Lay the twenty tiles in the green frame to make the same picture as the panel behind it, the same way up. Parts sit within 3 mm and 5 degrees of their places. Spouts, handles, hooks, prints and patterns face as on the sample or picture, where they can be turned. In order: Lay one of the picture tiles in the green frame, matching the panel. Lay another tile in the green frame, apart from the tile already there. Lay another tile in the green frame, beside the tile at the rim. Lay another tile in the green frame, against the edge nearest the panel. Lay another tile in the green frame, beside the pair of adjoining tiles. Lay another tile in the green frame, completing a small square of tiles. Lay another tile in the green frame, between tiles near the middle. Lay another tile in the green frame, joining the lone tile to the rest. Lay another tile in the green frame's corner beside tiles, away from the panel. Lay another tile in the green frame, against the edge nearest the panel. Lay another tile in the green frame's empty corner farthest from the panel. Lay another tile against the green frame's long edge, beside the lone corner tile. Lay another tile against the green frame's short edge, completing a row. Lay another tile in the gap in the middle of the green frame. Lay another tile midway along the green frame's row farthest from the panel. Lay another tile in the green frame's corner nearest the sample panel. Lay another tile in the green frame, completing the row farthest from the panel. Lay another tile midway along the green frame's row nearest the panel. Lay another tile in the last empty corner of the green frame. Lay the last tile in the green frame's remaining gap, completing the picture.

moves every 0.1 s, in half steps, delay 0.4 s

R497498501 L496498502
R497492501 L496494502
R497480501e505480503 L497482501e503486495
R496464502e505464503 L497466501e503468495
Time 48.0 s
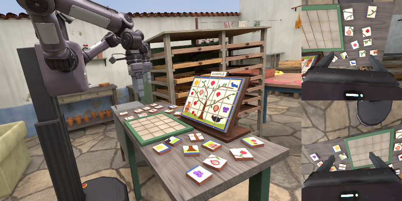C514 R483534417500600500473500596110e425444374 L491534513500600500473500596110e433452559

R496452502e505456503 L496452502e501458494
R496448502e502456504 L494448501e501458494
R497452501e504454505 L497452501e501458494
R497458501e505456503 L497458501e503460495
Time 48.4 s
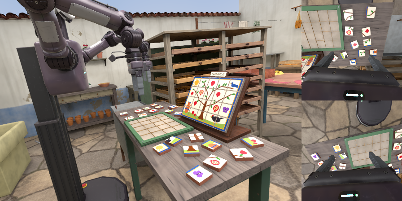C514 R484530417500600500473500596110e425440374 L491529513500600500473500596110e433448559

R497458501e505456503 L497458501e503460495
R497458501e505456503 L496458502e502460497
R496466502e508460502 L496466502e504464498
R496482502e509474501 L496482502e505480496
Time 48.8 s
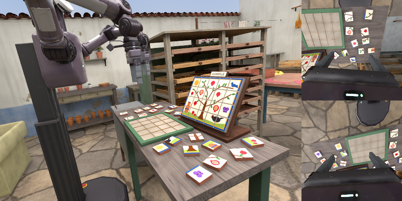C514 R483519417500600500473500596110e424431374 L491519513500600500473500596110e433438559

hold
R497498501
hold
hold
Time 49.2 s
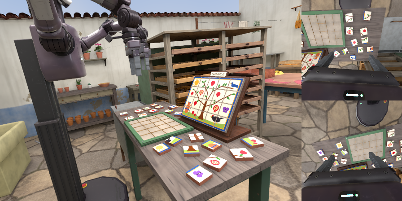C514 R483513417500600500473500596110e425423374 L491512513500600500473500596110e433431559

hold
L496498502 B501497501
B503491502
B505482504
B507473506
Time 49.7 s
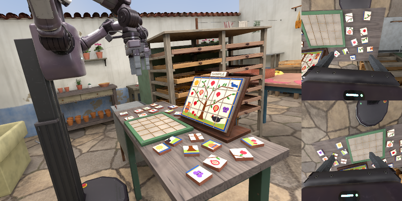C514 R484513417500600500473500596110e425423374 L491512513500600500473500596110e433431559

B510466508
B512460509
B513455510
B514450511
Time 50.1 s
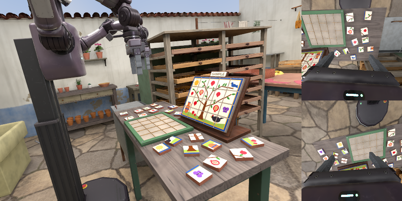C514 R487512414500600500472500596110e430423369 L493512510500600500472500596110e436431553

B515448512
B516446512
B516446512
B515447512
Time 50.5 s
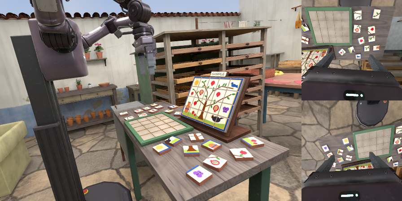C514 R499513401500600500469500595110e444423354 L503512496500600500469500595110e445431538

B514450511
B514454510
B512458510
B510464509
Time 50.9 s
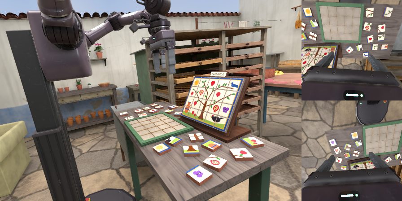C514 R516513384500600500466500594110e462423336 L516512480500600500466500594110e456431520

B508472507
B506480504
B504487502
hold
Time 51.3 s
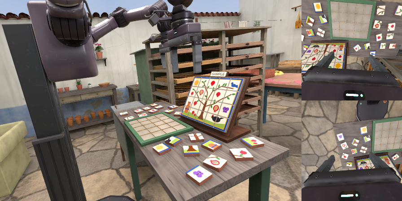C514 R530513372500600500463500593110e477423322 L527512468500600500463500593110e465431507

hold
R494500501500498500460 L495502504500502500460 B500500500
R494508491506486499460 L498522511500508500460e504500490
R494522480511474497460 L502546515500514500460e505506496
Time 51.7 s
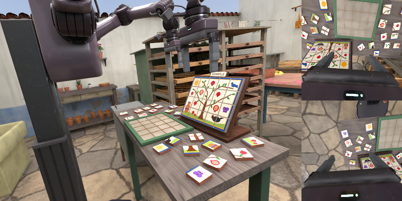C514 R535513367500600500462500592110e482423318 L531512462500600500462500592110e468431502

R491536473517464492500 L505566522500522500500e507522507
R487544476520458486468e453552450 L505580534500526500461e513540517
R487548483519456481500e444522466 L504584540498526499500
R489552487517462473500e440500482 L503586544499526497500
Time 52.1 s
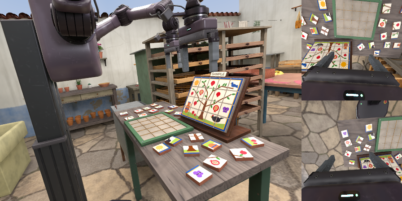C514 R535514366500600503455498589106e480427314 L531516465500600500465500594110e468431502

R490558489514468469500e445496487 L503586544501528498500
R495572492515472464500e460498492 L505594545501530498500
R503592495513476459500 L507606546498534499500
R510606499509486463500 L508616547498538499500e515584507
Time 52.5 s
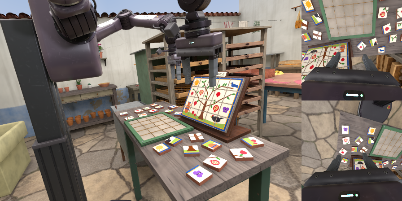C514 R534524361509598519429493570067e467433305 L533533471500600500484500599070e470440506

R517616503503500476500 L510620546501540498500e513600506
R522622506494510494500 L506614539501540498500e512598496
R524618510486520515500 L502594527501536498500e505580489
R523604509480526532500 L501566514501528498500e501564487
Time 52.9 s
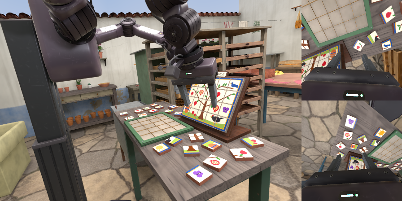C514 R534542360530590532416508554067e463435303 L535556482500600499509501600067e473453508

R521586504475528541500 L497540505500518500500
R518564502475524541500 L496520502498510499500
R512544503478520536500
R507528504482516526500
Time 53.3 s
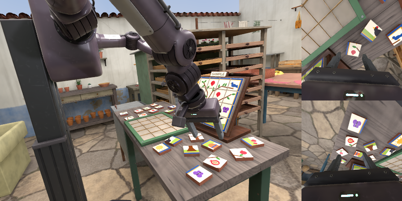C514 R540568361531592524422510561067e479460302 L536579489500600500536500593067e474471506

R501516503487510518500
R497506501492506509500
R498500499498502503500 L496498500
hold
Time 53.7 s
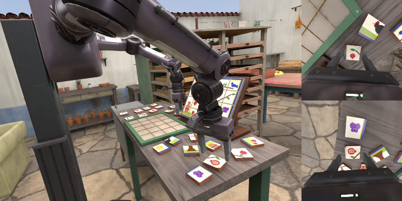C514 R544581362506600505431501573067e491484312 L536583489500600499543500591067e474473506

hold
hold
hold
hold
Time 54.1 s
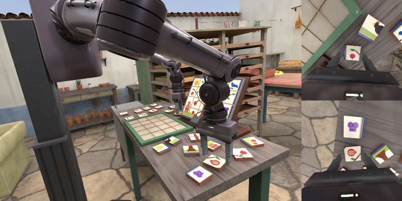C514 R544583362500600500434500575067e494487315 L536583489500600499542500591067e474473506

R494496501 L493498503
hold
hold
R496498502
hold
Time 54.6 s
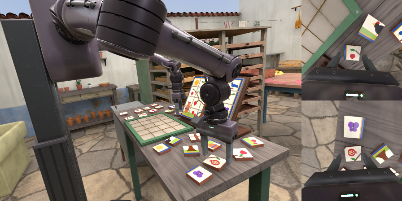C514 R544583362500600500434500575067e494487315 L536583489500600499542500591067e474473506

L496500500
L494508501502500501500
L493516503
L493516503
L496510502500500500477
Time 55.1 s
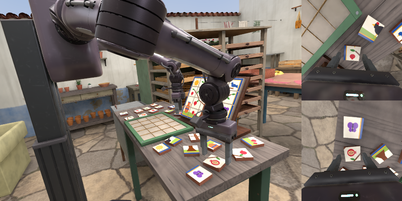C514 R544583362500600500434500575067e493487315 L536583489500600499542500591067e474473507

hold
L497500501
hold
hold
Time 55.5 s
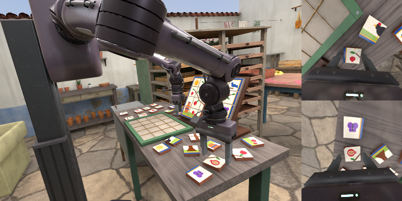C514 R544583362500600500434500575067e493487315 L535587489500600500542500591067e474475505

hold
L496494502
L496472502
L494450501501504498500
R497496501 L484446500500524500500
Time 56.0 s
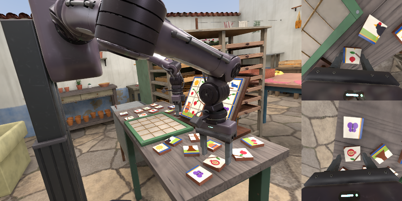C514 R544583362500600500434500575067e493487315 L536587489500600500542500591054e474476505

L469454497498548499500
L451466496498570499500
R497498501 L438480495500582500500e480468537
Re507498504 L433490494500586500500
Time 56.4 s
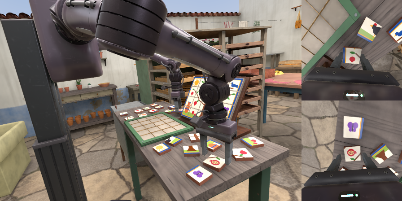C514 R544583362500600500434500575067e493487315 L534579489500600500549500587054e473469509

L433496494500588500500e479480530
L431498493500588500500e478488529
L431500493500586500500e477496530
L433500494501586498500e473500533
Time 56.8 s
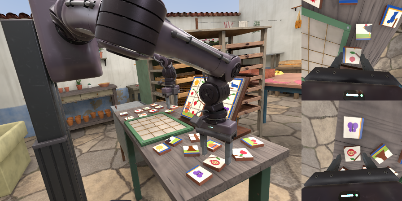C514 R544583362500600500434500575067e494486315 L522574488501600500589499545054e468461518

L433498494499588497500e468514537
L431500493500588496500e463522541
Re504502505 L436500494500586493500e464516539
L443510493500580493500e468520530
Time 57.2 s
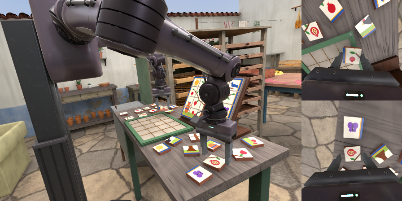C514 R544583362500600500434500575067e494486315 L508574486501600500598499480054e462459525

L455516496501570494500e474524524
L472514497501556494500
L482516498500542496500
L491512499499524497500
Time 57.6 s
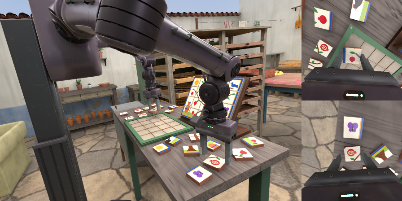C514 R544583362500600500434500575067e494486315 L495575485505600498566495425054e453463534

L494508501
hold
L497500501
hold
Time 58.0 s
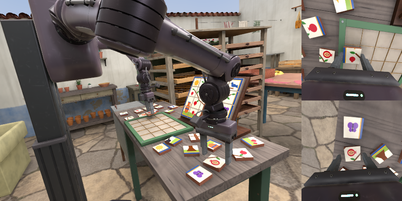C514 R544583362500600500434500575067e494486315 L491578484507600497539494408054e451465535

hold
L500508500
L500516500501500498500
L500516500
L500510500e502514497
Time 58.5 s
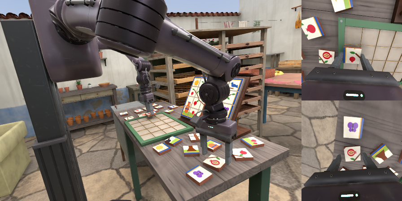C514 R544583362500600500434500575067e494486315 L491579484508600496538494408054e451465535

L494506501e494518501
L492504502502500501500e497516501
L493506503504500509500e515512488
L497508501505500515513
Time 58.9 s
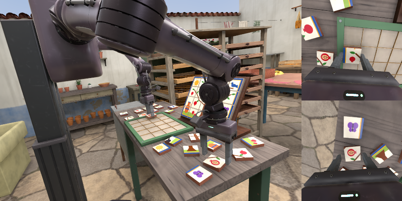C514 R544583362500600500434500575067e494486315 L491582484508600497538494408054e452467535

L497506501505500510500
L497502501
hold
hold
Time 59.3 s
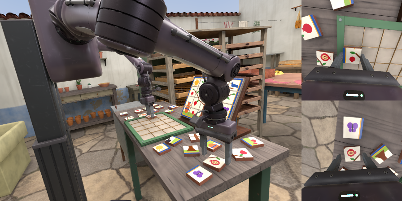C514 R544583362500600500434500575067e494486315 L491584484502600499538499408054e454470533

hold
L498496499
L498484499
L496472502
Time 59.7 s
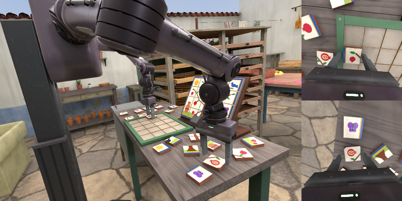C514 R544583362500600500434500575067e494486315 L491584484500600501539500408067e455470532

L485470517498502499500
L473476533498504499500
L458486554500506500500
L445498567499508502500e428502545
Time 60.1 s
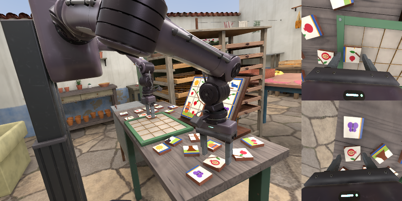C514 R544583362500600500434500575067e494486315 L491581484501600501539500408067e454468533

L447510564499508502500e426516541
L457520551500508500500e447512526
L472520534500506500500e468508513
L483516520500504500500e480514506
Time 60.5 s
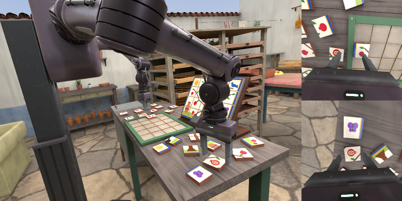C514 R544583362500600500434500575067e494486315 L482578494500600500534500406067e442466541

L492512509e489516503
L496510502e496518500
hold
hold
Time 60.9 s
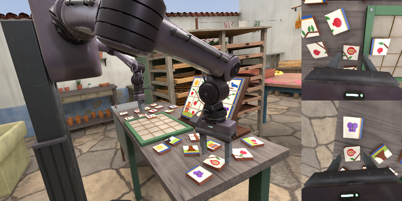C514 R544583362500600500434500575067e494486315 L476582502500600499530499405067e433469545

hold
hold
hold
hold
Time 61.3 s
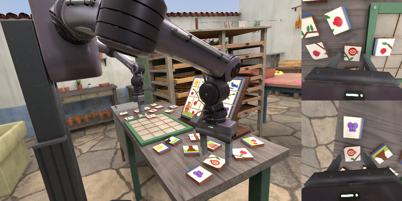C514 R544583362500600500434500575067e494486315 L475583503500600500530499405067e432471546

L498500499
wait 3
L501500498500500500493
L504502498
L501506498
L497512501
L497512501
L497510501
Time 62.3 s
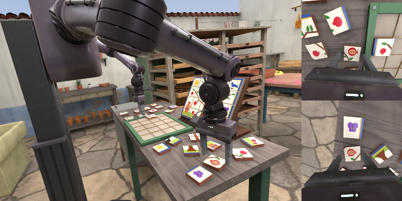C514 R544583362500600500434500575067e494486315 L476584502500600500530499405067e433471545

L499506502
L497504501501500498484
hold
L498502499500500500500
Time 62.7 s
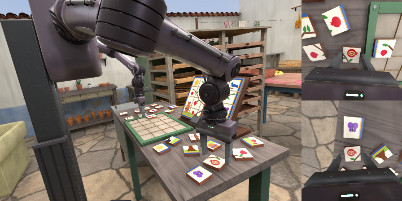C514 R544583362500600500434500575067e494486315 L476586502500600500530500405060e433472545

hold
L497496501
L497476501
L498452496500504500500
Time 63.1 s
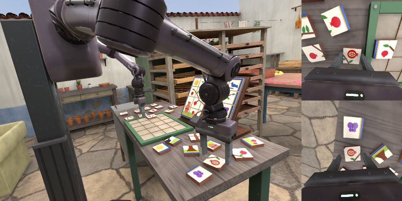C514 R544583362500600500434500575067e494486315 L476587502501600500530500405054e433473545

L502446478500518500500
L508454456500536500500
L518468424500552500500
L526480401500562500500e591494450
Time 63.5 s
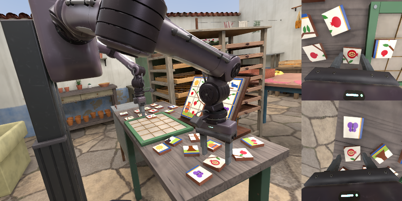C514 R544583362500600500434500575067e494486315 L476583502501600500530500404054e432470545

L529490388500566500500e605494433
L529496388500564500500e598504424
L526498389499564497500e585508423
L525498391498564496500e574504421
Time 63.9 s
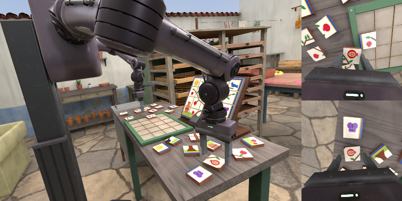C514 R544583362500600500434500575067e494486315 L479575490501600500499500400054e444468540

L526498392499564494500
L526500392500564493500
L524506407498560492500
L519514427498552492500
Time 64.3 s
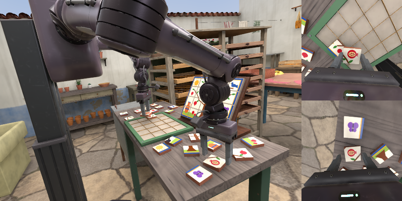C514 R544583362500600500434500575067e494485315 L486574465501600500451500413054e464468523

L512516453500540493500
L507514474500530496500
L500510488499516497500
L497508498498506499500
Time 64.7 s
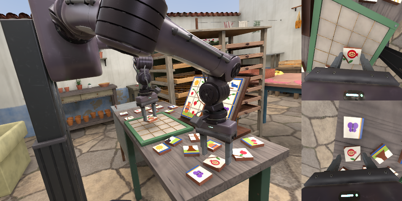C514 R544583362500600500434500575067e494485315 L493575443505600498417503445054e475469506

L496504502
hold
hold
R494504501 L500506500
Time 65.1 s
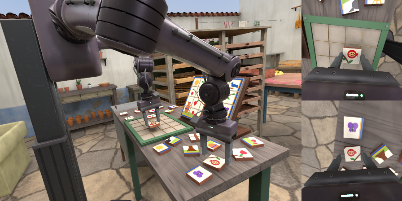C514 R544583362500600500434500575067e494486315 L494578437508600497408506461054e476470502

R493510503498500499500 L501514498
R495512504 L501516498
R496510502 L500512500500498500500
R497508501 L496508502
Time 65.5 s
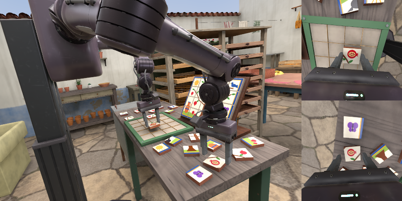C514 R544583362500600500434500575067e494486315 L494579438508600496408506462054e476471502

R497506501 L492504505502500501500
R497502501 L493504503505500508500
R497502501500500500477 L498506499506500513513
L498506499504500509500
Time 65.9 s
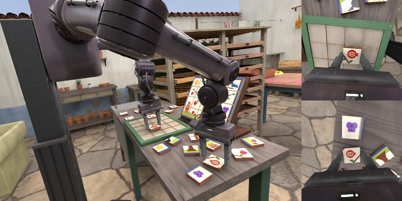C514 R543586362500600499434501575067e494487316 L495583437507600497408505461054e476473501

L497502501501500503500
hold
hold
hold
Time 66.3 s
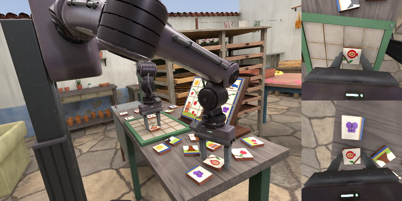C514 R543587362500600499434501575067e494487316 L494584437501600500408500461054e477474497

R499492502 L500496500
R499470502 L499484502
R495446504 L497472505500498500500
R486442522500490500500 L495470523500486500500
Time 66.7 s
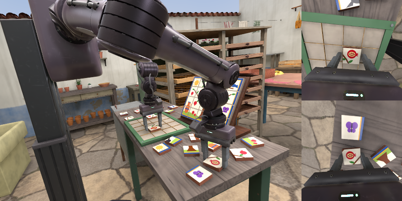C514 R543587362500600499434500575054e494488316 L494584437500600500408500461067e477474497

R475452548500478500500 L492474547500472500500
R463466583500470500500e525512525 L489482580500460500500
R453480612500466500500e543512541 L487490605500452500500
R449490621500464500500e555508555 L487496614498450499500
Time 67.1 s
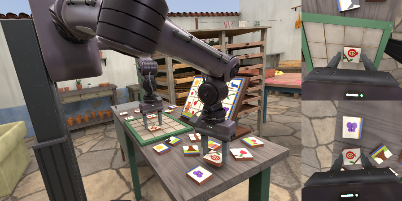C514 R543580363500600500433501574054e494484314 L494580438500600500409500459067e477471500

R447496620500464500500e561502568 L487498614500450500500
R444498618500464500500e566494580 L485500613500450500500
R445498616500464500500e567486593 L483500612500450500500e433488571
R447498617500464500500e565478608 L485500613500450500500
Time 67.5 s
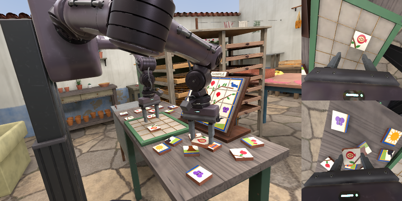C514 R535574383501600500418501557054e502486322 L492577456500600500426500433067e467469519

R447498617500464500500e560468621 L485500613500450500500
R447500617500464500500e551460632 L487500614500450500500
R447500617500464500500e533474633 L487500614500450500500
R447498617502462501500e513498628 L485498613500450500500
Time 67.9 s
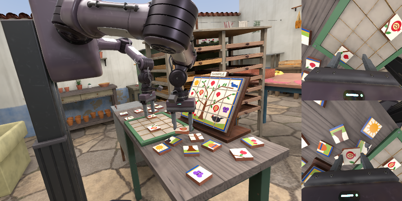C514 R523574409501600500405501532054e516483342 L489577481500600499457500410067e452467535

R447498617503462499500e498510621 L486498611502450501500
R447498617506464499500e488510615 L487502609502450501500
R449500614507464497500e480508610 L486506607500450500500
R457506598508468495500e476506593 L488512591500454500500
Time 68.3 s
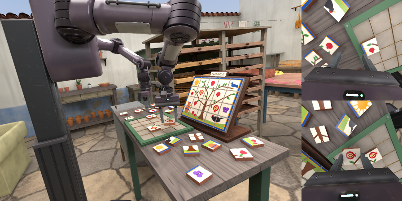C514 R512574435501600500400501505054e523478371 L486577507501600499494499400067e435466545

R465514577508472495500e475510571 L491518572502460501500
R479516550507476497500 L495518546502468501500
R488516528504482498500 L497514524501476498500
R495512509 L499510509501488498500
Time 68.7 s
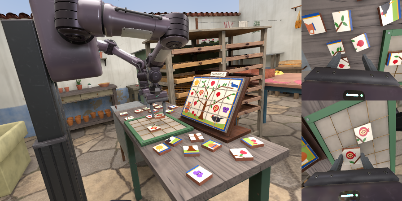C514 R500574460502600503403502477054e519480395 L483579531500600499532499405067e424466548

R496508500 L497508501
hold
L499500497
hold
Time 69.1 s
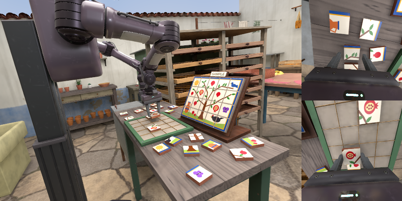C514 R496578471503600506408506462054e516482401 L482583541501600499552499415067e423468548

R499498497500498500500
hold
hold
hold
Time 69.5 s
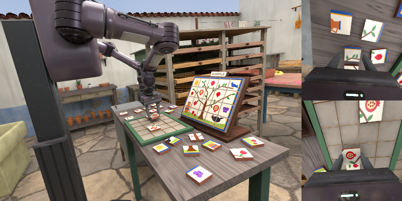C514 R496579471503600507408506462054e516482402 L482584541501600499552499415067e423469548

hold
R500498496 L499496497
R501498494 L500496496
L499496494500498500500
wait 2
R499506497 L500504496
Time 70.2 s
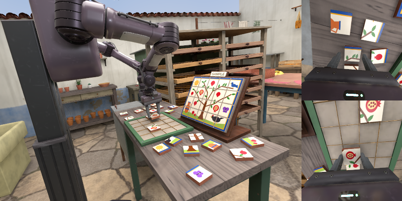C514 R496579471503600507408506461054e516482401 L482584541501600499552499415067e423469548

R502514497 L501510494502500501500
R502516497 L500510496
R500512496 L498508496
R497508493 L497506498
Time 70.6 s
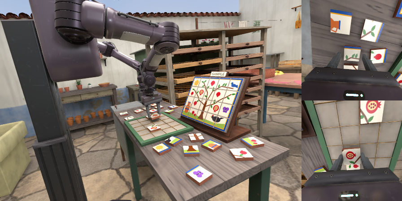C514 R496579470503600507408506461054e516482401 L482583540501600499553499415067e423469548

R495504492497500501500 L498506499
R496504495491500504500 L499504497
R498506499487502506513 L499502497500500500477
R498504499491502504500
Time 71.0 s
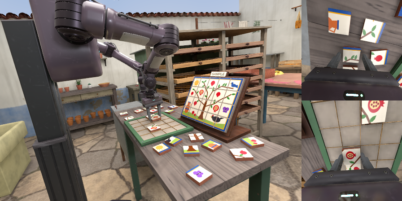C514 R497583470503600506408506461054e516484401 L483586540500600500553500415067e425470548

hold
hold
hold
hold
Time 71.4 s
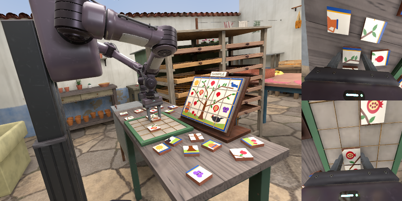C514 R497584470500600500408500462054e513485405 L483587540500600500553500415067e425470548

R501496498 L499494497
R501486498 L499472497
R501472494 L500448496
R511470478500502500500 L504442482
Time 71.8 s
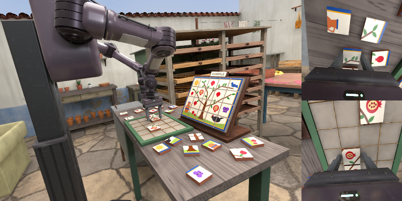C514 R496584470500600499408500462067e513485405 L483587540500600500553500415054e425470548

R526474457500506500500 L512452461500502500500
R547480430502510501500 L524468435500504500500
R564488408502512501500e534480410 L534480418500504500500e551494486
R569496399500514500500 L538490408500504500500
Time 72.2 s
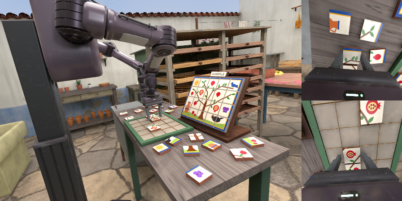C514 R497580469500600499408500462067e515482403 L483580539500600500553500415054e422467549

R567498398500512500500 L536494407500506500500
R565498401500512500500 L532498409
R565498401500512500500 L531498411500504500500
R566498400500512500500e497482409 L534498410498504499500
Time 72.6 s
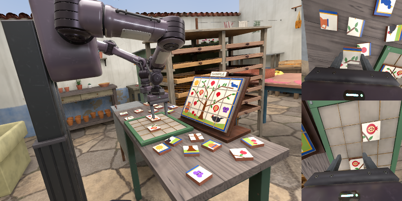C514 R509577453500600500405500469067e522478384 L489574525500600500551500414054e431466546

R568498401500514500500e492482418 L535498409498504499500
R568498401500514500500e488484424 L535498409500504500500
R566498400500512500500e484488431 L535496412501504498500
R568498401498512499500e483488440 L534496410500506500500
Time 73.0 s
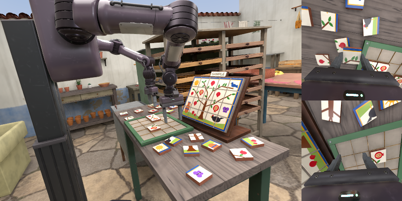C514 R524577432500600500402500478067e523475362 L497574505500600500548500412054e445468540

R566500400498512499500e481488446 L534498410
R567498403501512498500e482492454 L534498410499504497500
R567496403501514498500e484492462 L535496412499504494500
R565500401498514499500 L534498413499504494500
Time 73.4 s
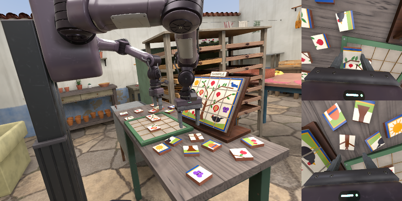C514 R540577410500600500401500488067e520472346 L506574486500600500545500411054e459471529

R565504406500512500500 L533500415497504493500
R555512421500510500500 L529506426497504493500
R541518436498510499500 L523514444497504493500
R527518460498508499500 L515516464497504493500
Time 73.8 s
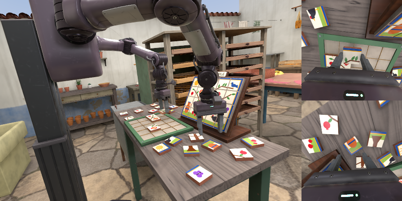C514 R555577388500600500400500498067e515470336 L514574466502600499542498409054e470473515

R515514479498506499500 L507514481e507508476
R504510490500504500500 L501512491e506502483
R499506497 L498508496
L497502501
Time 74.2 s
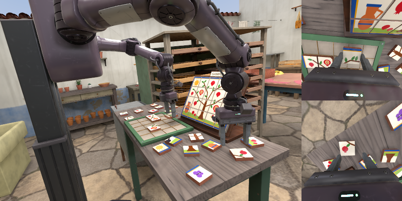C514 R567580371500600500400500506067e515472335 L521576450506600497539495408054e474477505

R497498501
hold
hold
hold
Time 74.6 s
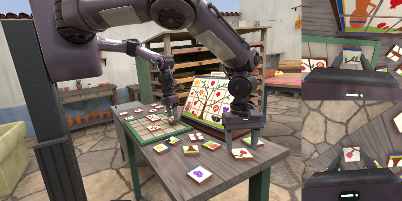C514 R568583369500600500400500509067e515473336 L521579448507600497538494408054e475477503

R496498502 L496500502
R495498504 L495500504
hold
L496498502
R496496502
hold
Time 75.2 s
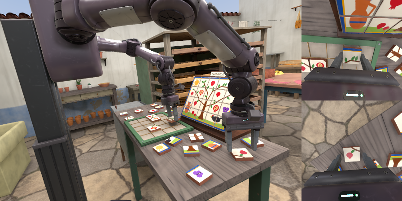C514 R568583370500600500400500509067e515473335 L521579449507600497538494408054e475477503

R497498501
R497502501499500497500 L499506502501500498500
R497508501 L500514500
R497510501 L500516500
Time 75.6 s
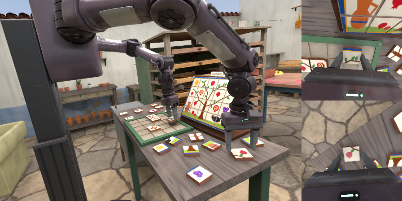C514 R568583370500600500400500509067e515473335 L521579449507600497538494408054e475477504

R497510501 L500512500
R497508501 L496508502
R497506501 L491504504
R496504502 L492504502503500507500
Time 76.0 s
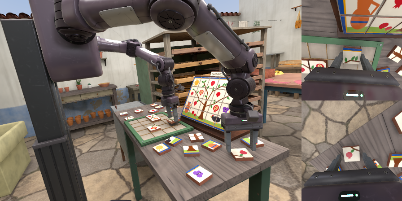C514 R568584370501600500400501509067e515474336 L522581449508600497538495408054e475478502

R496502502500500500477 L497506501506500513513
L500506500505500510500
hold
hold
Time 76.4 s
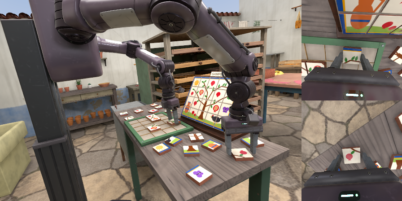C514 R568586370501600500400501509067e515475336 L521583449507600498538495408054e475479501

hold
hold
hold
R497476498 L497486501
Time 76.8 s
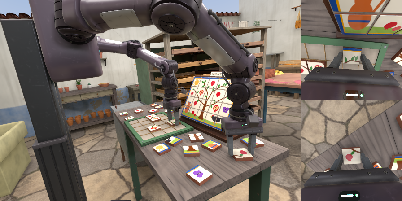C514 R568587370501600500400501509054e515475337 L522584449501600501539500408067e476480497

R496450500 L496472502
R483440516500488500500 L491466518
R466448536500472500500e502470497 L487472541
R445464563500458500500e503478502 L482480571499498502500
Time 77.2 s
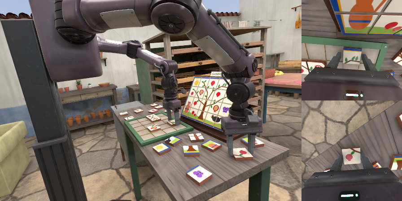C514 R568587370500600500400501508054e515474336 L521584449501600500539500408067e476479498

R425476583499450502500e509490512 L478488597
R416488591499448502500e514498523 L475494609499498502500
R416494594500446500500e518500532 L474496611500496500500
R413500592500446500500e522504541 L474498611500496500500
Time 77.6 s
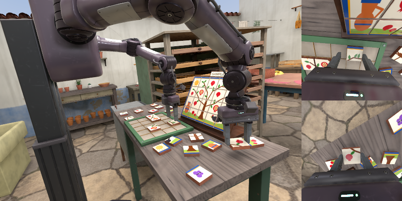C514 R564575375501600500400501494054e514468333 L520578455501600500539500408067e474475506

R413500592500446500500e526500553 L475500609
R415498593500446500500 L474500608500498500500
R415498593500446500500 L474498611
R415500593501446503500 L474500611500496500500
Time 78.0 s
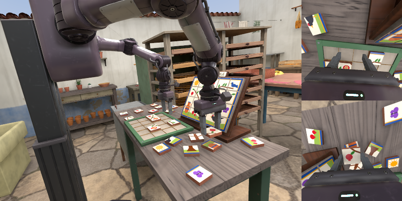C514 R546574395501600500411500455054e517468338 L515577479501600500541500409067e464472523

R415500593501446503500 L473500610
R415498593500448500500e517508599 L474498608500498500500
R416498591501448498500e510504607 L476498607500498500500
R416498591503446499500 L475500609500496500500
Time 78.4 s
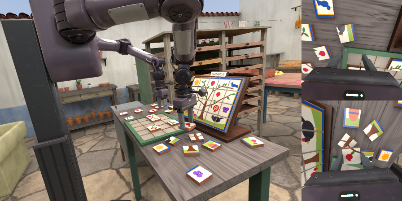C514 R527574415501600500436500423054e522469353 L510577503501600500543500409067e451470535

R416498591503446499500 L475500609
R417498593504446498500 L475500606502498501500e482494510
R419500591505446496500 L476502605500496500500
R429506578507450497500 L480510591501496498500
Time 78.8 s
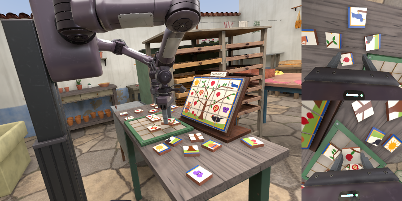C514 R509574436501600500473500404054e524470375 L504577527500600499545499410067e441468542

R442512563507456497500e472506572 L481518573
R460516541507464497500 L489518549
R476516523505472496500 L492516528502498501500
R489512510504484498500 L496512510
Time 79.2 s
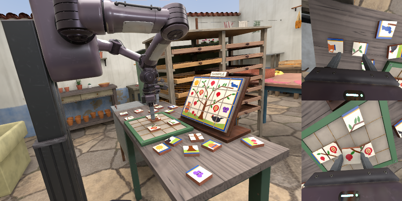C514 R490574456502600503514502401054e519473398 L499578551500600499547499412067e436467544

R496508502 L500508500
R499504497500500500500
hold
hold
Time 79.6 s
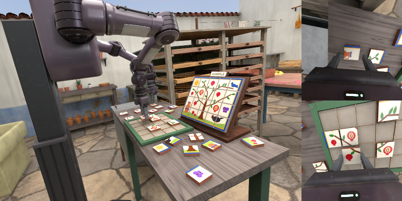C514 R483578465503600507538505408054e516474405 L496583561500600500548500412067e437470544

hold
hold
R500498496 L499496494
R501498494 L500496493
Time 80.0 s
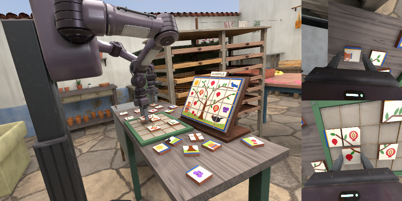C514 R483579465503600507539505408054e516474406 L497584561500600500548500412067e437470543

hold
hold
hold
R499506497 L498502496
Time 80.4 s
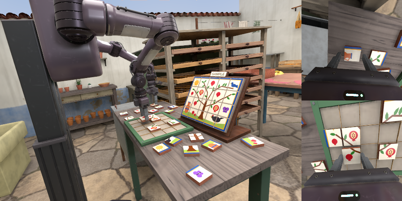C514 R483579465503600507539505408054e516474405 L497583561500600500548500412067e437470543

R500514496501500498500 L499506494
R501516498 L500508496
R501512498 L499508497
R499508494 L498506496
R495506492497500501500 L498504496
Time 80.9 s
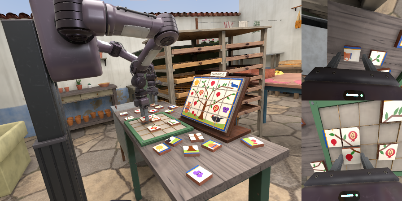C514 R483581465504600507539505408054e516475405 L497584560500600500548500412067e437471543

R496504495491500504500 L499502497
R498506499487500506513 L499500497500500500477
hold
hold
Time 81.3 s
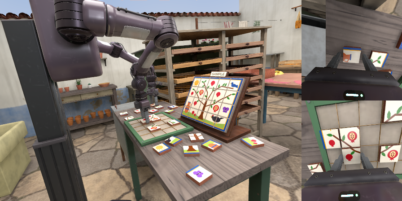C514 R483583464504600507539505408054e515477406 L497586560500600500548500412067e438472543

R499500497500500500500 L498498496
hold
hold
R498496499 L498494499
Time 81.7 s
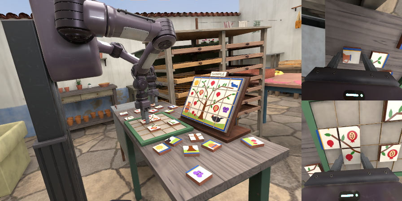C514 R483584464501600500539500408057e514477408 L497587560500600500548500412062e438472543

R499484497 L498472499
R501472494 L497450493501498498500
R514470481500504500500 L492446474500484500500
R532474463500510500500 L485452448500468500500
R555482440500514500500 L479466416500456500500
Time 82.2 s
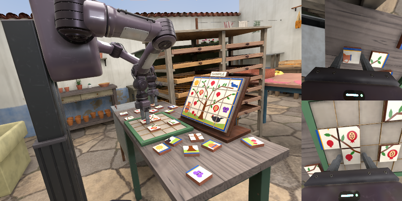C514 R483584464501600500539500408067e514477408 L497586560500600500548500412054e438471543

R573488423500514500500e533478419 L473480392500448500500
R578494414499516502500e528476412 L468490380499446502500e487502506
R579498413499516502500e521482412 L468496380499444502500
R581500414500516500500e515484406 L468498380500444500500
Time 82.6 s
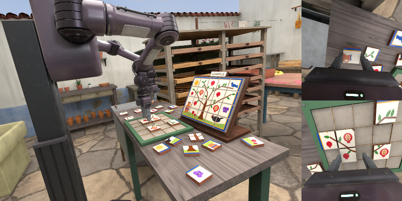C514 R488578459501600500534500406067e519473399 L495575553501600500562500422054e430467546

R580498415500516500500e508486411 L468500380498444499500
R579498417500514500500e502484417 L467500381498444499500
R580498415500514500500e497486425 L470498381497444498500
R581502414500516500500 L471498379495444497500
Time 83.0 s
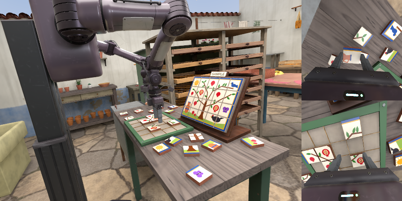C514 R506577441500600500523500403067e524468378 L489574527500600500588500453054e427468547

R579506417501516498500 L471500383496444495500
R567514429501514498500 L473506399496448495500
R552520445498512499500e490522463 L479512419493454496500
R532520463498510499500 L486514447495464497500
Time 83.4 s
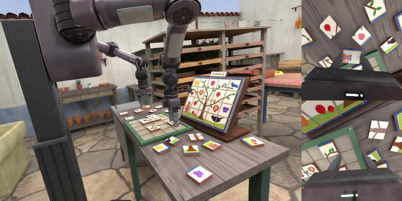C514 R524577423500600500511500401067e524465360 L483574501502600499600498493054e432472545

R518516478500508500500 L490514470497474498500
R508510491 L494512487497486498500
R499508497498502499500 L498508496498494499500
L497504501
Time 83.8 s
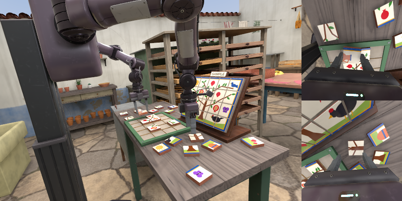C514 R538581409500600500501500400067e522468350 L478576481506600497595495530054e439479541

hold
hold
hold
hold
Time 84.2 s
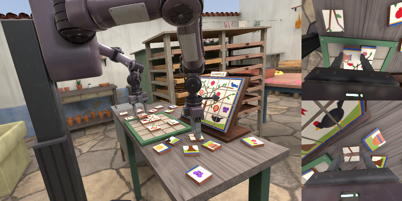C514 R540583407500600500498500400067e521469350 L477578478507600496592495539054e439481541

hold
R498498503 L499500502
hold
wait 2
R498504499 L498508499
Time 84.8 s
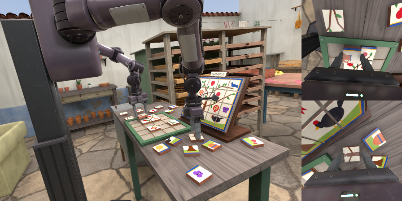C514 R540583407500600499498499400067e522469350 L477578478507600496592495539054e439481541

R498510499502500501500 L498514499503502499500
R498510499 L500514500
R498510499 L500512500
R497508501 L496508500
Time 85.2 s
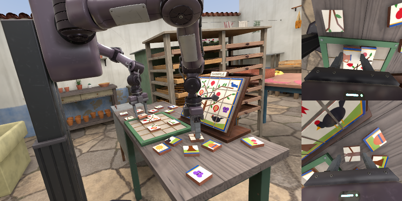C514 R540583407500600499498500400067e522469351 L477579478507600496592495539054e439482540

R497506501 L492504502502498501500
R497504501 L494504501506498501500
R498502499500500500477 L498504499511500502513
R498500499 Le526498485
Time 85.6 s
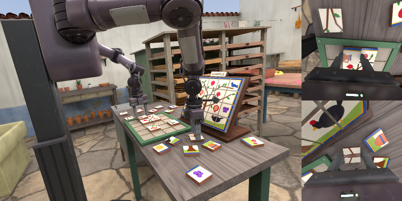C514 R540586407500600500498500400067e522471351 L477582478507600498592494538054e440483540

hold
L497500501
hold
hold
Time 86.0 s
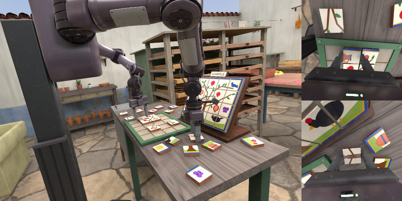C514 R540587407500600500498500400067e522471351 L477583478506600503592493538054e444484537

R498494499 L497498501
R498472499 L497486501
R495450504500502500500 L498476503
R481444516500514500500 L495474516501498503500
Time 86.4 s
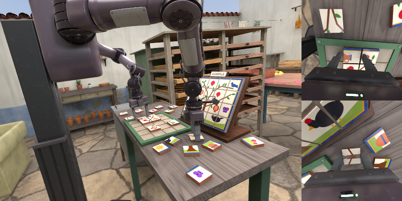C514 R540587407500600500498500400054e522471351 L477583478507600503592493538067e444483537

R461452530498530499500 L488478535499496506500
R436468550498542499500e509498531 L484484561496492507500
R420480569500548500500 L482490583495492504500
R411490577500550500500 L481496592498492503500
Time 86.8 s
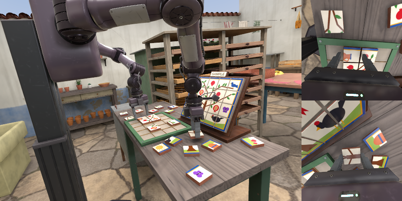C514 R539580408500600500496500400054e521468349 L477580479506600503592493538067e442481539

R408498577500550500500 L481500592498492503500
R409500576503550499500 L482500590499492502500
R411500572503552499500e503528575 L482498587500492500500
R411498572504552500500e499528579 L482500587500492500500
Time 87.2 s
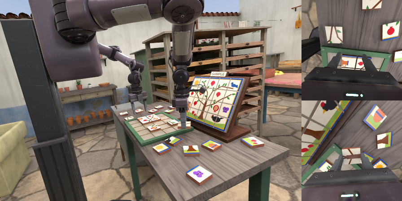C514 R525574420500600500465500407054e523469357 L474577493502600500590498543067e428476546

R413500573507550500500e492532577 L483506586500492500500
R426508563507546500500 L485514575502492501500
R442514549507542500500 L488520558502492501500
R462516531507534500500 L492520535500494500500
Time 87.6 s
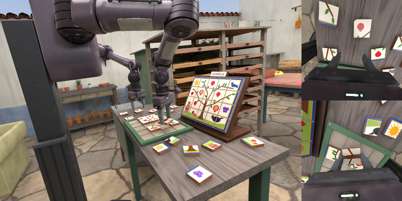C514 R505574437501600501432501427054e524476373 L470577513501600499587500549067e413473550

R478516517504526500500 L496514518
R490512505503514499500 L498510508503498499500
R496508500 L498508499
L499504497500500500500
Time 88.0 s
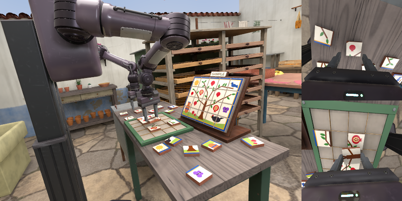C514 R490576450502600506412505453054e521483385 L467581529500600499584500554067e407472550

hold
hold
hold
hold
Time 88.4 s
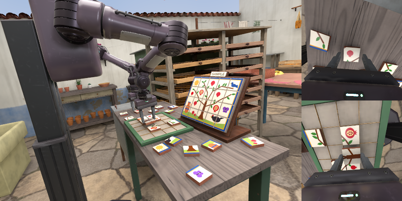C514 R489579452504600507408506461054e520485386 L467584531500600500584500555067e407473550

hold
R500500496 L499498494
hold
R499498494
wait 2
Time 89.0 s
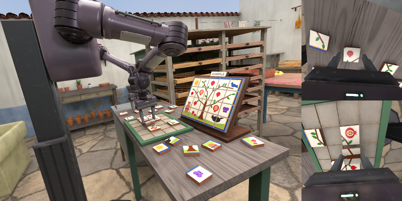C514 R489579451503600507408506461054e520485386 L467584531500600500584500555067e407473550

R501506498 L499502497
R501514498499502502500 L502506497
R499516497 L502508497
R499512497 L499508497
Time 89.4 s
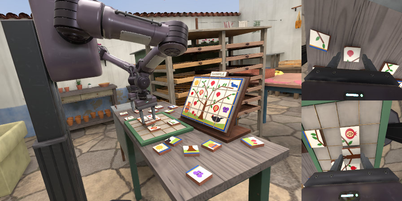C514 R489579451503600507408506461054e520485386 L467584530500600500584500555067e407473550

R499508494 L499506497
R497504493 L499504497
R499504494493500503500 L499504497e512496500
R499506497487500506513 L499502497500498500477
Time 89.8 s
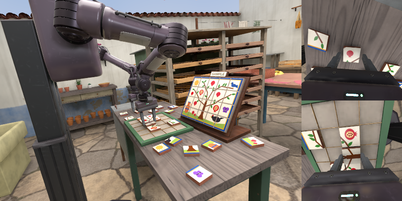C514 R489582451503600506408505462054e520487386 L467586530500600500584500555067e408474550

R498506499488500504500 L500500500
hold
hold
hold
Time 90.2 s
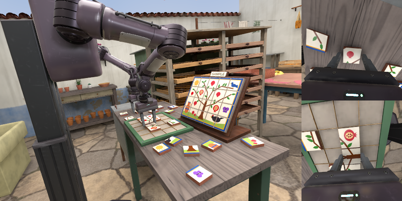C514 R489584451500600501408501462054e519488388 L467587530500600500583500555067e410474550

R499498497
hold
hold
R498496499 L499494497
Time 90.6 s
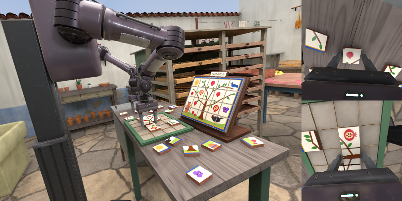C514 R489584451500600499408499462067e518488390 L467587530500600499583500555067e410474550

R498484499 L499472497
R502472497e509470505 L500450496500504500500
R514470481501498498500e516456489 L507446476500518500500
R529476464501496498500e517462468 L518454452500532500500
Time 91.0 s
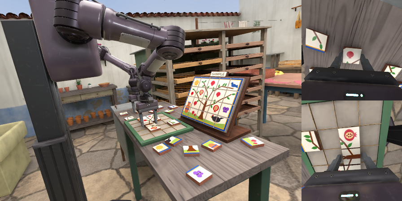C514 R489584451500600499408499462067e518488390 L467587530500600499583500556054e409474550

R552484443500494500500e519470439 L534466422502546501500
R568490427502494501500e516472416 L546480399502556501500
R575494419502494501500 L549490389500558500500
R575496419500494500500 L549494389498556499500
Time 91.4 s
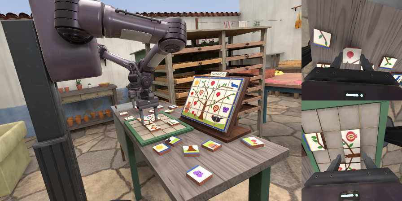C514 R492578447501600499408501460067e521481386 L469577526500600499590500544054e409471550

R572498420500494500500 L546498390498556499500
R571498422500494500500 L545498392501558498500e607510451
R572498420498494499500 L546498390501558498500e610502439
R575500419498494499500 L548498391500558500500
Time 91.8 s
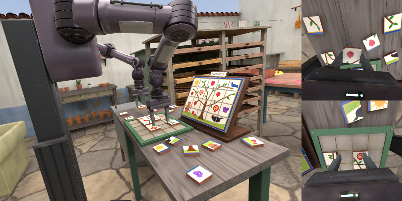C514 R508577431500600500410500456067e524475367 L480574503500600500600500503054e429473546

R575500419500494500500 L548498391499558497500
R572498420500494500500 L549498389499558494500
R571500422501494498500 L546498390499556494500
R569504425501494498500 L546498394499556494500
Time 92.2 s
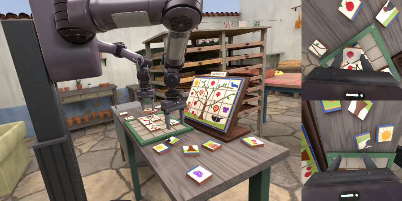C514 R525577414500600500412500452067e521471350 L491574479500600500591500459054e452474534

R560512436498494499500 L539504409498552492500
R548518452498496499500 L531512430498546492500e534502437
R530518469500496500500 L520518456500536493500e523498455
R516514482 L512516477499528494500
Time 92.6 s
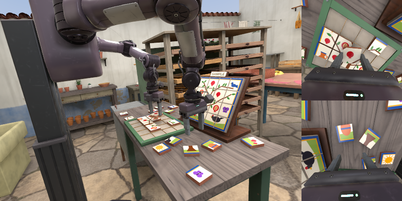C514 R541578396500600500415500448067e517469338 L502574455503600499565497424054e469476516

R505512491 L504510490
R499508497 L499506497499504497500
hold
L497500501500500500500
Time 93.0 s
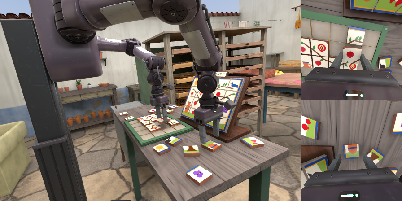C514 R550582388500600500416500445067e516470337 L508578443507600497540494409054e474476506

hold
hold
hold
hold
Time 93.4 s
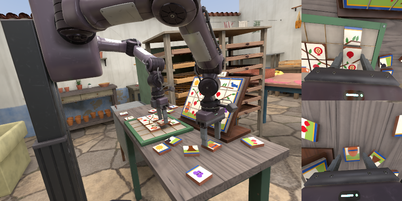C514 R550583388500600500416500445067e516471337 L508579443508600497538494408054e474476505

R496498502 L496498502
R495498504 L495498504
hold
R496496502
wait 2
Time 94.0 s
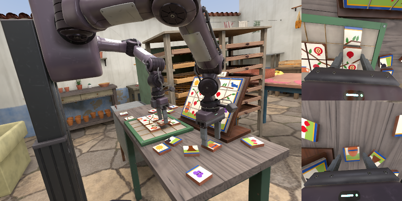C514 R550583388500600500416500445067e516471337 L508579443508600497538494408054e474476505

R499504502498500499500 L499508502
R499510502 L500516500502498501500
R497512501 L500516500
R497510501500498500500 L498512499500500500500
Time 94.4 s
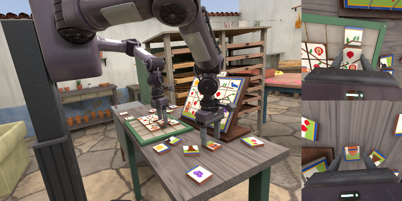C514 R550583389500600500416500445067e516471337 L508579443508600497538494408054e474476505

R497506501 L494506501
R497504501 L491504504502500501500
R497504501 L493504503503500507500
R497504501500500500477 L498506499506500513513
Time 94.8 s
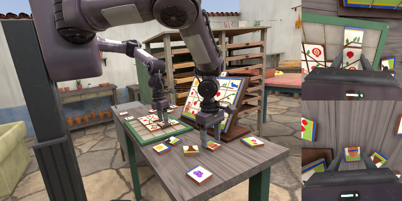C514 R550586389500600499417500445067e517472338 L508582443507600497539495408054e474478504

L500506500504500512500
L497500501
hold
hold
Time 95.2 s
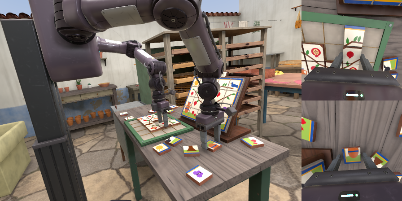C514 R550587389500600499417500445067e517473339 L508584443502600500539499408054e475479501

hold
R497492501
R497470501 L499486502
R495448504 L498472503501502498500
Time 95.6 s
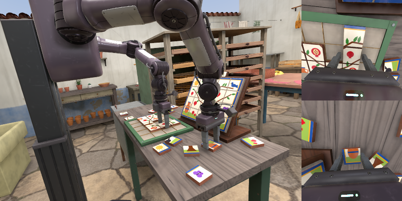C514 R550587389500600499417500445054e517473339 L508584443499600500539500408067e476479500

R479444520500488500500e500472496 L496468521499512497500
R458452538500476500500 L496472545498524499500
R434466565500468500500 L496482575499536502500
R414478586500462500500 L497490597500542500500
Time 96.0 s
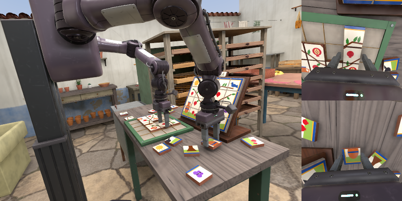C514 R550581389500600500417500445054e516470337 L508581444500600501539501408067e476478500

R406492592498460499500 L495496607500544500500e470466561
R405498594500460500500e528506573 L495498607500544500500e464464558
R404498591499460502500e526506584 L496498606500544500500e465468554
R404498591500460500500e522510594 L496498606500546500500
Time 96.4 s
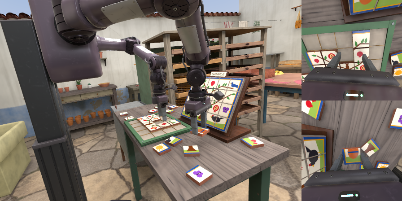C514 R537574402500600500432500427054e518467340 L507577458500600500515500401067e471472512

R403500593502460501500e517514599 L496500606500546500500
R405498594502460501500e509516608 L496498606500544500500
R404498591500460500500e501512618 L496498606500544500500e460496541
R405500590500460500500 L496500606500544500500e456512541
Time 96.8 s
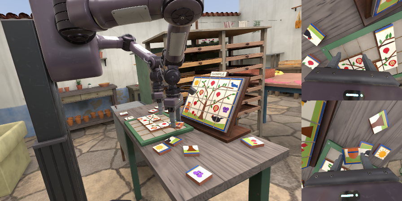C514 R516574422501600499457500410054e523469358 L507577482500600500481500402067e463464524

R406500592501460503500 L496500606501544498500e459508536
R404498591502460504500 L497498604501546498500e464508527
R404498591504460505500 L497500604500546500500e470512522
R406500588504460505500 L495506600500544500500e475520518
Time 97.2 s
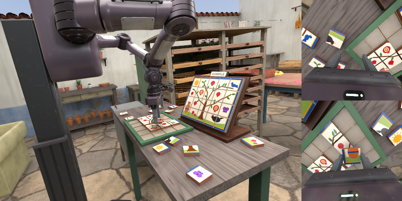C514 R495574442500600500487500401054e523472383 L506577505500600499449499414067e453462534

R419506575504462505500 L497512585501540498500e489516510
R436514559506468506500 L499520567503536499500e504514498
R458516538506474506500 L500518542502530501500
R476512520505480503500 L501512522500522500500
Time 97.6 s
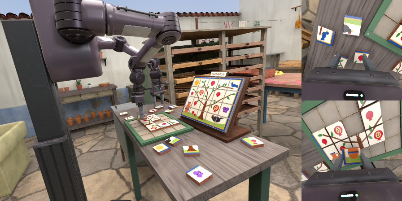C514 R474574463497600501518501402054e515475407 L506578529500600499423500436067e445465539

R490510505 L499510509501512498500e501516498
R496508500500498500500 L497508501e502524501
R498504499
hold
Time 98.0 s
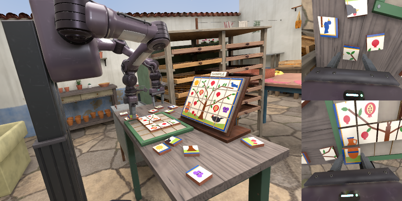C514 R464577473493600503538505408054e508477417 L506582540500600499411500454067e445466539

hold
hold
hold
L498498496
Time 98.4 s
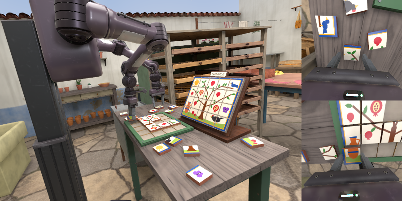C514 R463579473493600502539505408054e507478417 L505583541501600500410500456067e444469540

R501500494 L499498494
L500498493
hold
hold
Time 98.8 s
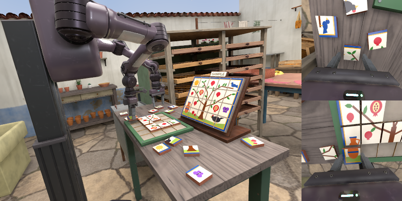C514 R463579473493600502539505408054e507478417 L505583540501600500410500456067e444469540

hold
R499506497 L500502496
R500514496503498499500 L501508494501502503500
R500516496 L499510494
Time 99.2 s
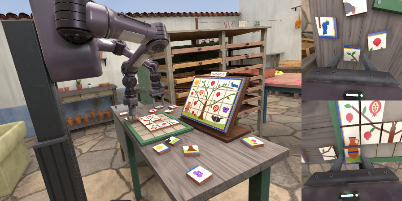C514 R464579472493600503539505408054e508478417 L506583540501600500410500456067e445469540

R499512497 L498508496
R499508497 L498506499
R502504497499500497500 L498504499
R502504497496500491500 L498502496
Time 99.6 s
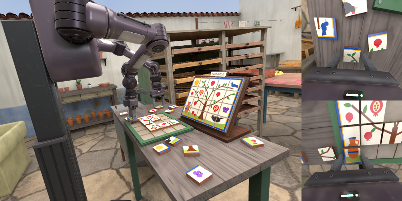C514 R464582472493600503539506408054e508479417 L506585539499600500410499457067e446470539

R499506497494500487513e475514525 L498502496500500500477
R497504498496500491500
hold
hold
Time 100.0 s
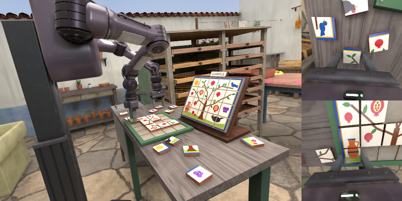C514 R464583472496600502539504408054e506480418 L506587539499600500410499457067e447471538

hold
hold
R498496499 L498492499
R499486497 L498472499
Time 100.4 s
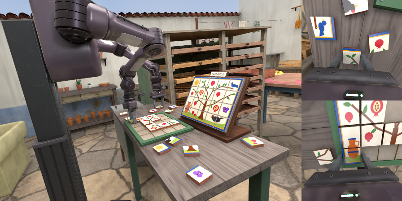C514 R464584472500600500540500408067e504482420 L506587539499600500410499457054e447471538

R501474494 L499450494501496498500
R514470478498498499500 L499444478501484498500
R526474457498494499500 L499452460500468500500
R547482430500492500500 L502466436500454500500
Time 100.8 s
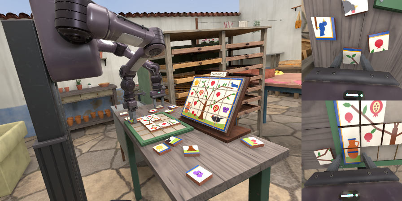C514 R464583472500600501540500408067e505481420 L506585539499600500410499457054e446470539

R567490410500490500500 L503480415500446500500
R573494400499490502500 L505490404500444500500
R572496398499490502500 L504496406500442500500
R571498400500490500500 L503498408499442502500
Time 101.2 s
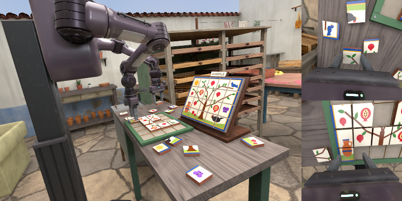C514 R470578464501600500543500410067e512477412 L506575531501600500422500438054e443466541

R570500402500490500500e526466396 L500498408497442501500
R570500402500490500500e515468394 L503498408498442499500
R570498402500490500500e508472388 L503498408499442497500
R572500401500490500500 L504498406498444496500e532520470
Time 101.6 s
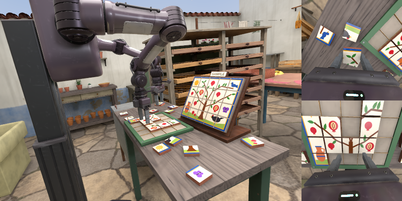C514 R487577442500600500550500413067e522471389 L508574511500600500455500410054e448470538

R570506405498490499500e487496387 L504498409496444495500e518508483
R558514416498490499500e480518399 L504506420494446494500e524526472
R546522432500492500500e477526418 L503516438496452495500
R531520458500494500500e485516451 L502516462496462495500
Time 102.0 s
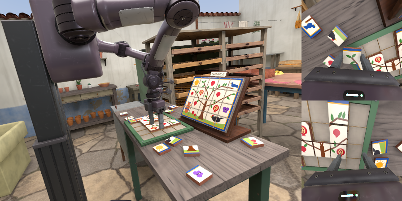C514 R503577421500600500556500417067e524464364 L509574491502600499497499400054e454475533

R516514477498494499500e494508482 L502514478496474495500
R507510493 L498512492498486499500
R499508497 L496510500
R497504501
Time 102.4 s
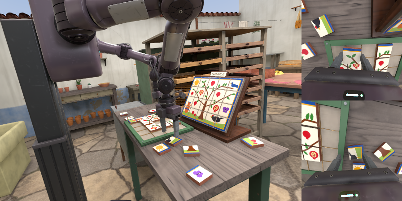C514 R514581406500600500561500421067e520468346 L510576477507600497532495405054e457480528

hold
hold
R498498499
hold
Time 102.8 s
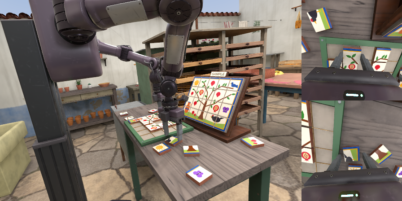C514 R515583405500600500563500422067e520469346 L510579476507600497538494408054e458482527

hold
R496498502 L498498503
L497500505
hold
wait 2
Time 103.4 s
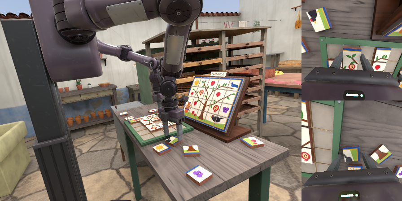C514 R515583405500600500562499422067e520469346 L510579476507600497538494408054e457482527

R499500502500500500494 L498506499
R499502502 L501514498
R500508500 L501516498501498498500
R498512499 L500510500
R497512501 L496506500
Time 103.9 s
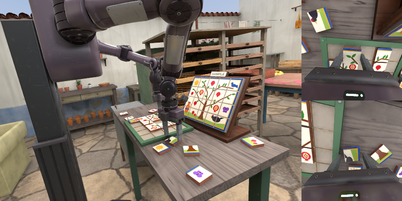C514 R515583405500600500562499422067e520469346 L510579476507600497538494408054e457482527

R497510501 L492504502499500502500
R497508501 L494506501502500508500
R497504501502500501483e496514495 L498506499506500513513
R498502499e497508493 L498506499504500509500
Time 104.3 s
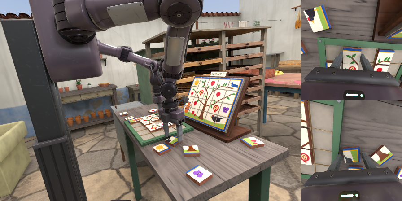C514 R515585405500600500562500422061e520470347 L511582476508600497539495408054e458484526

Re500502500 L498506499
hold
hold
hold
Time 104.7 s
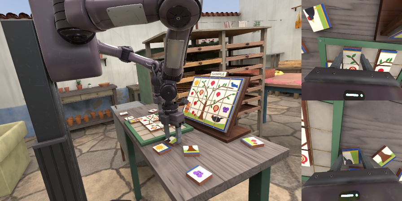C514 R515587405500600500563500422054e520472346 L510583476502600500539500408054e461484523

hold
hold
hold
hold
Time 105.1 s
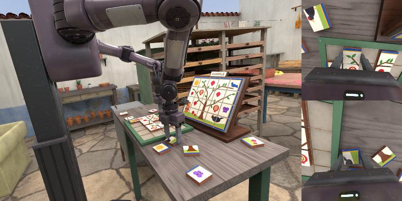C514 R515587405500600500563500422054e520472346 L510583476501600501539500408054e461484523

R498496499 L498496499
R498474499 L498484499
R497450501501504498500 L499472502500500500500
R488444504499524497500 L500468512500496500500
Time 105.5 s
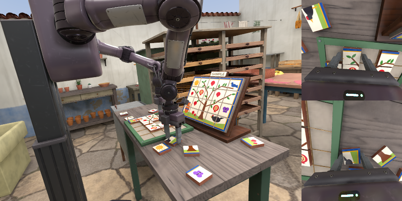C514 R515587405500600500563500422054e520472346 L510584476501600500539500408067e461484523

R476454509498546499500 L504474524500492500500
R465468516499564502500 L511482540500488500500
R455480524499576502500 L517490553499486502500
R451490526498582499500e512514531 L519494556499486502500
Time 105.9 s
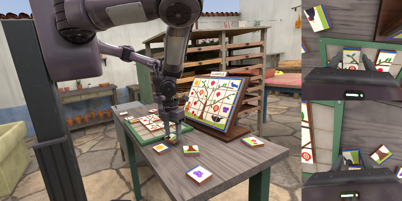C514 R515580405500600501560500420054e519469343 L511580476501600500539499408067e460482524

R450496524500582500500e507520530 L518498558500484500500
R449500522502582501500e506522525 L519498556500484500500
R447500521501582503500e505526526 L518498555500486500500
R447498521500582504500e505526526 L518502555501486498500
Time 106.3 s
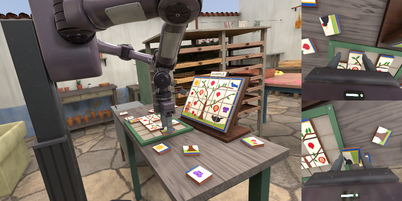C514 R507574409500600500513500401054e520470346 L514577486500600499548499412067e458480527

R450500524500580507500e503524525 L519506554501486498500
R457508521500574507500e500526519 L516514547500486500500
R465514516500568507500e497526512 L513520536500488500500
R475516510500554507500 L507520523500490500500
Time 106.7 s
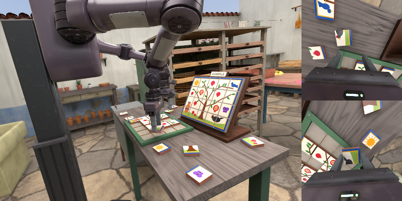C514 R496574414499600500453500412054e521476351 L518577498500600499558499418067e457479529

R485514505500540504500 L502514513500492500500
R493512500499522502500 L500510504
R496508500 L498508499
R498504499 L498504499
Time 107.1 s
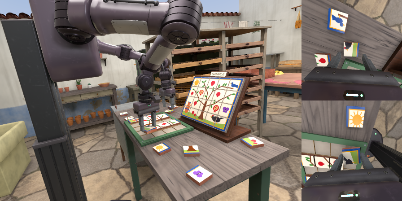C514 R487576418494600502414496449054e521481354 L522581508500600499565499424067e457481528

hold
hold
hold
hold
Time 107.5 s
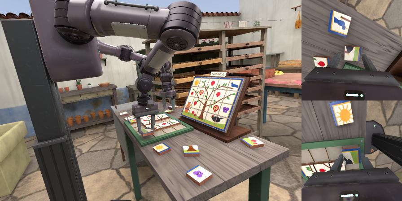C514 R486579418493600502408494461054e520483355 L522583509500600499567499426067e457482527

hold
L497498498
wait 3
L498486499501500498503
L498474496
L492472483500506500500
L483476463502514501500
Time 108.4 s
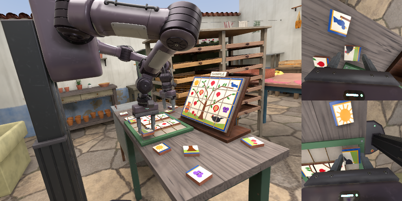C514 R486579418493600502408494461054e520483354 L522583509500600499567499426067e457482527

L475482438502518501500
L467490416500522500500
L463496407500524500500
L464498410500522500500
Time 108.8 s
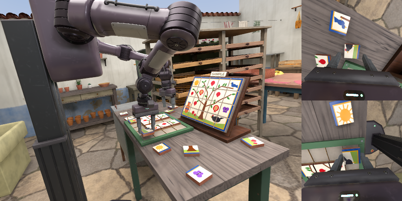C514 R486579419493600502408494461054e520483354 L521579506501600500565499424070e457480529

L469502425500520500500
L476506440500518500500e517504480
L483510459499514502500e516502482
L490512475500510500500
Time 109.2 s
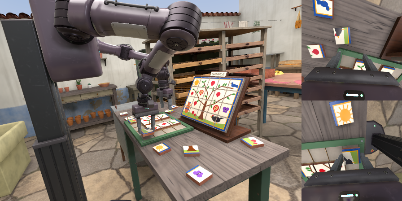C514 R486579418493600502408494461054e520483354 L515577488501600500551500414070e458481527

L495510490500506500500
L497508498
L497510501
L497512501
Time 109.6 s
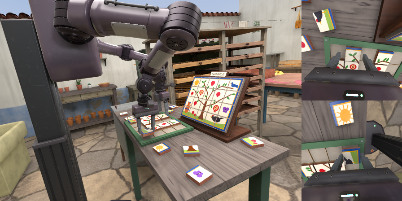C514 R486579418493600502408494461054e520483355 L510579476500600500541500409070e461482523

L497508501501500498500
L497504501501500498483
hold
hold
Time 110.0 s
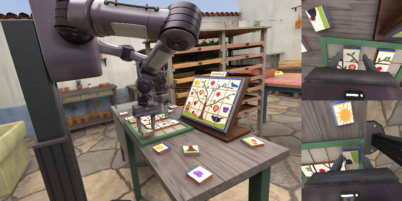C514 R486579418493600502408494461054e520483354 L510581476500600500539500408070e461483523

hold
hold
hold
L500498500500500500514
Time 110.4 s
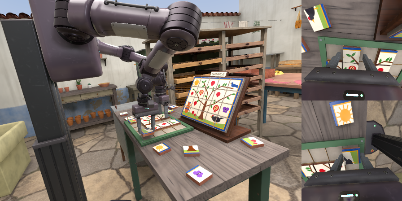C514 R486579418493600502408494461054e520483354 L510582476501600501539500408070e461483523

hold
hold
hold
hold
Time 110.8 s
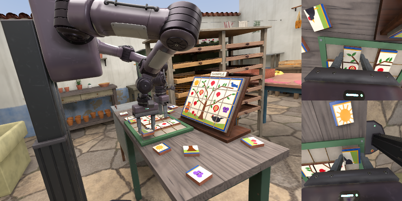C514 R486579418493600502408494461054e520483354 L510582476501600501539500408053e461483523

hold
hold
L497488501
L498478503
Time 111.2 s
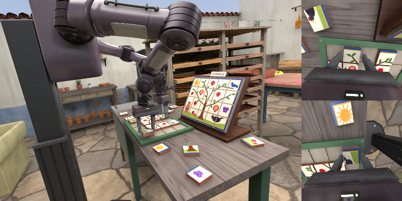C514 R486579418493600502408494461054e520483354 L510582476501600501539500408067e461483522

L504476517500494500500
L511480535500486500500
L521486562498482499500
L529492583497478501500
L531498592499478502500
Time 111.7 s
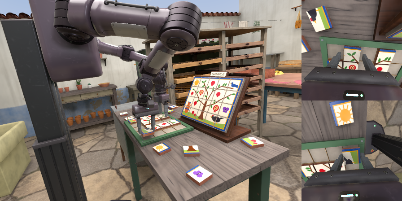C514 R487579418493600502408494461054e520483354 L510579477501600501539500408067e461481524

L530504589500478500500
L525514574501478498500
L518520558500482500500
L514520539500486500500
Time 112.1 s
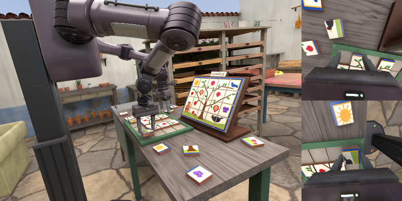C514 R486579418493600502408494461054e520483354 L516577491500600499552499415067e458480528

L508514521501490498500
L502510508501494498500
L498508503
hold
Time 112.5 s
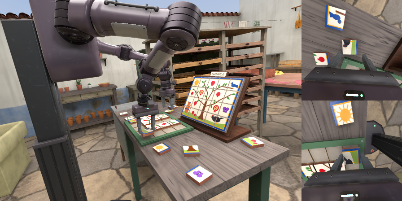C514 R486579418493600502408494461054e520483354 L521581507500600499565499424067e457481528

L498500499
hold
hold
R499508497501502498500 L499504497
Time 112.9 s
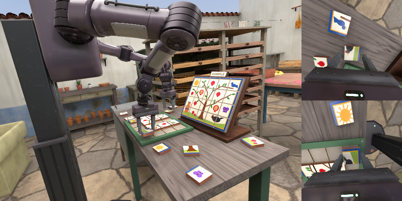C514 R486579418493600502408494461054e520483354 L522583509500600500567499426067e457482528

R499516497 L502508497502500501500
R498516499500502500500 L500508496
R498510499 L499506497
R501508498 L497508501
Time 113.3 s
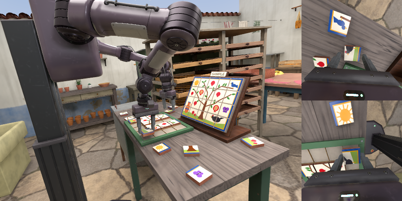C514 R487579418493600503408495461054e520483354 L522584509501600500567499426067e457483527

R504506498501500498500 L497506501
R501504498498500492500 L496504500
R496506500494500487513 L497502498500500500477
R496504500495500490500
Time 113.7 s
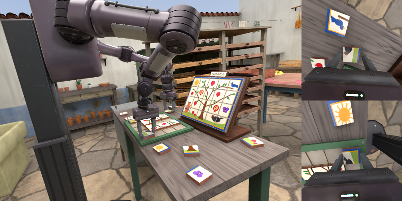C514 R487583418493600503408495462054e520485354 L523586508500600500567500426067e458484526

hold
hold
L498498499
hold
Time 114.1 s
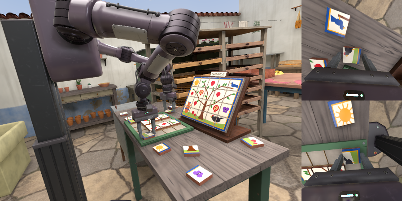C514 R487584418500600500408500462054e520486358 L523587508500600500567500426067e459484525

L498494499
R498486499 L498472499
R500472496500502500500 L495450497500504500500
R509470482500516500500 L485446479500522500500
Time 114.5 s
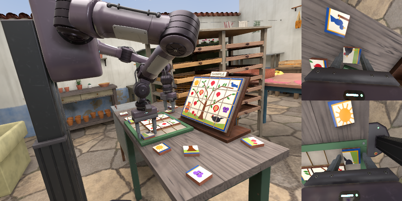C514 R487584418500600500408500462067e520486358 L523587508500600500567500426054e459484525

R520476460500530500500 L472454454500542500500
R536482430500542500500 L455466423500556500500e498476508
R549488408500550500500 L442480399500566500500e504480500
R554494400500552500500 L437490389500572500500e513490489
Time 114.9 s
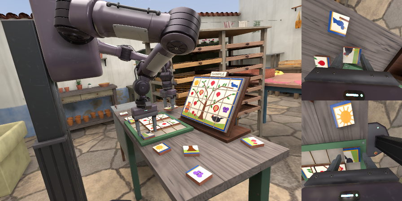C514 R488579417500600500406500467067e520484356 L522579507500600500562500421054e457480528

R554498400500552500500 L435496388500572500500
R555500402498552499500 L435498392499572502500
R555500402498554499500 L435500392499572502500
R554498404500552500500 L437500393498572499500
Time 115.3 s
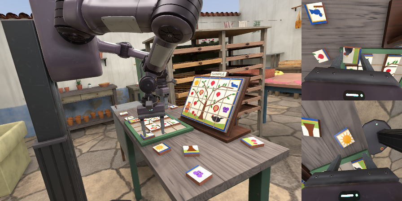C514 R498577399500600500400500502067e512478332 L511574487501600500518500402054e457476529

R555498402500552500500 L435498392498572496500
R552500403500552500500 L435498392499570494500
R550504406500552500500 L438500394499570494500
R545512419499548497500 L448506409500564493500
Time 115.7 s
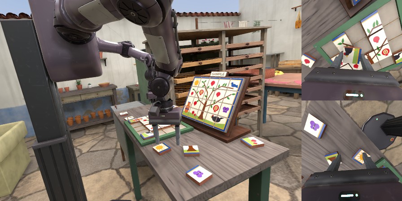C514 R511577377500600500409500541067e497472314 L497574462501600500463500407054e464477522

R536520438499542497500 L458512430500556493500
R524520461500534500500 L473514453499546494500
R514514478500526500500 L483514473500534496500
R504510490498514499500 L490512489499518497500
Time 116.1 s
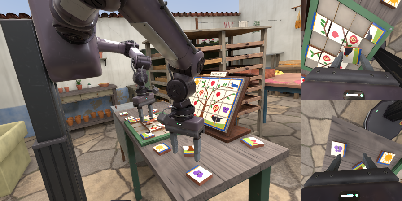C514 R523578357500600500431500573067e486468306 L485574439505600498421503438054e472478508

R498508496 L494508499
L497504501
hold
hold
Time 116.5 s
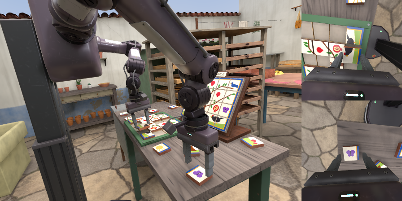C514 R527582350500600500447500585067e486469306 L481578432508600497408506461054e475480502

hold
hold
R498498503 L498498503
hold
L498498503
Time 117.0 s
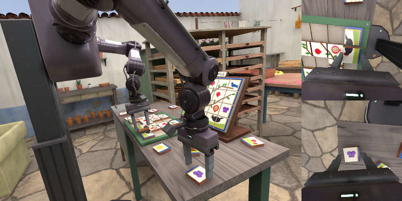C514 R526583350500600500447500585067e486469306 L481579432507600497408505461054e475480502

hold
hold
R497502501 L500508500
R499508502 L501518498500502500500
R499510502 L501518498
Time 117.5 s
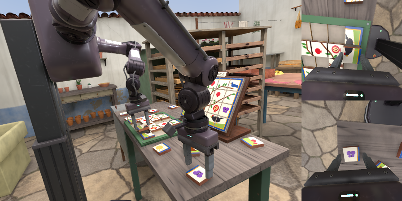C514 R527583350500600500447501585067e487469306 L481578432507600497408506461054e474480502

R497508501 L497512501
R497506501 L493508503
R497504501 L491504504
R497502501 L494504501507500500500
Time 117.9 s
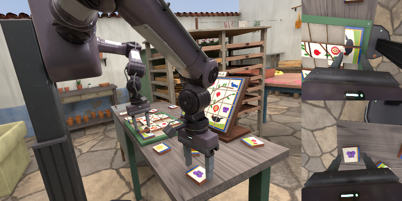C514 R527585351500600500447500585067e487469307 L481581432507600497408505462054e474482502

R497502501500500500477 L497504501512500500513
L497502501510500499500
hold
hold
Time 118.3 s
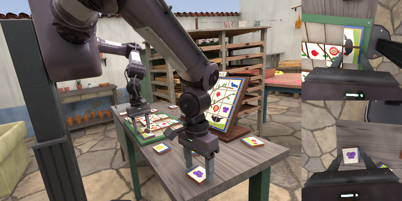C514 R527586351500600500447501585067e488470307 L481583432507600498408506462054e475483500

hold
hold
R497494501 L500498500
R497472501 L500486500
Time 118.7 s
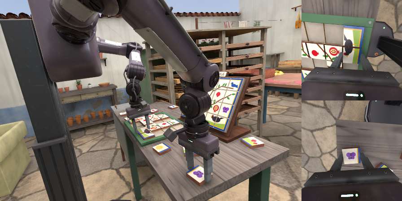C514 R527586350500600500447500585054e488470307 L481583432507600503408508462064e476483497

R498450503500496500500 L496474502500498500500
R492446516500476500500 L489472514498486503500
R486454534500452500500 L484478530494472506500
R477468556500430500500 L477484549494460506500
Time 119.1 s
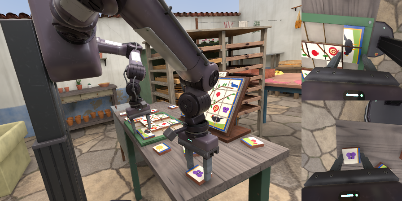C514 R527584351500600500447500585054e487469306 L481582432508600503408508462067e476482497

R473480575500418500500e536504517 L472490565496454507500
R470490580498414499500 L470496568497452505500
R470494580498412499500 L470498568498452503500
R467500581499412502500 L468500567498452503500
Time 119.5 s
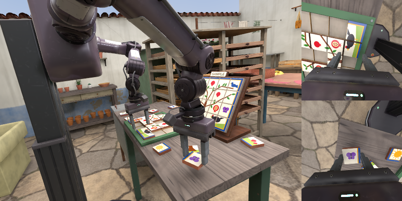C514 R524575358500600500422500562054e486468306 L478577438504600501417504445067e473481506

R467500581500414500500 L470500568499450502500
R467498581500414500500e560510555 L470500568500450500500e447490559
R470498580500414500500e560508563 L470500568500452500500
R470498580500414500500e558510571 L471500571500452500500
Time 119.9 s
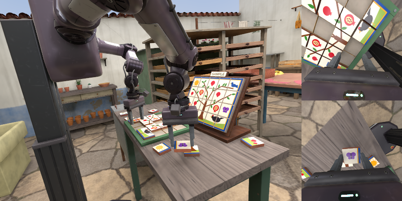C514 R518574375500600499400500500054e497470313 L472577453500600499442500418067e463481521

R467498581500414500500e554510576 L469500570500452500500
R469498582503414499500 L470500568502452501500
R470498583504412498500 L470500568502452501500
R470498583504412498500 L470502568500452500500
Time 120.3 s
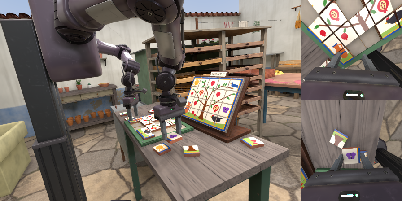C514 R511574393500600499421500439054e509473327 L465577468501600499477499403067e449479535

R471500578505414496500 L471506567500452500500
R475506567506422494500e522500572 L474514557500456500500
R479512553506430494500e516498559 L480520544500462500500
R488514535505444496500e506508536 L488520528500468500500
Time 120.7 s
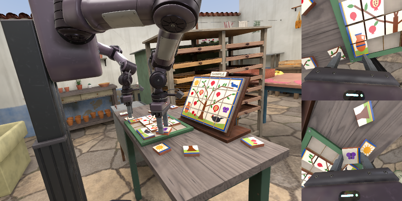C514 R504574411501600502477502403054e519475344 L459577483500600500514500401067e431477545

R491514518502460497500e504508521 L493516515500476500500
R496512507502478497500 L497512505
R500508500 L497508501
L498504499
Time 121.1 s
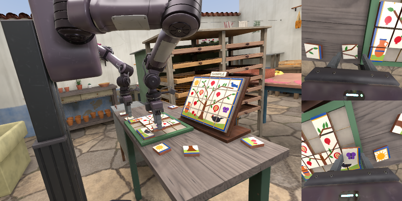C514 R500576424503600506529505405054e522476356 L455581494500600499543499410067e418476548

R498500496500500500500
hold
R498498499
L499498497500498500500
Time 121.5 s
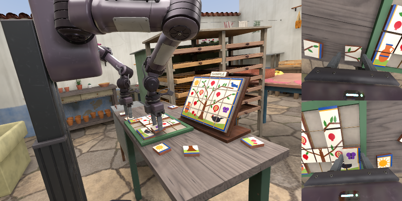C514 R500578424504600507539505408054e522477358 L454583495500600499547499412067e417477548

hold
R499498497
R500500496
hold
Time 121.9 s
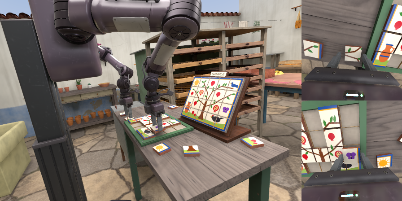C514 R500578424504600507539505408054e522477358 L454583495500600499548499412067e417477548

hold
R498498499
hold
R498502499 L499500497503502499493
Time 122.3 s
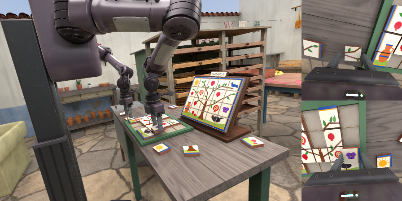C514 R500578424504600507539505408054e522477357 L454583494500600499548499412067e417477548

R501510498 L500500496
R502516497 L501504494
R501514498 L502510497
R498510496500498500500 L499510497
R496506495 L498510499
R496504495498500503500 L498508499
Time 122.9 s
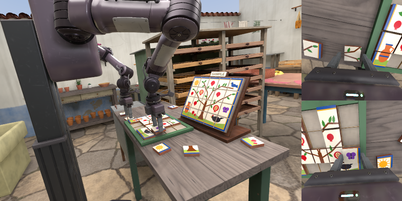C514 R500581424504600507539505408054e522478357 L455584494500600500547500412060e419477548

R499504497499500509500 L498504499
R500502500499500509513 L498502499500500500484
hold
hold
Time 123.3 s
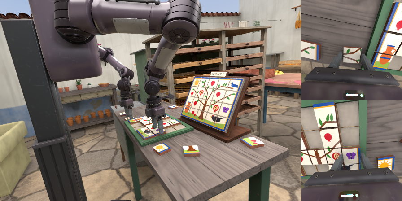C514 R500583424502600506539505408054e522479358 L455586494500600500547500412060e419479548

L498498499
hold
R499500497
R499494497 L499484497
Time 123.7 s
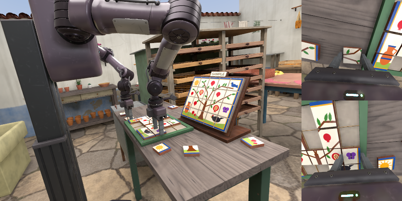C514 R500583424498600506539506408065e522479357 L455587494500600500547500412056e419479548

R499480497 L499460497
R505474489499504502500 L510448492500488500500
R515476472496512500500 L526452476500466500500
R532482452494520499500 L553462455500446500500e577498482
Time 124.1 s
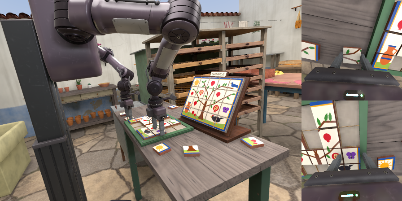C514 R500583424498600506539506408067e522479357 L455586494500600500547500412054e419478548

R549488427494524499500 L579474436500432500500
R560494410494526499500 L598486424499424502500
R562498407496528500500e471480426 L598494417496420502500
R560500410498528499500e467480431 L597496419496420502500e603504432
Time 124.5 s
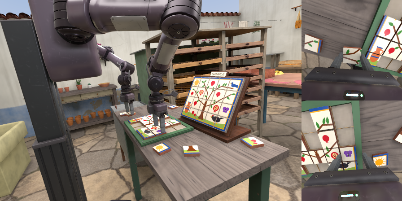C514 R504577418499600503531503405067e521475352 L461576489501600500566499425054e426476547

R556502412498528499500 L596496420496420502500e594502426
R551508421498526499500 L589500428496424502500e573510430
R542516435498524499500 L570510440495432504500e557506438
R530520455500520500500 L551514459495444504500e537506455
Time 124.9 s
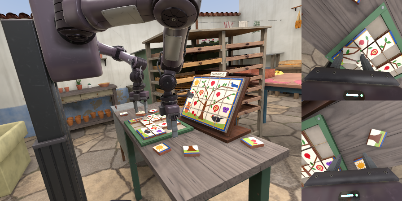C514 R518577399500600500511500401067e515471334 L483574472499600498597501475054e450479534

R518518471500516500500 L534514476496456502500e519510472
R508512486499510497500 L515512488496470502500
R500508496 L502510497
R497504501500500500500 L497506501
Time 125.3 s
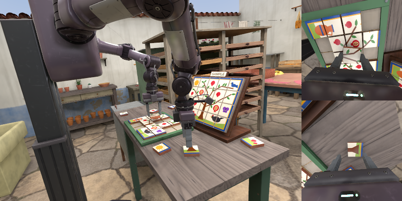C514 R528581384500600500492500400067e509470325 L500576459497600494597504526054e464481521

L497502501501500498500
hold
L497498501
hold
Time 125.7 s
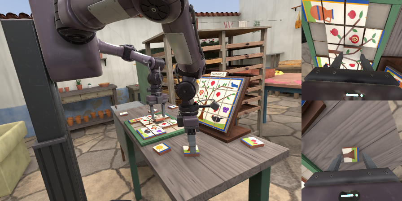C514 R529583382500600500488500401067e508471325 L502578457497600492592506538054e464483519

hold
R496498502
R495498504
hold
hold
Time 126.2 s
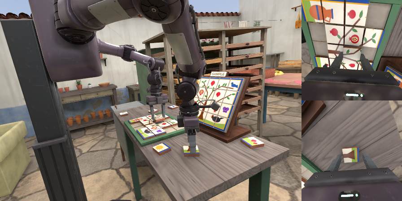C514 R529583382500600500488500401067e508471325 L502579457498600493592505538054e465483519

hold
R493504503 L498508499
R492508505 L498516499499500502500
R495508504 L498516499
R498508503 L498512499
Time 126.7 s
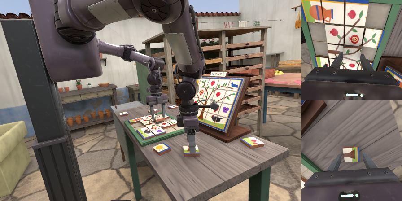C514 R529583383500600500488500401067e508471325 L502579457498600493592505538054e465483519

R497508501 L498508503
R496506500 L499504506503500499500
R497502501 L500502504507500504500
R497502501500502500477 L498502499509500508513
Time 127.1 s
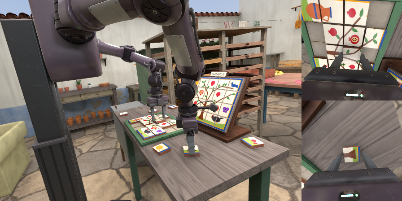C514 R529585383500600500488500401067e509472326 L502582457497600493592506538054e465485517

hold
L497500501
hold
R498496503
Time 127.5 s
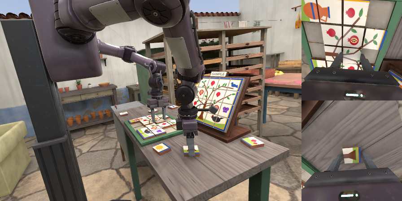C514 R528586383500600500488500401067e509473326 L503583457494600496592507538054e467485514

hold
R498494499 L498496499
R498472499 L498486499
R495450504 L500474504
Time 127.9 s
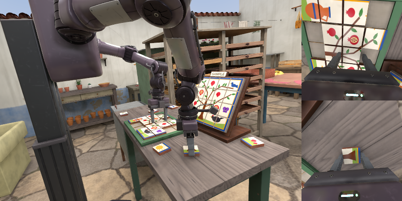C514 R528587383500600500487500401054e509473326 L503583457493600497592508539067e467485514

R481446519498510499500 L505472522501498498500
R465454537498522499500 L514478546501498494500
R445468563500532500500 L527486578502496492500
R430480584500538500500e538510556 L537490600502496492500
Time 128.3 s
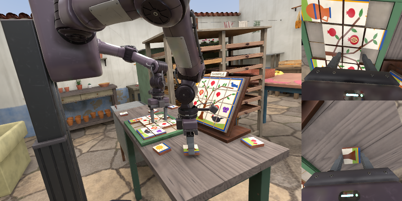C514 R529583383500600500487500401054e508471325 L503581457493600497592508539067e467484514

R421492590500540500500e546514575 L541494609501496494500
R420498592500540500500 L539498608501494494500
R419500591502540501500 L539498608502494497500
R420498589502540501500 L537498607501496498500e492482514
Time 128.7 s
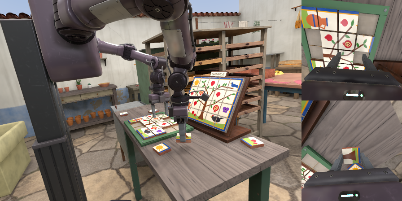C514 R519574393500600500469500405054e512471331 L508577469497600499591503541067e463480522

R421498590502540501500 L538498606500496500500
R421498590503540499500e519516622 L538498606500494500500
R420498592506540499500e511498631 L537502607
R425500588506540499500e500496627 L537506605501496498500
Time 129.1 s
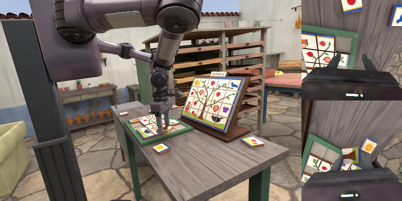C514 R502574413500600500442500418054e521477351 L517577494500600500590500544067e458476528

R435506575507536500500e488512600 L531512587501494498500
R447512559508532498500e483526569 L525518567
R465514537507526500500 L516518543
R479514520504520500500 L510514522503498499500
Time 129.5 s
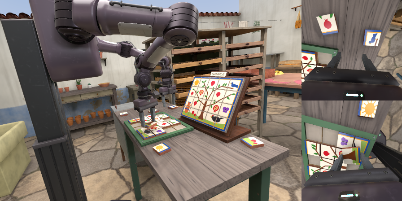C514 R485574433501600502421503439054e523479379 L525578518500600499588500547067e459476527

R490510508 L502510508
R496508500 L497508501
hold
hold
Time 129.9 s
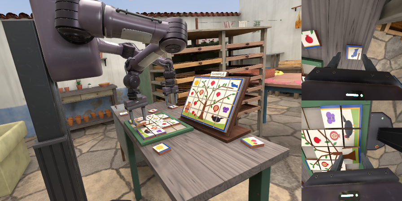C514 R476577445503600506409505458054e520484390 L530582531500600499587500549067e464479521

hold
hold
hold
R500500496 L497496493
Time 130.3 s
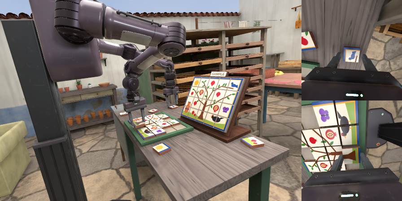C514 R475578446503600507408505461054e519485390 L531584532500600500587500550067e464480520

R500500496500502500500 L495496492
hold
R499498497
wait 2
R499506497 L498502496
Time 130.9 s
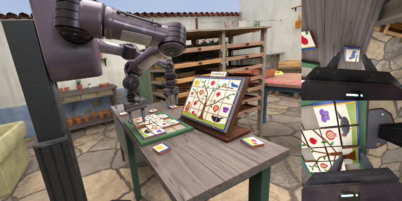C514 R475579445503600506408505461054e519485390 L531583532500600500587500550067e464480520

R501514498 L498506496
R501516498 L498508496
R498512499 L498508496500498500500
R498508496 L495508497
R497504493 L495506497500500500500
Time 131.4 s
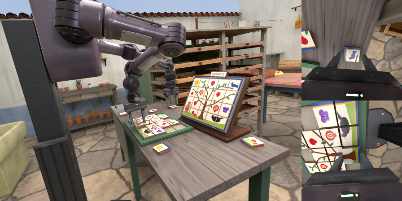C514 R475580445503600506408505462054e519486389 L531584532500600500587500550067e465481519

R497504493496500495500 L497502498
R498504499492500490513 L497500498500500500477
R498502499494500491500 L497500498
hold
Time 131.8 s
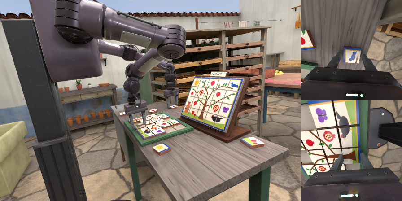C514 R475582445503600506408505462054e519487389 L531586532500600500586500550067e465482518

hold
hold
hold
L495494497
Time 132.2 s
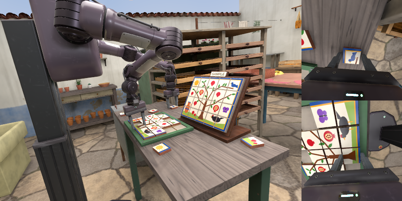C514 R475583445508600503408509462054e517488394 L531587532500600500586500550055e466483517

R498490499e505480508 L494476499
R499478497e508460514 L495452497500502500500
R511474486499502502500e516460489 L484442488500518500500
R527476467499504506500 L473448474500540500500
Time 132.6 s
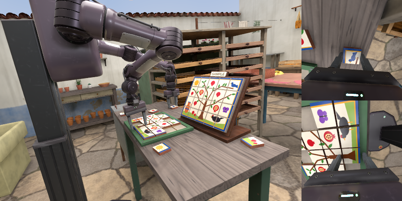C514 R475583445508600503408508462067e517488394 L531587531500600500586500550054e466483517

R551482444498504508500 L460464454500558500500
R575488424498506508500 L454478434500572500500
R585494416498506508500 L455488421500578500500
R587498415499506506500 L461494415500578500500
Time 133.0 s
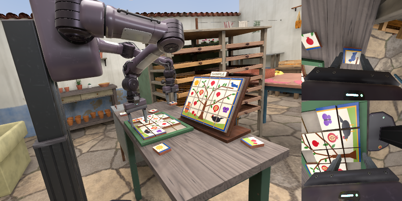C514 R478578442506600502407506463067e520480391 L528577529500600500593500537054e461475526

R588500418499506502500 L468498415500578500500
R590500419500506500500 L475498414500578500500e523482481
R590498422500506500500 L483498412500578500500
R595498422500506500500 L487498410500578500500
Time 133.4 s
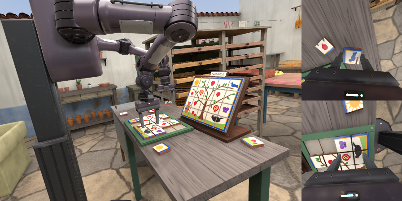C514 R496577425500600500406500467067e524475366 L520574513501600500598499481054e456469531

R594498424500506500500 L494498410500576500500
R596498428498508499500 L499498410500576500500
R596498432498506499500 L502498412500578500500
R596498435500506500500 L506498414498578499500e542484439
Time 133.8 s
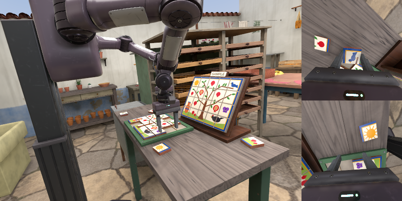C514 R517577408500600500404500471067e519470344 L516574494500600500570500428054e461465527

R600498437501506498500 L508498414498578499500
R604498442499506497500 L511498413501578498500
R606498450498506499500 L513498414499576497500
R608496461498506499500 L519496415498576496500
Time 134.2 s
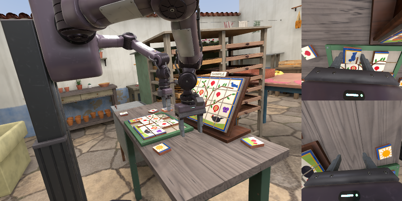C514 R539577393500600500403500476067e515467335 L517574474500600500518500402054e470463515

R612498475498506499500 L519498415499578494500
R614502490501508498500 L521498417500578493500e520502425
R598510508501506498500e534524605 L519504427500572493500e512518442
R575518523498506499500e526532619 L515512441501564491500e510536457
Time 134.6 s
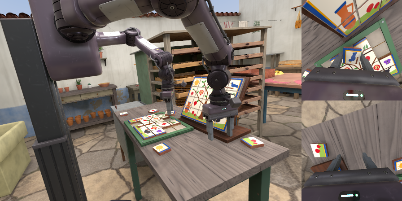C514 R563577381500600500402500480067e517468338 L521574455501600499459500409054e477461500

R551514531e513540602 L510514461500554493500e502538473
R523514524499504497500e505538569 L505514477500540496500e502532485
R507510511 L500510488500524496500e501524491
R498508503 L497508493e500524496
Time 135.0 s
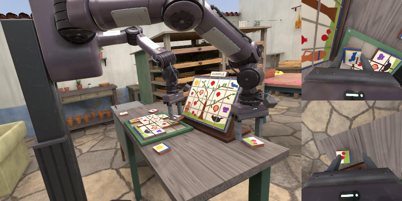C514 R585579382499600500401500485067e523473358 L526575439506600498418504443054e480463487

hold
hold
L498498503
R494498501
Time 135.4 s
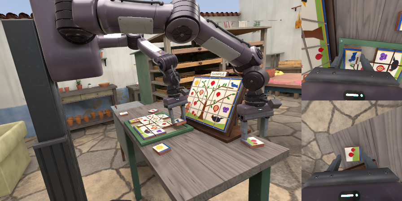C514 R589583386500600500401500487067e523477367 L527578435508600497408506461054e480469486

hold
hold
hold
R493496500
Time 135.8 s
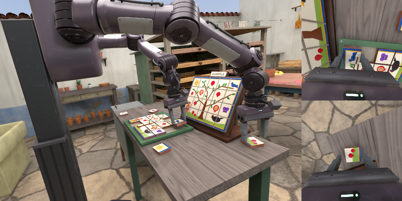C514 R589583386501600500401501487067e523478367 L527579435508600497408506461054e480469486

R490494501 L498498503
hold
R493496500
hold
hold
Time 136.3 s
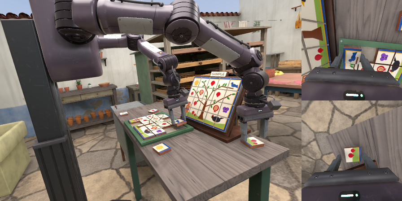C514 R589583386501600500401501486067e523477366 L527579435508600497408506461054e480469486

R492504502 L498508499
R489508503499500502500 L499518497
R490510501 L498518499
R493508500 L499512502
R494506501 L495508504500500500500
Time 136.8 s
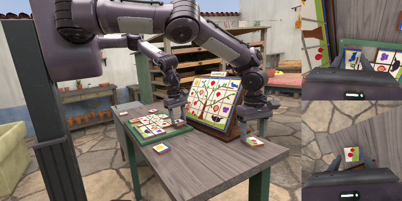C514 R588583386501600500401501487067e523477366 L527579435508600497408506461054e480470486

R494504501 L491504504501500503500
R493502500 L493506503504500509500e501522475
R493500500498500499477 L499508502506500513513
L497504501504500509500
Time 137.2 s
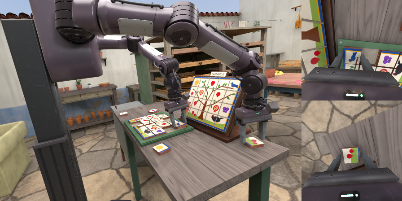C514 R588586386500600500401500487067e523479368 L527583435508600497408506461054e480472485

R496498500
hold
hold
L497500501500500500500
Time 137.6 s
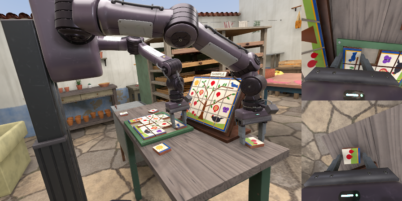C514 R588587386500600499401500486067e523480368 L527584435500600500408500461054e480475480

hold
hold
R493492500 L497494501
R493470500 L496482502
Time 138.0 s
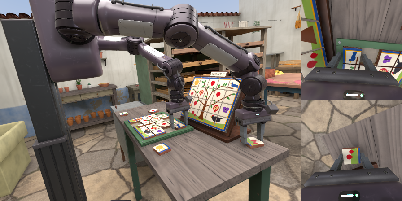C514 R588587386500600499401500486054e523480369 L527584435500600500408500461067e480475479

R491446499 L495470504500498500500
R470442491 L491468515500488500500
R445452487502498501500 L485472533500474500500
R414468492502494501500 L479480550500464500500e492504559
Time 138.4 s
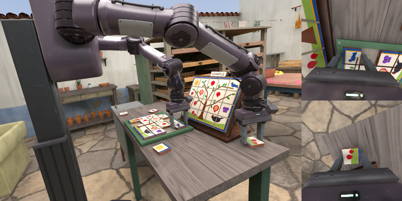C514 R588584386500600499401500486054e523478367 L527583435500600500408500461067e481474480

R390478500500494500500 L475488564500460500500e486506569
R377488516500494500500 L469496573500458500500
R374494533500494500500 L467498576500456500500
R376500549499492502500 L469500577500454500500
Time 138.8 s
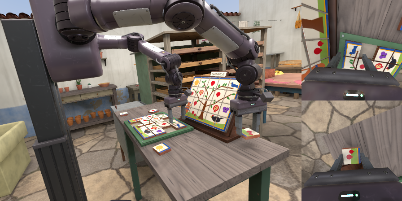C514 R577575384500600500401500485054e521469349 L525577441500600500416500446067e480472490

R381500556501492503500 L472500577500454500500
R386500564502494501500 L470500576500456500500
R388500568500494500500 L467500576500456500500
R391498574500494500500e523506547 L468498574500454500500
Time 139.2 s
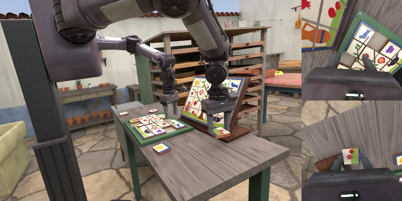C514 R551573390501600499402501480054e516467336 L518577458500600500439500421067e474472506

R394498578499494502500 L470498576500454500500
R399500581499492502500 L469500577500456500500
R399500584500492500500 L469500577499456502500
R401498585502494501500 L470500576500454500500
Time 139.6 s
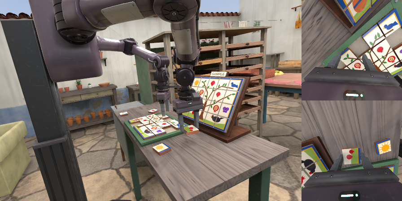C514 R526573404501600500403501475054e518469340 L512577474500600500469500405067e465473521

R404498587502494501500e515520610 L468500574500454500500
R406500588502494501500 L468500574500456500500
R408498589503494499500 L470498576500456500500
R409498592504494498500e485516624 L469500573500454500500
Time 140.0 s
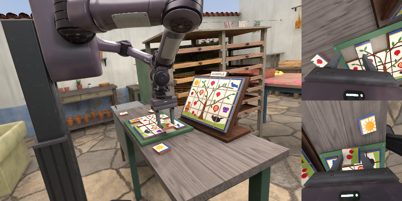C514 R504574423500600500404500470054e523474359 L506577491500600500504500400067e454474532

R411500591507494497500e473494631 L471504571500454500500
R422504581507494497500e468492614 L475512564500458500500
R439510566507494497500e468504583 L479520553500464500500
R457514544506494499500 L485520533500470500500
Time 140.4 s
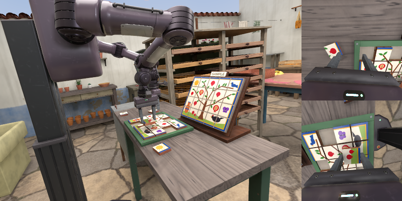C514 R484574442501600501406501466054e522479385 L499577508500600500538499408067e442474541

R475514525506496499500 L492514516502476501500
R489512510 L497512505502486501500
R496508500 L500508500
R498504499 L498504499
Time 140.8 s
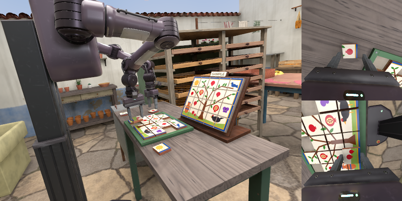C514 R470576458503600505408505462054e515479405 L494581520501600499563499422067e434475544

hold
hold
hold
hold
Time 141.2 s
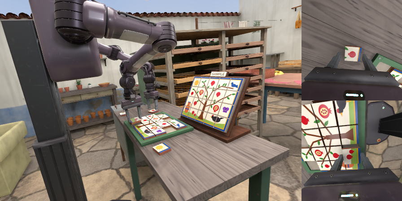C514 R469578459503600507408506461054e514481406 L494583521500600500567500426067e434476544

hold
R500498496 L500498496
R503500495 L500498496
R503500495 L500498496
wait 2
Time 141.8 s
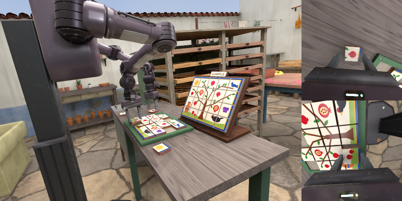C514 R469578459503600507408506461054e514481406 L494583521500600500567500426067e434476544

R499508497 L500498496
R502516497498500499500 L502500492
R502516497 L503506495
R499512497 L500510496
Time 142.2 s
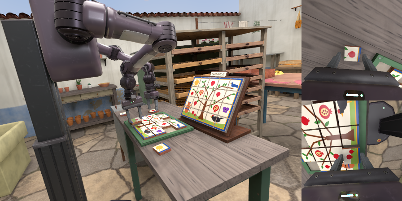C514 R469579459503600507408506461054e514481406 L494583521500600500567500426067e434477544

R498508496 L498510496
R497504493498500499500 L498508499
R497502493495500497500 L498504499
R497502498493500493513 L499502497500500500477
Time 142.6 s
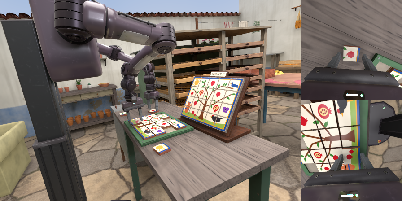C514 R470582459504600506408506461054e514482406 L495585520500600500567500426067e435477543

R498502499495500492500
hold
hold
hold
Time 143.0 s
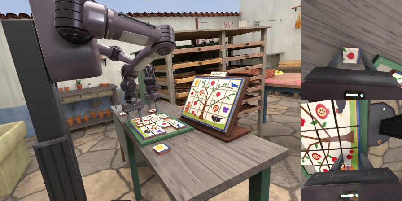C514 R470583458505600503408506461054e512483409 L495586520500600500567500426067e436478543

hold
R499496497 L498494499
R498486499 L498472499e503482502
R499476494 L499450494501498498500
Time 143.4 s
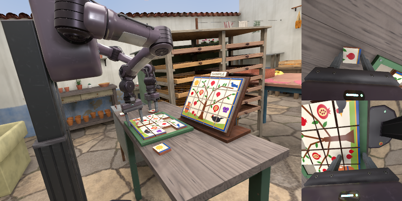C514 R470583458508600502408508461067e511483410 L495587520500600500567500426054e436478543

R508474475498498503500 L505446477500484500500
R519478450499498506500 L512456458500470500500
R536484419498496508500e545474419 L526468431500458500500
R548490391498496508500e547470393 L533480408500450500500
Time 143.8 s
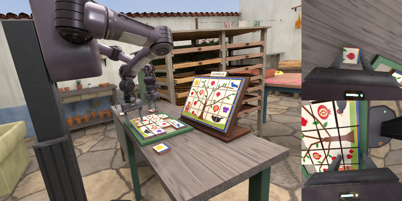C514 R470581459508600502408508461067e512482410 L495583520501600500567499426054e435475544

R553496383499496506500e540472377 L534490399501446503500
R552498381500494504500e526474370 L532496398499444502500
R551498383498494503500e514472366 L531498399497444501500
R551500386499496502500e498470365 L532496402497446501500
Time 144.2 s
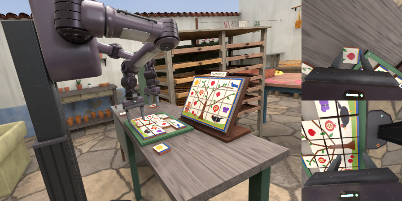C514 R475577446503600500409503459067e520477393 L499575509501600499584499445054e442475541

R551502386500496500500e484474359 L532498402496446502500e565506436
R550504388500496500500e462496348 L532498402495446504500e562500433
R543514402500496500500e448516363 L528504416495450504500
R535522420498496499500e453516401 L520512433493456503500
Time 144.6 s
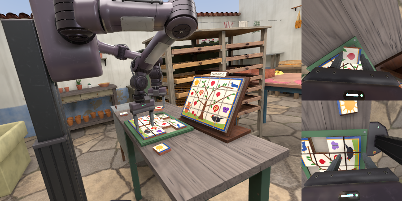C514 R488577420500600500411500455067e524470363 L507574487500600499599500484054e455481530

R524520449498496499500e468508441 L512514458493464503500
R512514472e482504472 L505514480496474502500
R504510490e494504491 L502510492499486502500
R499508497e502500504 L499508497
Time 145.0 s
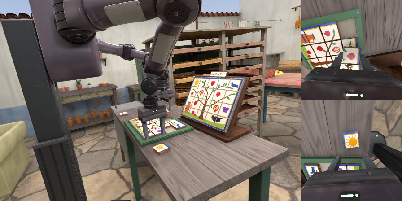C514 R498579397500600500412500453067e515471334 L514575467498600495597503523054e465483518

R498504499e503500507
L497500501
hold
hold
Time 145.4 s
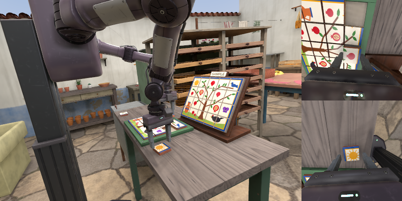C514 R501583392500600500413500451067e512472331 L516578462497600493592506538054e467485514

hold
hold
R498500503 L496498502
R495498504 L495498504
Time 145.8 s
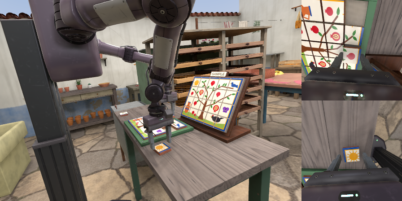C514 R501583391500600500413500452067e512472331 L516578462497600493592506538054e467486514

R495498504 L495498504
hold
hold
R499504502501498498500 L498508499500498500500
R500508500e495514497 L499516497
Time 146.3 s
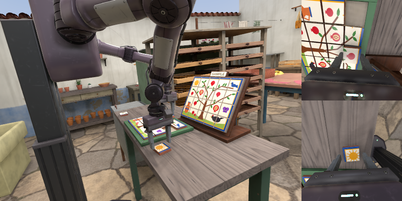C514 R501583392500600500413500451067e513472331 L516578463497600493592506538054e466486515

R500510500e497514498 L498516499
R500508500e498510499 L497510501501500498500
R499506502e499510502 L498508503
R497504501 L499506506
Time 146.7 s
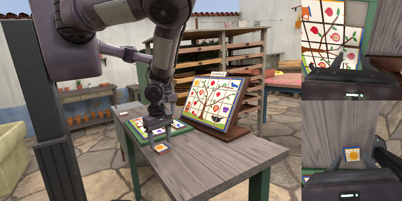C514 R501584392500600500413500451067e512473331 L516580462497600493592506539054e466487514

R497504501 L500504504505500503500
R497502501500500500477 L497502501507500507513
L497502501507500504500
hold
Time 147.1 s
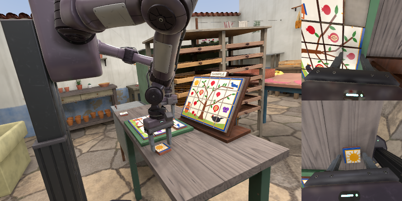C514 R501586392501600500413501451067e512475330 L516583463497600493592505539054e466488514

hold
hold
hold
hold
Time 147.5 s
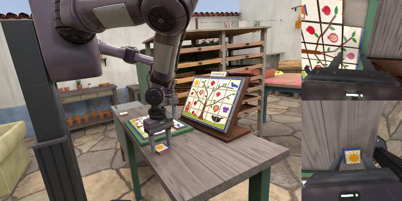C514 R501587392500600500413500451054e512475331 L516583463494600497592506539067e469487510

Re497506498
Re491516492
Re489518491
R499484502 L498490499
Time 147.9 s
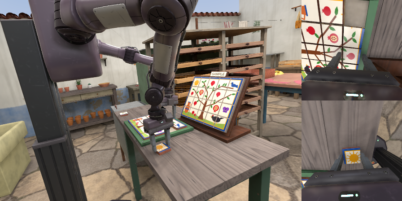C514 R501586392500600500413500451054e512475331 L516583463494600497592506539067e468487510

R499458502 L497478501
R500446516500492500500 L487472511501510498500e503468514
R498450538500478500500 L470474526500524496500e489464538
R498464572498466499500 L445482548500538493500e466474563
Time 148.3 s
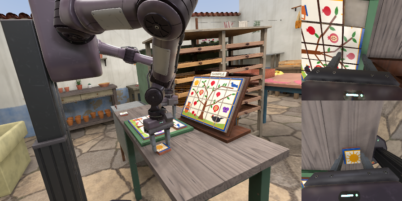C514 R501585392500600500413500451054e510478328 L516583463494600497592506539067e469487510

R500476603497456501500 L420490569500548493500e445476581
R502486623498452499500e556502631 L407494579501554494500
R501494625500452500500e541500633 L404498580502556497500
R501498620500452500500 L402500576501554498500
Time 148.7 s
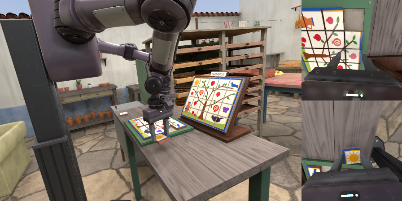C514 R502575400500600500421501438054e514475335 L510578468497600499597503523067e465481519

R501498620502452501500 L401500573500554500500
R501498620503454499500 L403498574500556500500e393490559
R501498620501454498500 L404500577500556500500e387486550
R501498620499452497500 L404500577500554500500
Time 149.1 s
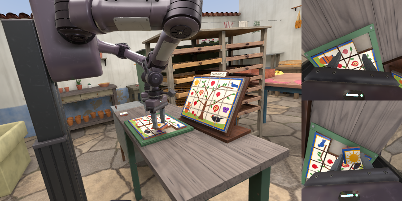C514 R502574427500600499449499414054e523476364 L489577485500600500598500482067e448475537

R501498620499452497500 L404500577500554500500
R504498620499452497500 L405502575500556500500
R505498618499452494500 L404504572502556501500
R504502604499456494500 L413510566502552501500
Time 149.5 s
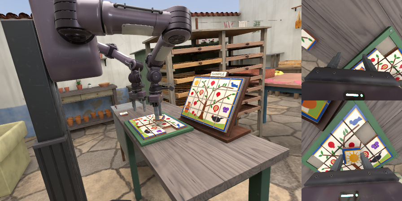C514 R503574454501600499483499401054e521476390 L468577502501600499582499443067e422472548

R504510585497460493500 L429518555500548500500
R506514560497466493500 L449520537501540498500
R504512535499474494500 L468516522503530499500
R504512517501484498500e476518520 L484512511502520501500
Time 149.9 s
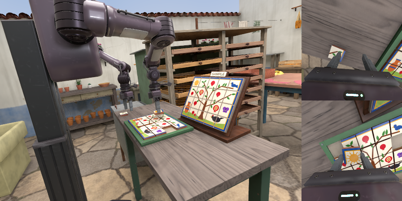C514 R503574480504600497519497402054e510475415 L447579518500600499553499415067e393468549

R503510502e489524507 L496510502
R500506496500498500500e493516500
L499500497
R495498497
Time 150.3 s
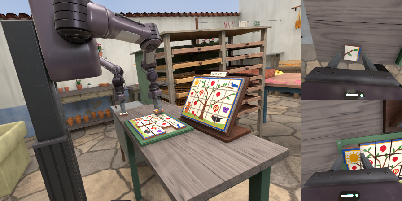C514 R504578490508600497538494408054e500477425 L439583524501600500532500405067e384468547

hold
hold
hold
R500498496
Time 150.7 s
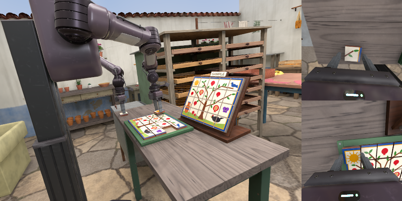C514 R504579490508600497539494408054e500479425 L440584524500600500531500405067e385468547

R502498492 L501498494
hold
L500498496
hold
R498498496
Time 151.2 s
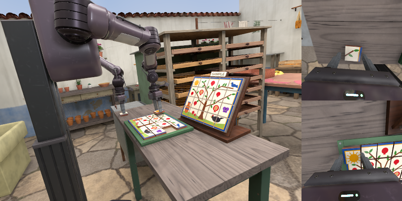C514 R504579490508600497539494408054e500479425 L440584524500600500531500405067e385468547

hold
R499502494 L500502496
R500510493502500501500 L500506493
R501516494504500500500 L500508493500502500500
R502514497 L499506497
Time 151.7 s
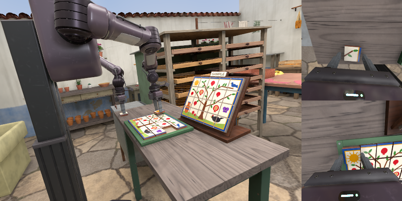C514 R504579490508600497539494408054e501479424 L440584524500600500531500405067e385468547

R499508497 L499506497
R491504499 L499506497
R491502499
R497500498500500500513 L498502499500500500477
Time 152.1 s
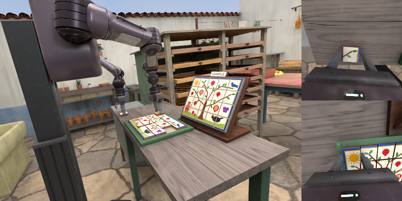C514 R505582489507600498539496408054e501481423 L440585523500600500530500405067e387469548

R499500497
hold
R499500497498502499500 L499498497
hold
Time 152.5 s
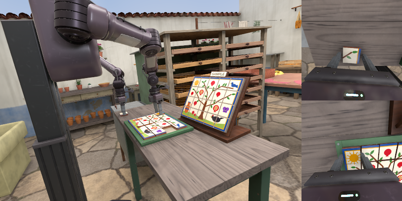C514 R504583489507600498539496408054e501481424 L440587523500600500530499405067e388469548

R498498496500500500500
hold
R500470496 L499482497
R500430496 L499458497
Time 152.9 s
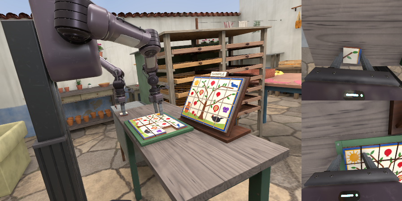C514 R504583489508600497538495408067e500482424 L440587523500600499530499405054e388469548

R502412482501500503500 L508448484
R503418460501500506500e545448457 L522452464500498500500
R512440430503500507500e556438436 L545464438
R518462401502500508500e557440418 L568476412502498501500e611518521
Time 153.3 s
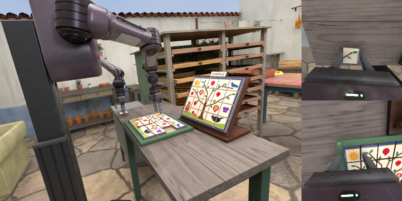C514 R504576489508600498538495408067e503477423 L440583523500600499530499405054e385468547

R521480382500500507500e554462400 L579486398502498501500e644526511
R521492377501500506500e547482393 L579494394500498500500e654526494
R520498379 L576496394500496500500e654524475
R518500382499500502500 L575496393e647524459
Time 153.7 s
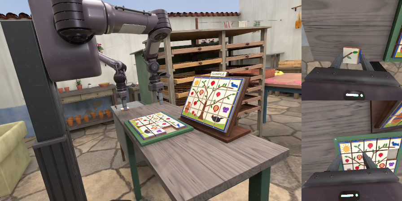C514 R506562476503600499539498408067e515465408 L450575511500600500532500405054e398469550

R518500382 L575498393499498497500e635524444
R519500380 L576498394498498499500e624522431
R522498380 L579496394500498500500e617518419
R522498380e486504381 L579496394500496500500e612496409
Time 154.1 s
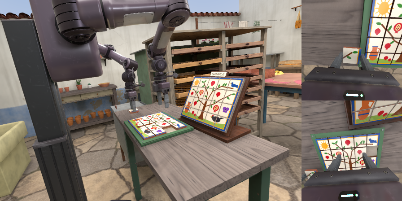C514 R512561450501600500539500408067e524461384 L468574488500600500533500406054e432475545

R522500380e477506380 L578498393501496498500e601492400
R521500382e465498385 L576498394502498497500e589488390
R520498383e455496390 L577496397502498497500e577482383
R520496383e445500394 L578496400505498496500
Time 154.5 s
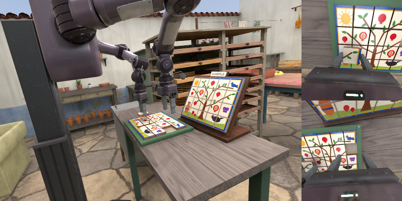C514 R517561424500600500539500408067e523460358 L485574466500600500536500407054e458478528

R517498396e446502413 L567502410505498496500
R515500415 L553508425505498496500
R509498442 L540512450505500496500
R505498465 L525514471504500498500
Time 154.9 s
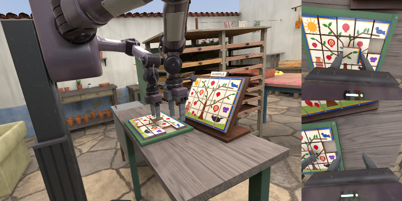C514 R522561397500600500539500408067e513459332 L503574443501600503538502407054e475475503

R502498482 L510512487
L501510498
L499506502
hold
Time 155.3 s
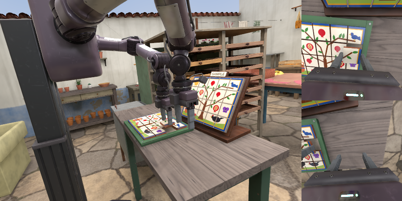C514 R525561383500600500539500408067e504460320 L513577430503600507539505408054e479477485

hold
hold
hold
R496498502 L496498502
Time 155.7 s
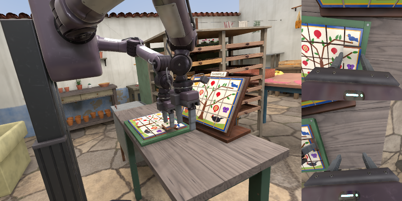C514 R526561382500600500539500408067e504461319 L514578430503600507539505408054e479478484

R496498507 L494498506
hold
L496498502
hold
hold
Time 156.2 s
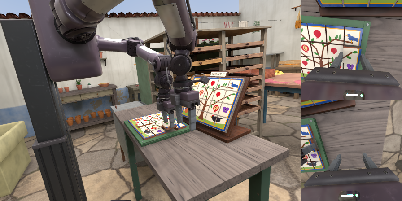C514 R525561382500600500539500408067e504460320 L514578430503600507538505408054e479478484

L498508499501500498500
L500516500
L499516502501500498500
L499512502
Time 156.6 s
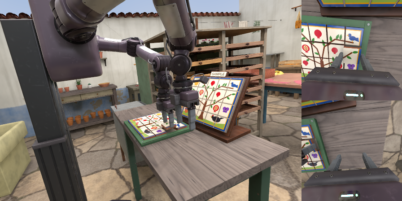C514 R525561383500600500539500408067e504460320 L513578430503600507539505408054e479478484

L497508498
L496504495499500502500
L497502498499500506500
L497502501501500510513
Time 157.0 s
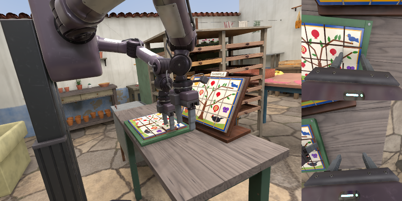C514 R525561383500600500539500408067e504460320 L514582430504600508539506408054e479480483

L497502501500498507500
R497498501 L497500501
L497500501500500500500
hold
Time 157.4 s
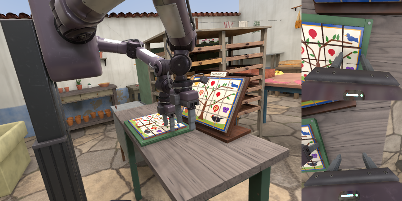C514 R525561383500600500539500408067e504460320 L514583429499600507538507408054e479481480

L498498503
L498490503
L498454503
L495416504
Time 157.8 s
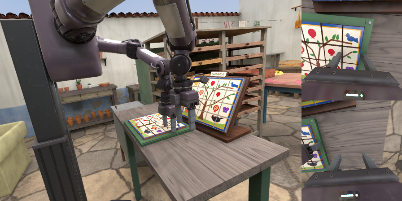C514 R525561383500600500539500408067e504460320 L514583429498600507539508408067e479481480

L489410519496500500500e506432539
L479424539494500499500e500414557
Re500504500 L464448567492500498500e487418579
L451470587491500499500e472444600
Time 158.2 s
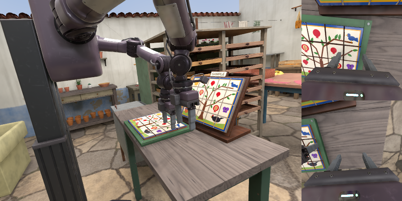C514 R526561383500600500539500408067e504460320 L514574430498600507539507408067e480476483

L449484598493500500500
L449496598496500500500
L450500596e447502594
L451500592
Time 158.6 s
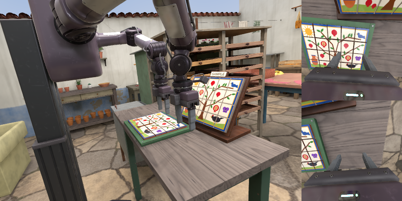C514 R525561383500600500539500408067e504461320 L507562443500600502539502408067e477460501

L456500579
L466500563
L477500545
L486500527
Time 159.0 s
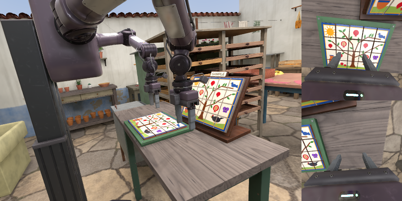C514 R525561383500600500539500408067e504461320 L496561464501600500539499408067e465459522

L493500512
hold
hold
hold
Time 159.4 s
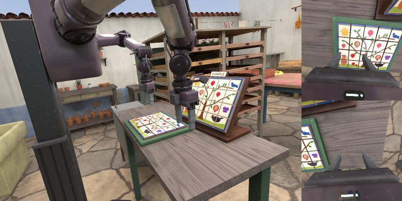C514 R525561383500600500539500408067e504461319 L491561474500600500539499408067e457458530

hold
L496498502
hold
hold
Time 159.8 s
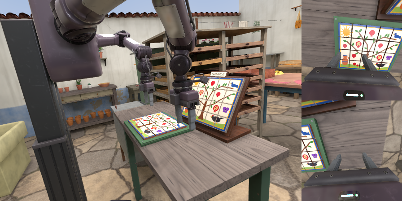C514 R525561383500600500539500408067e504461319 L491561474500600500539500408067e457458530

hold
hold
hold
hold
hold
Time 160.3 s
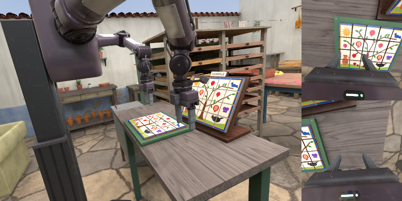C514 R525561383500600500539500408067e504461319 L491561474500600500539500408067e457458530

hold
hold
hold
hold
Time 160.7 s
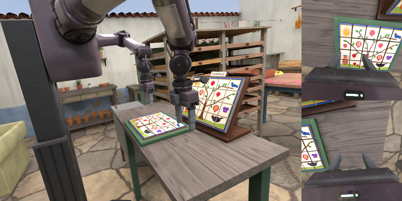C514 R525561383500600500539500408067e504461319 L491561474500600500539500408067e457458530

done
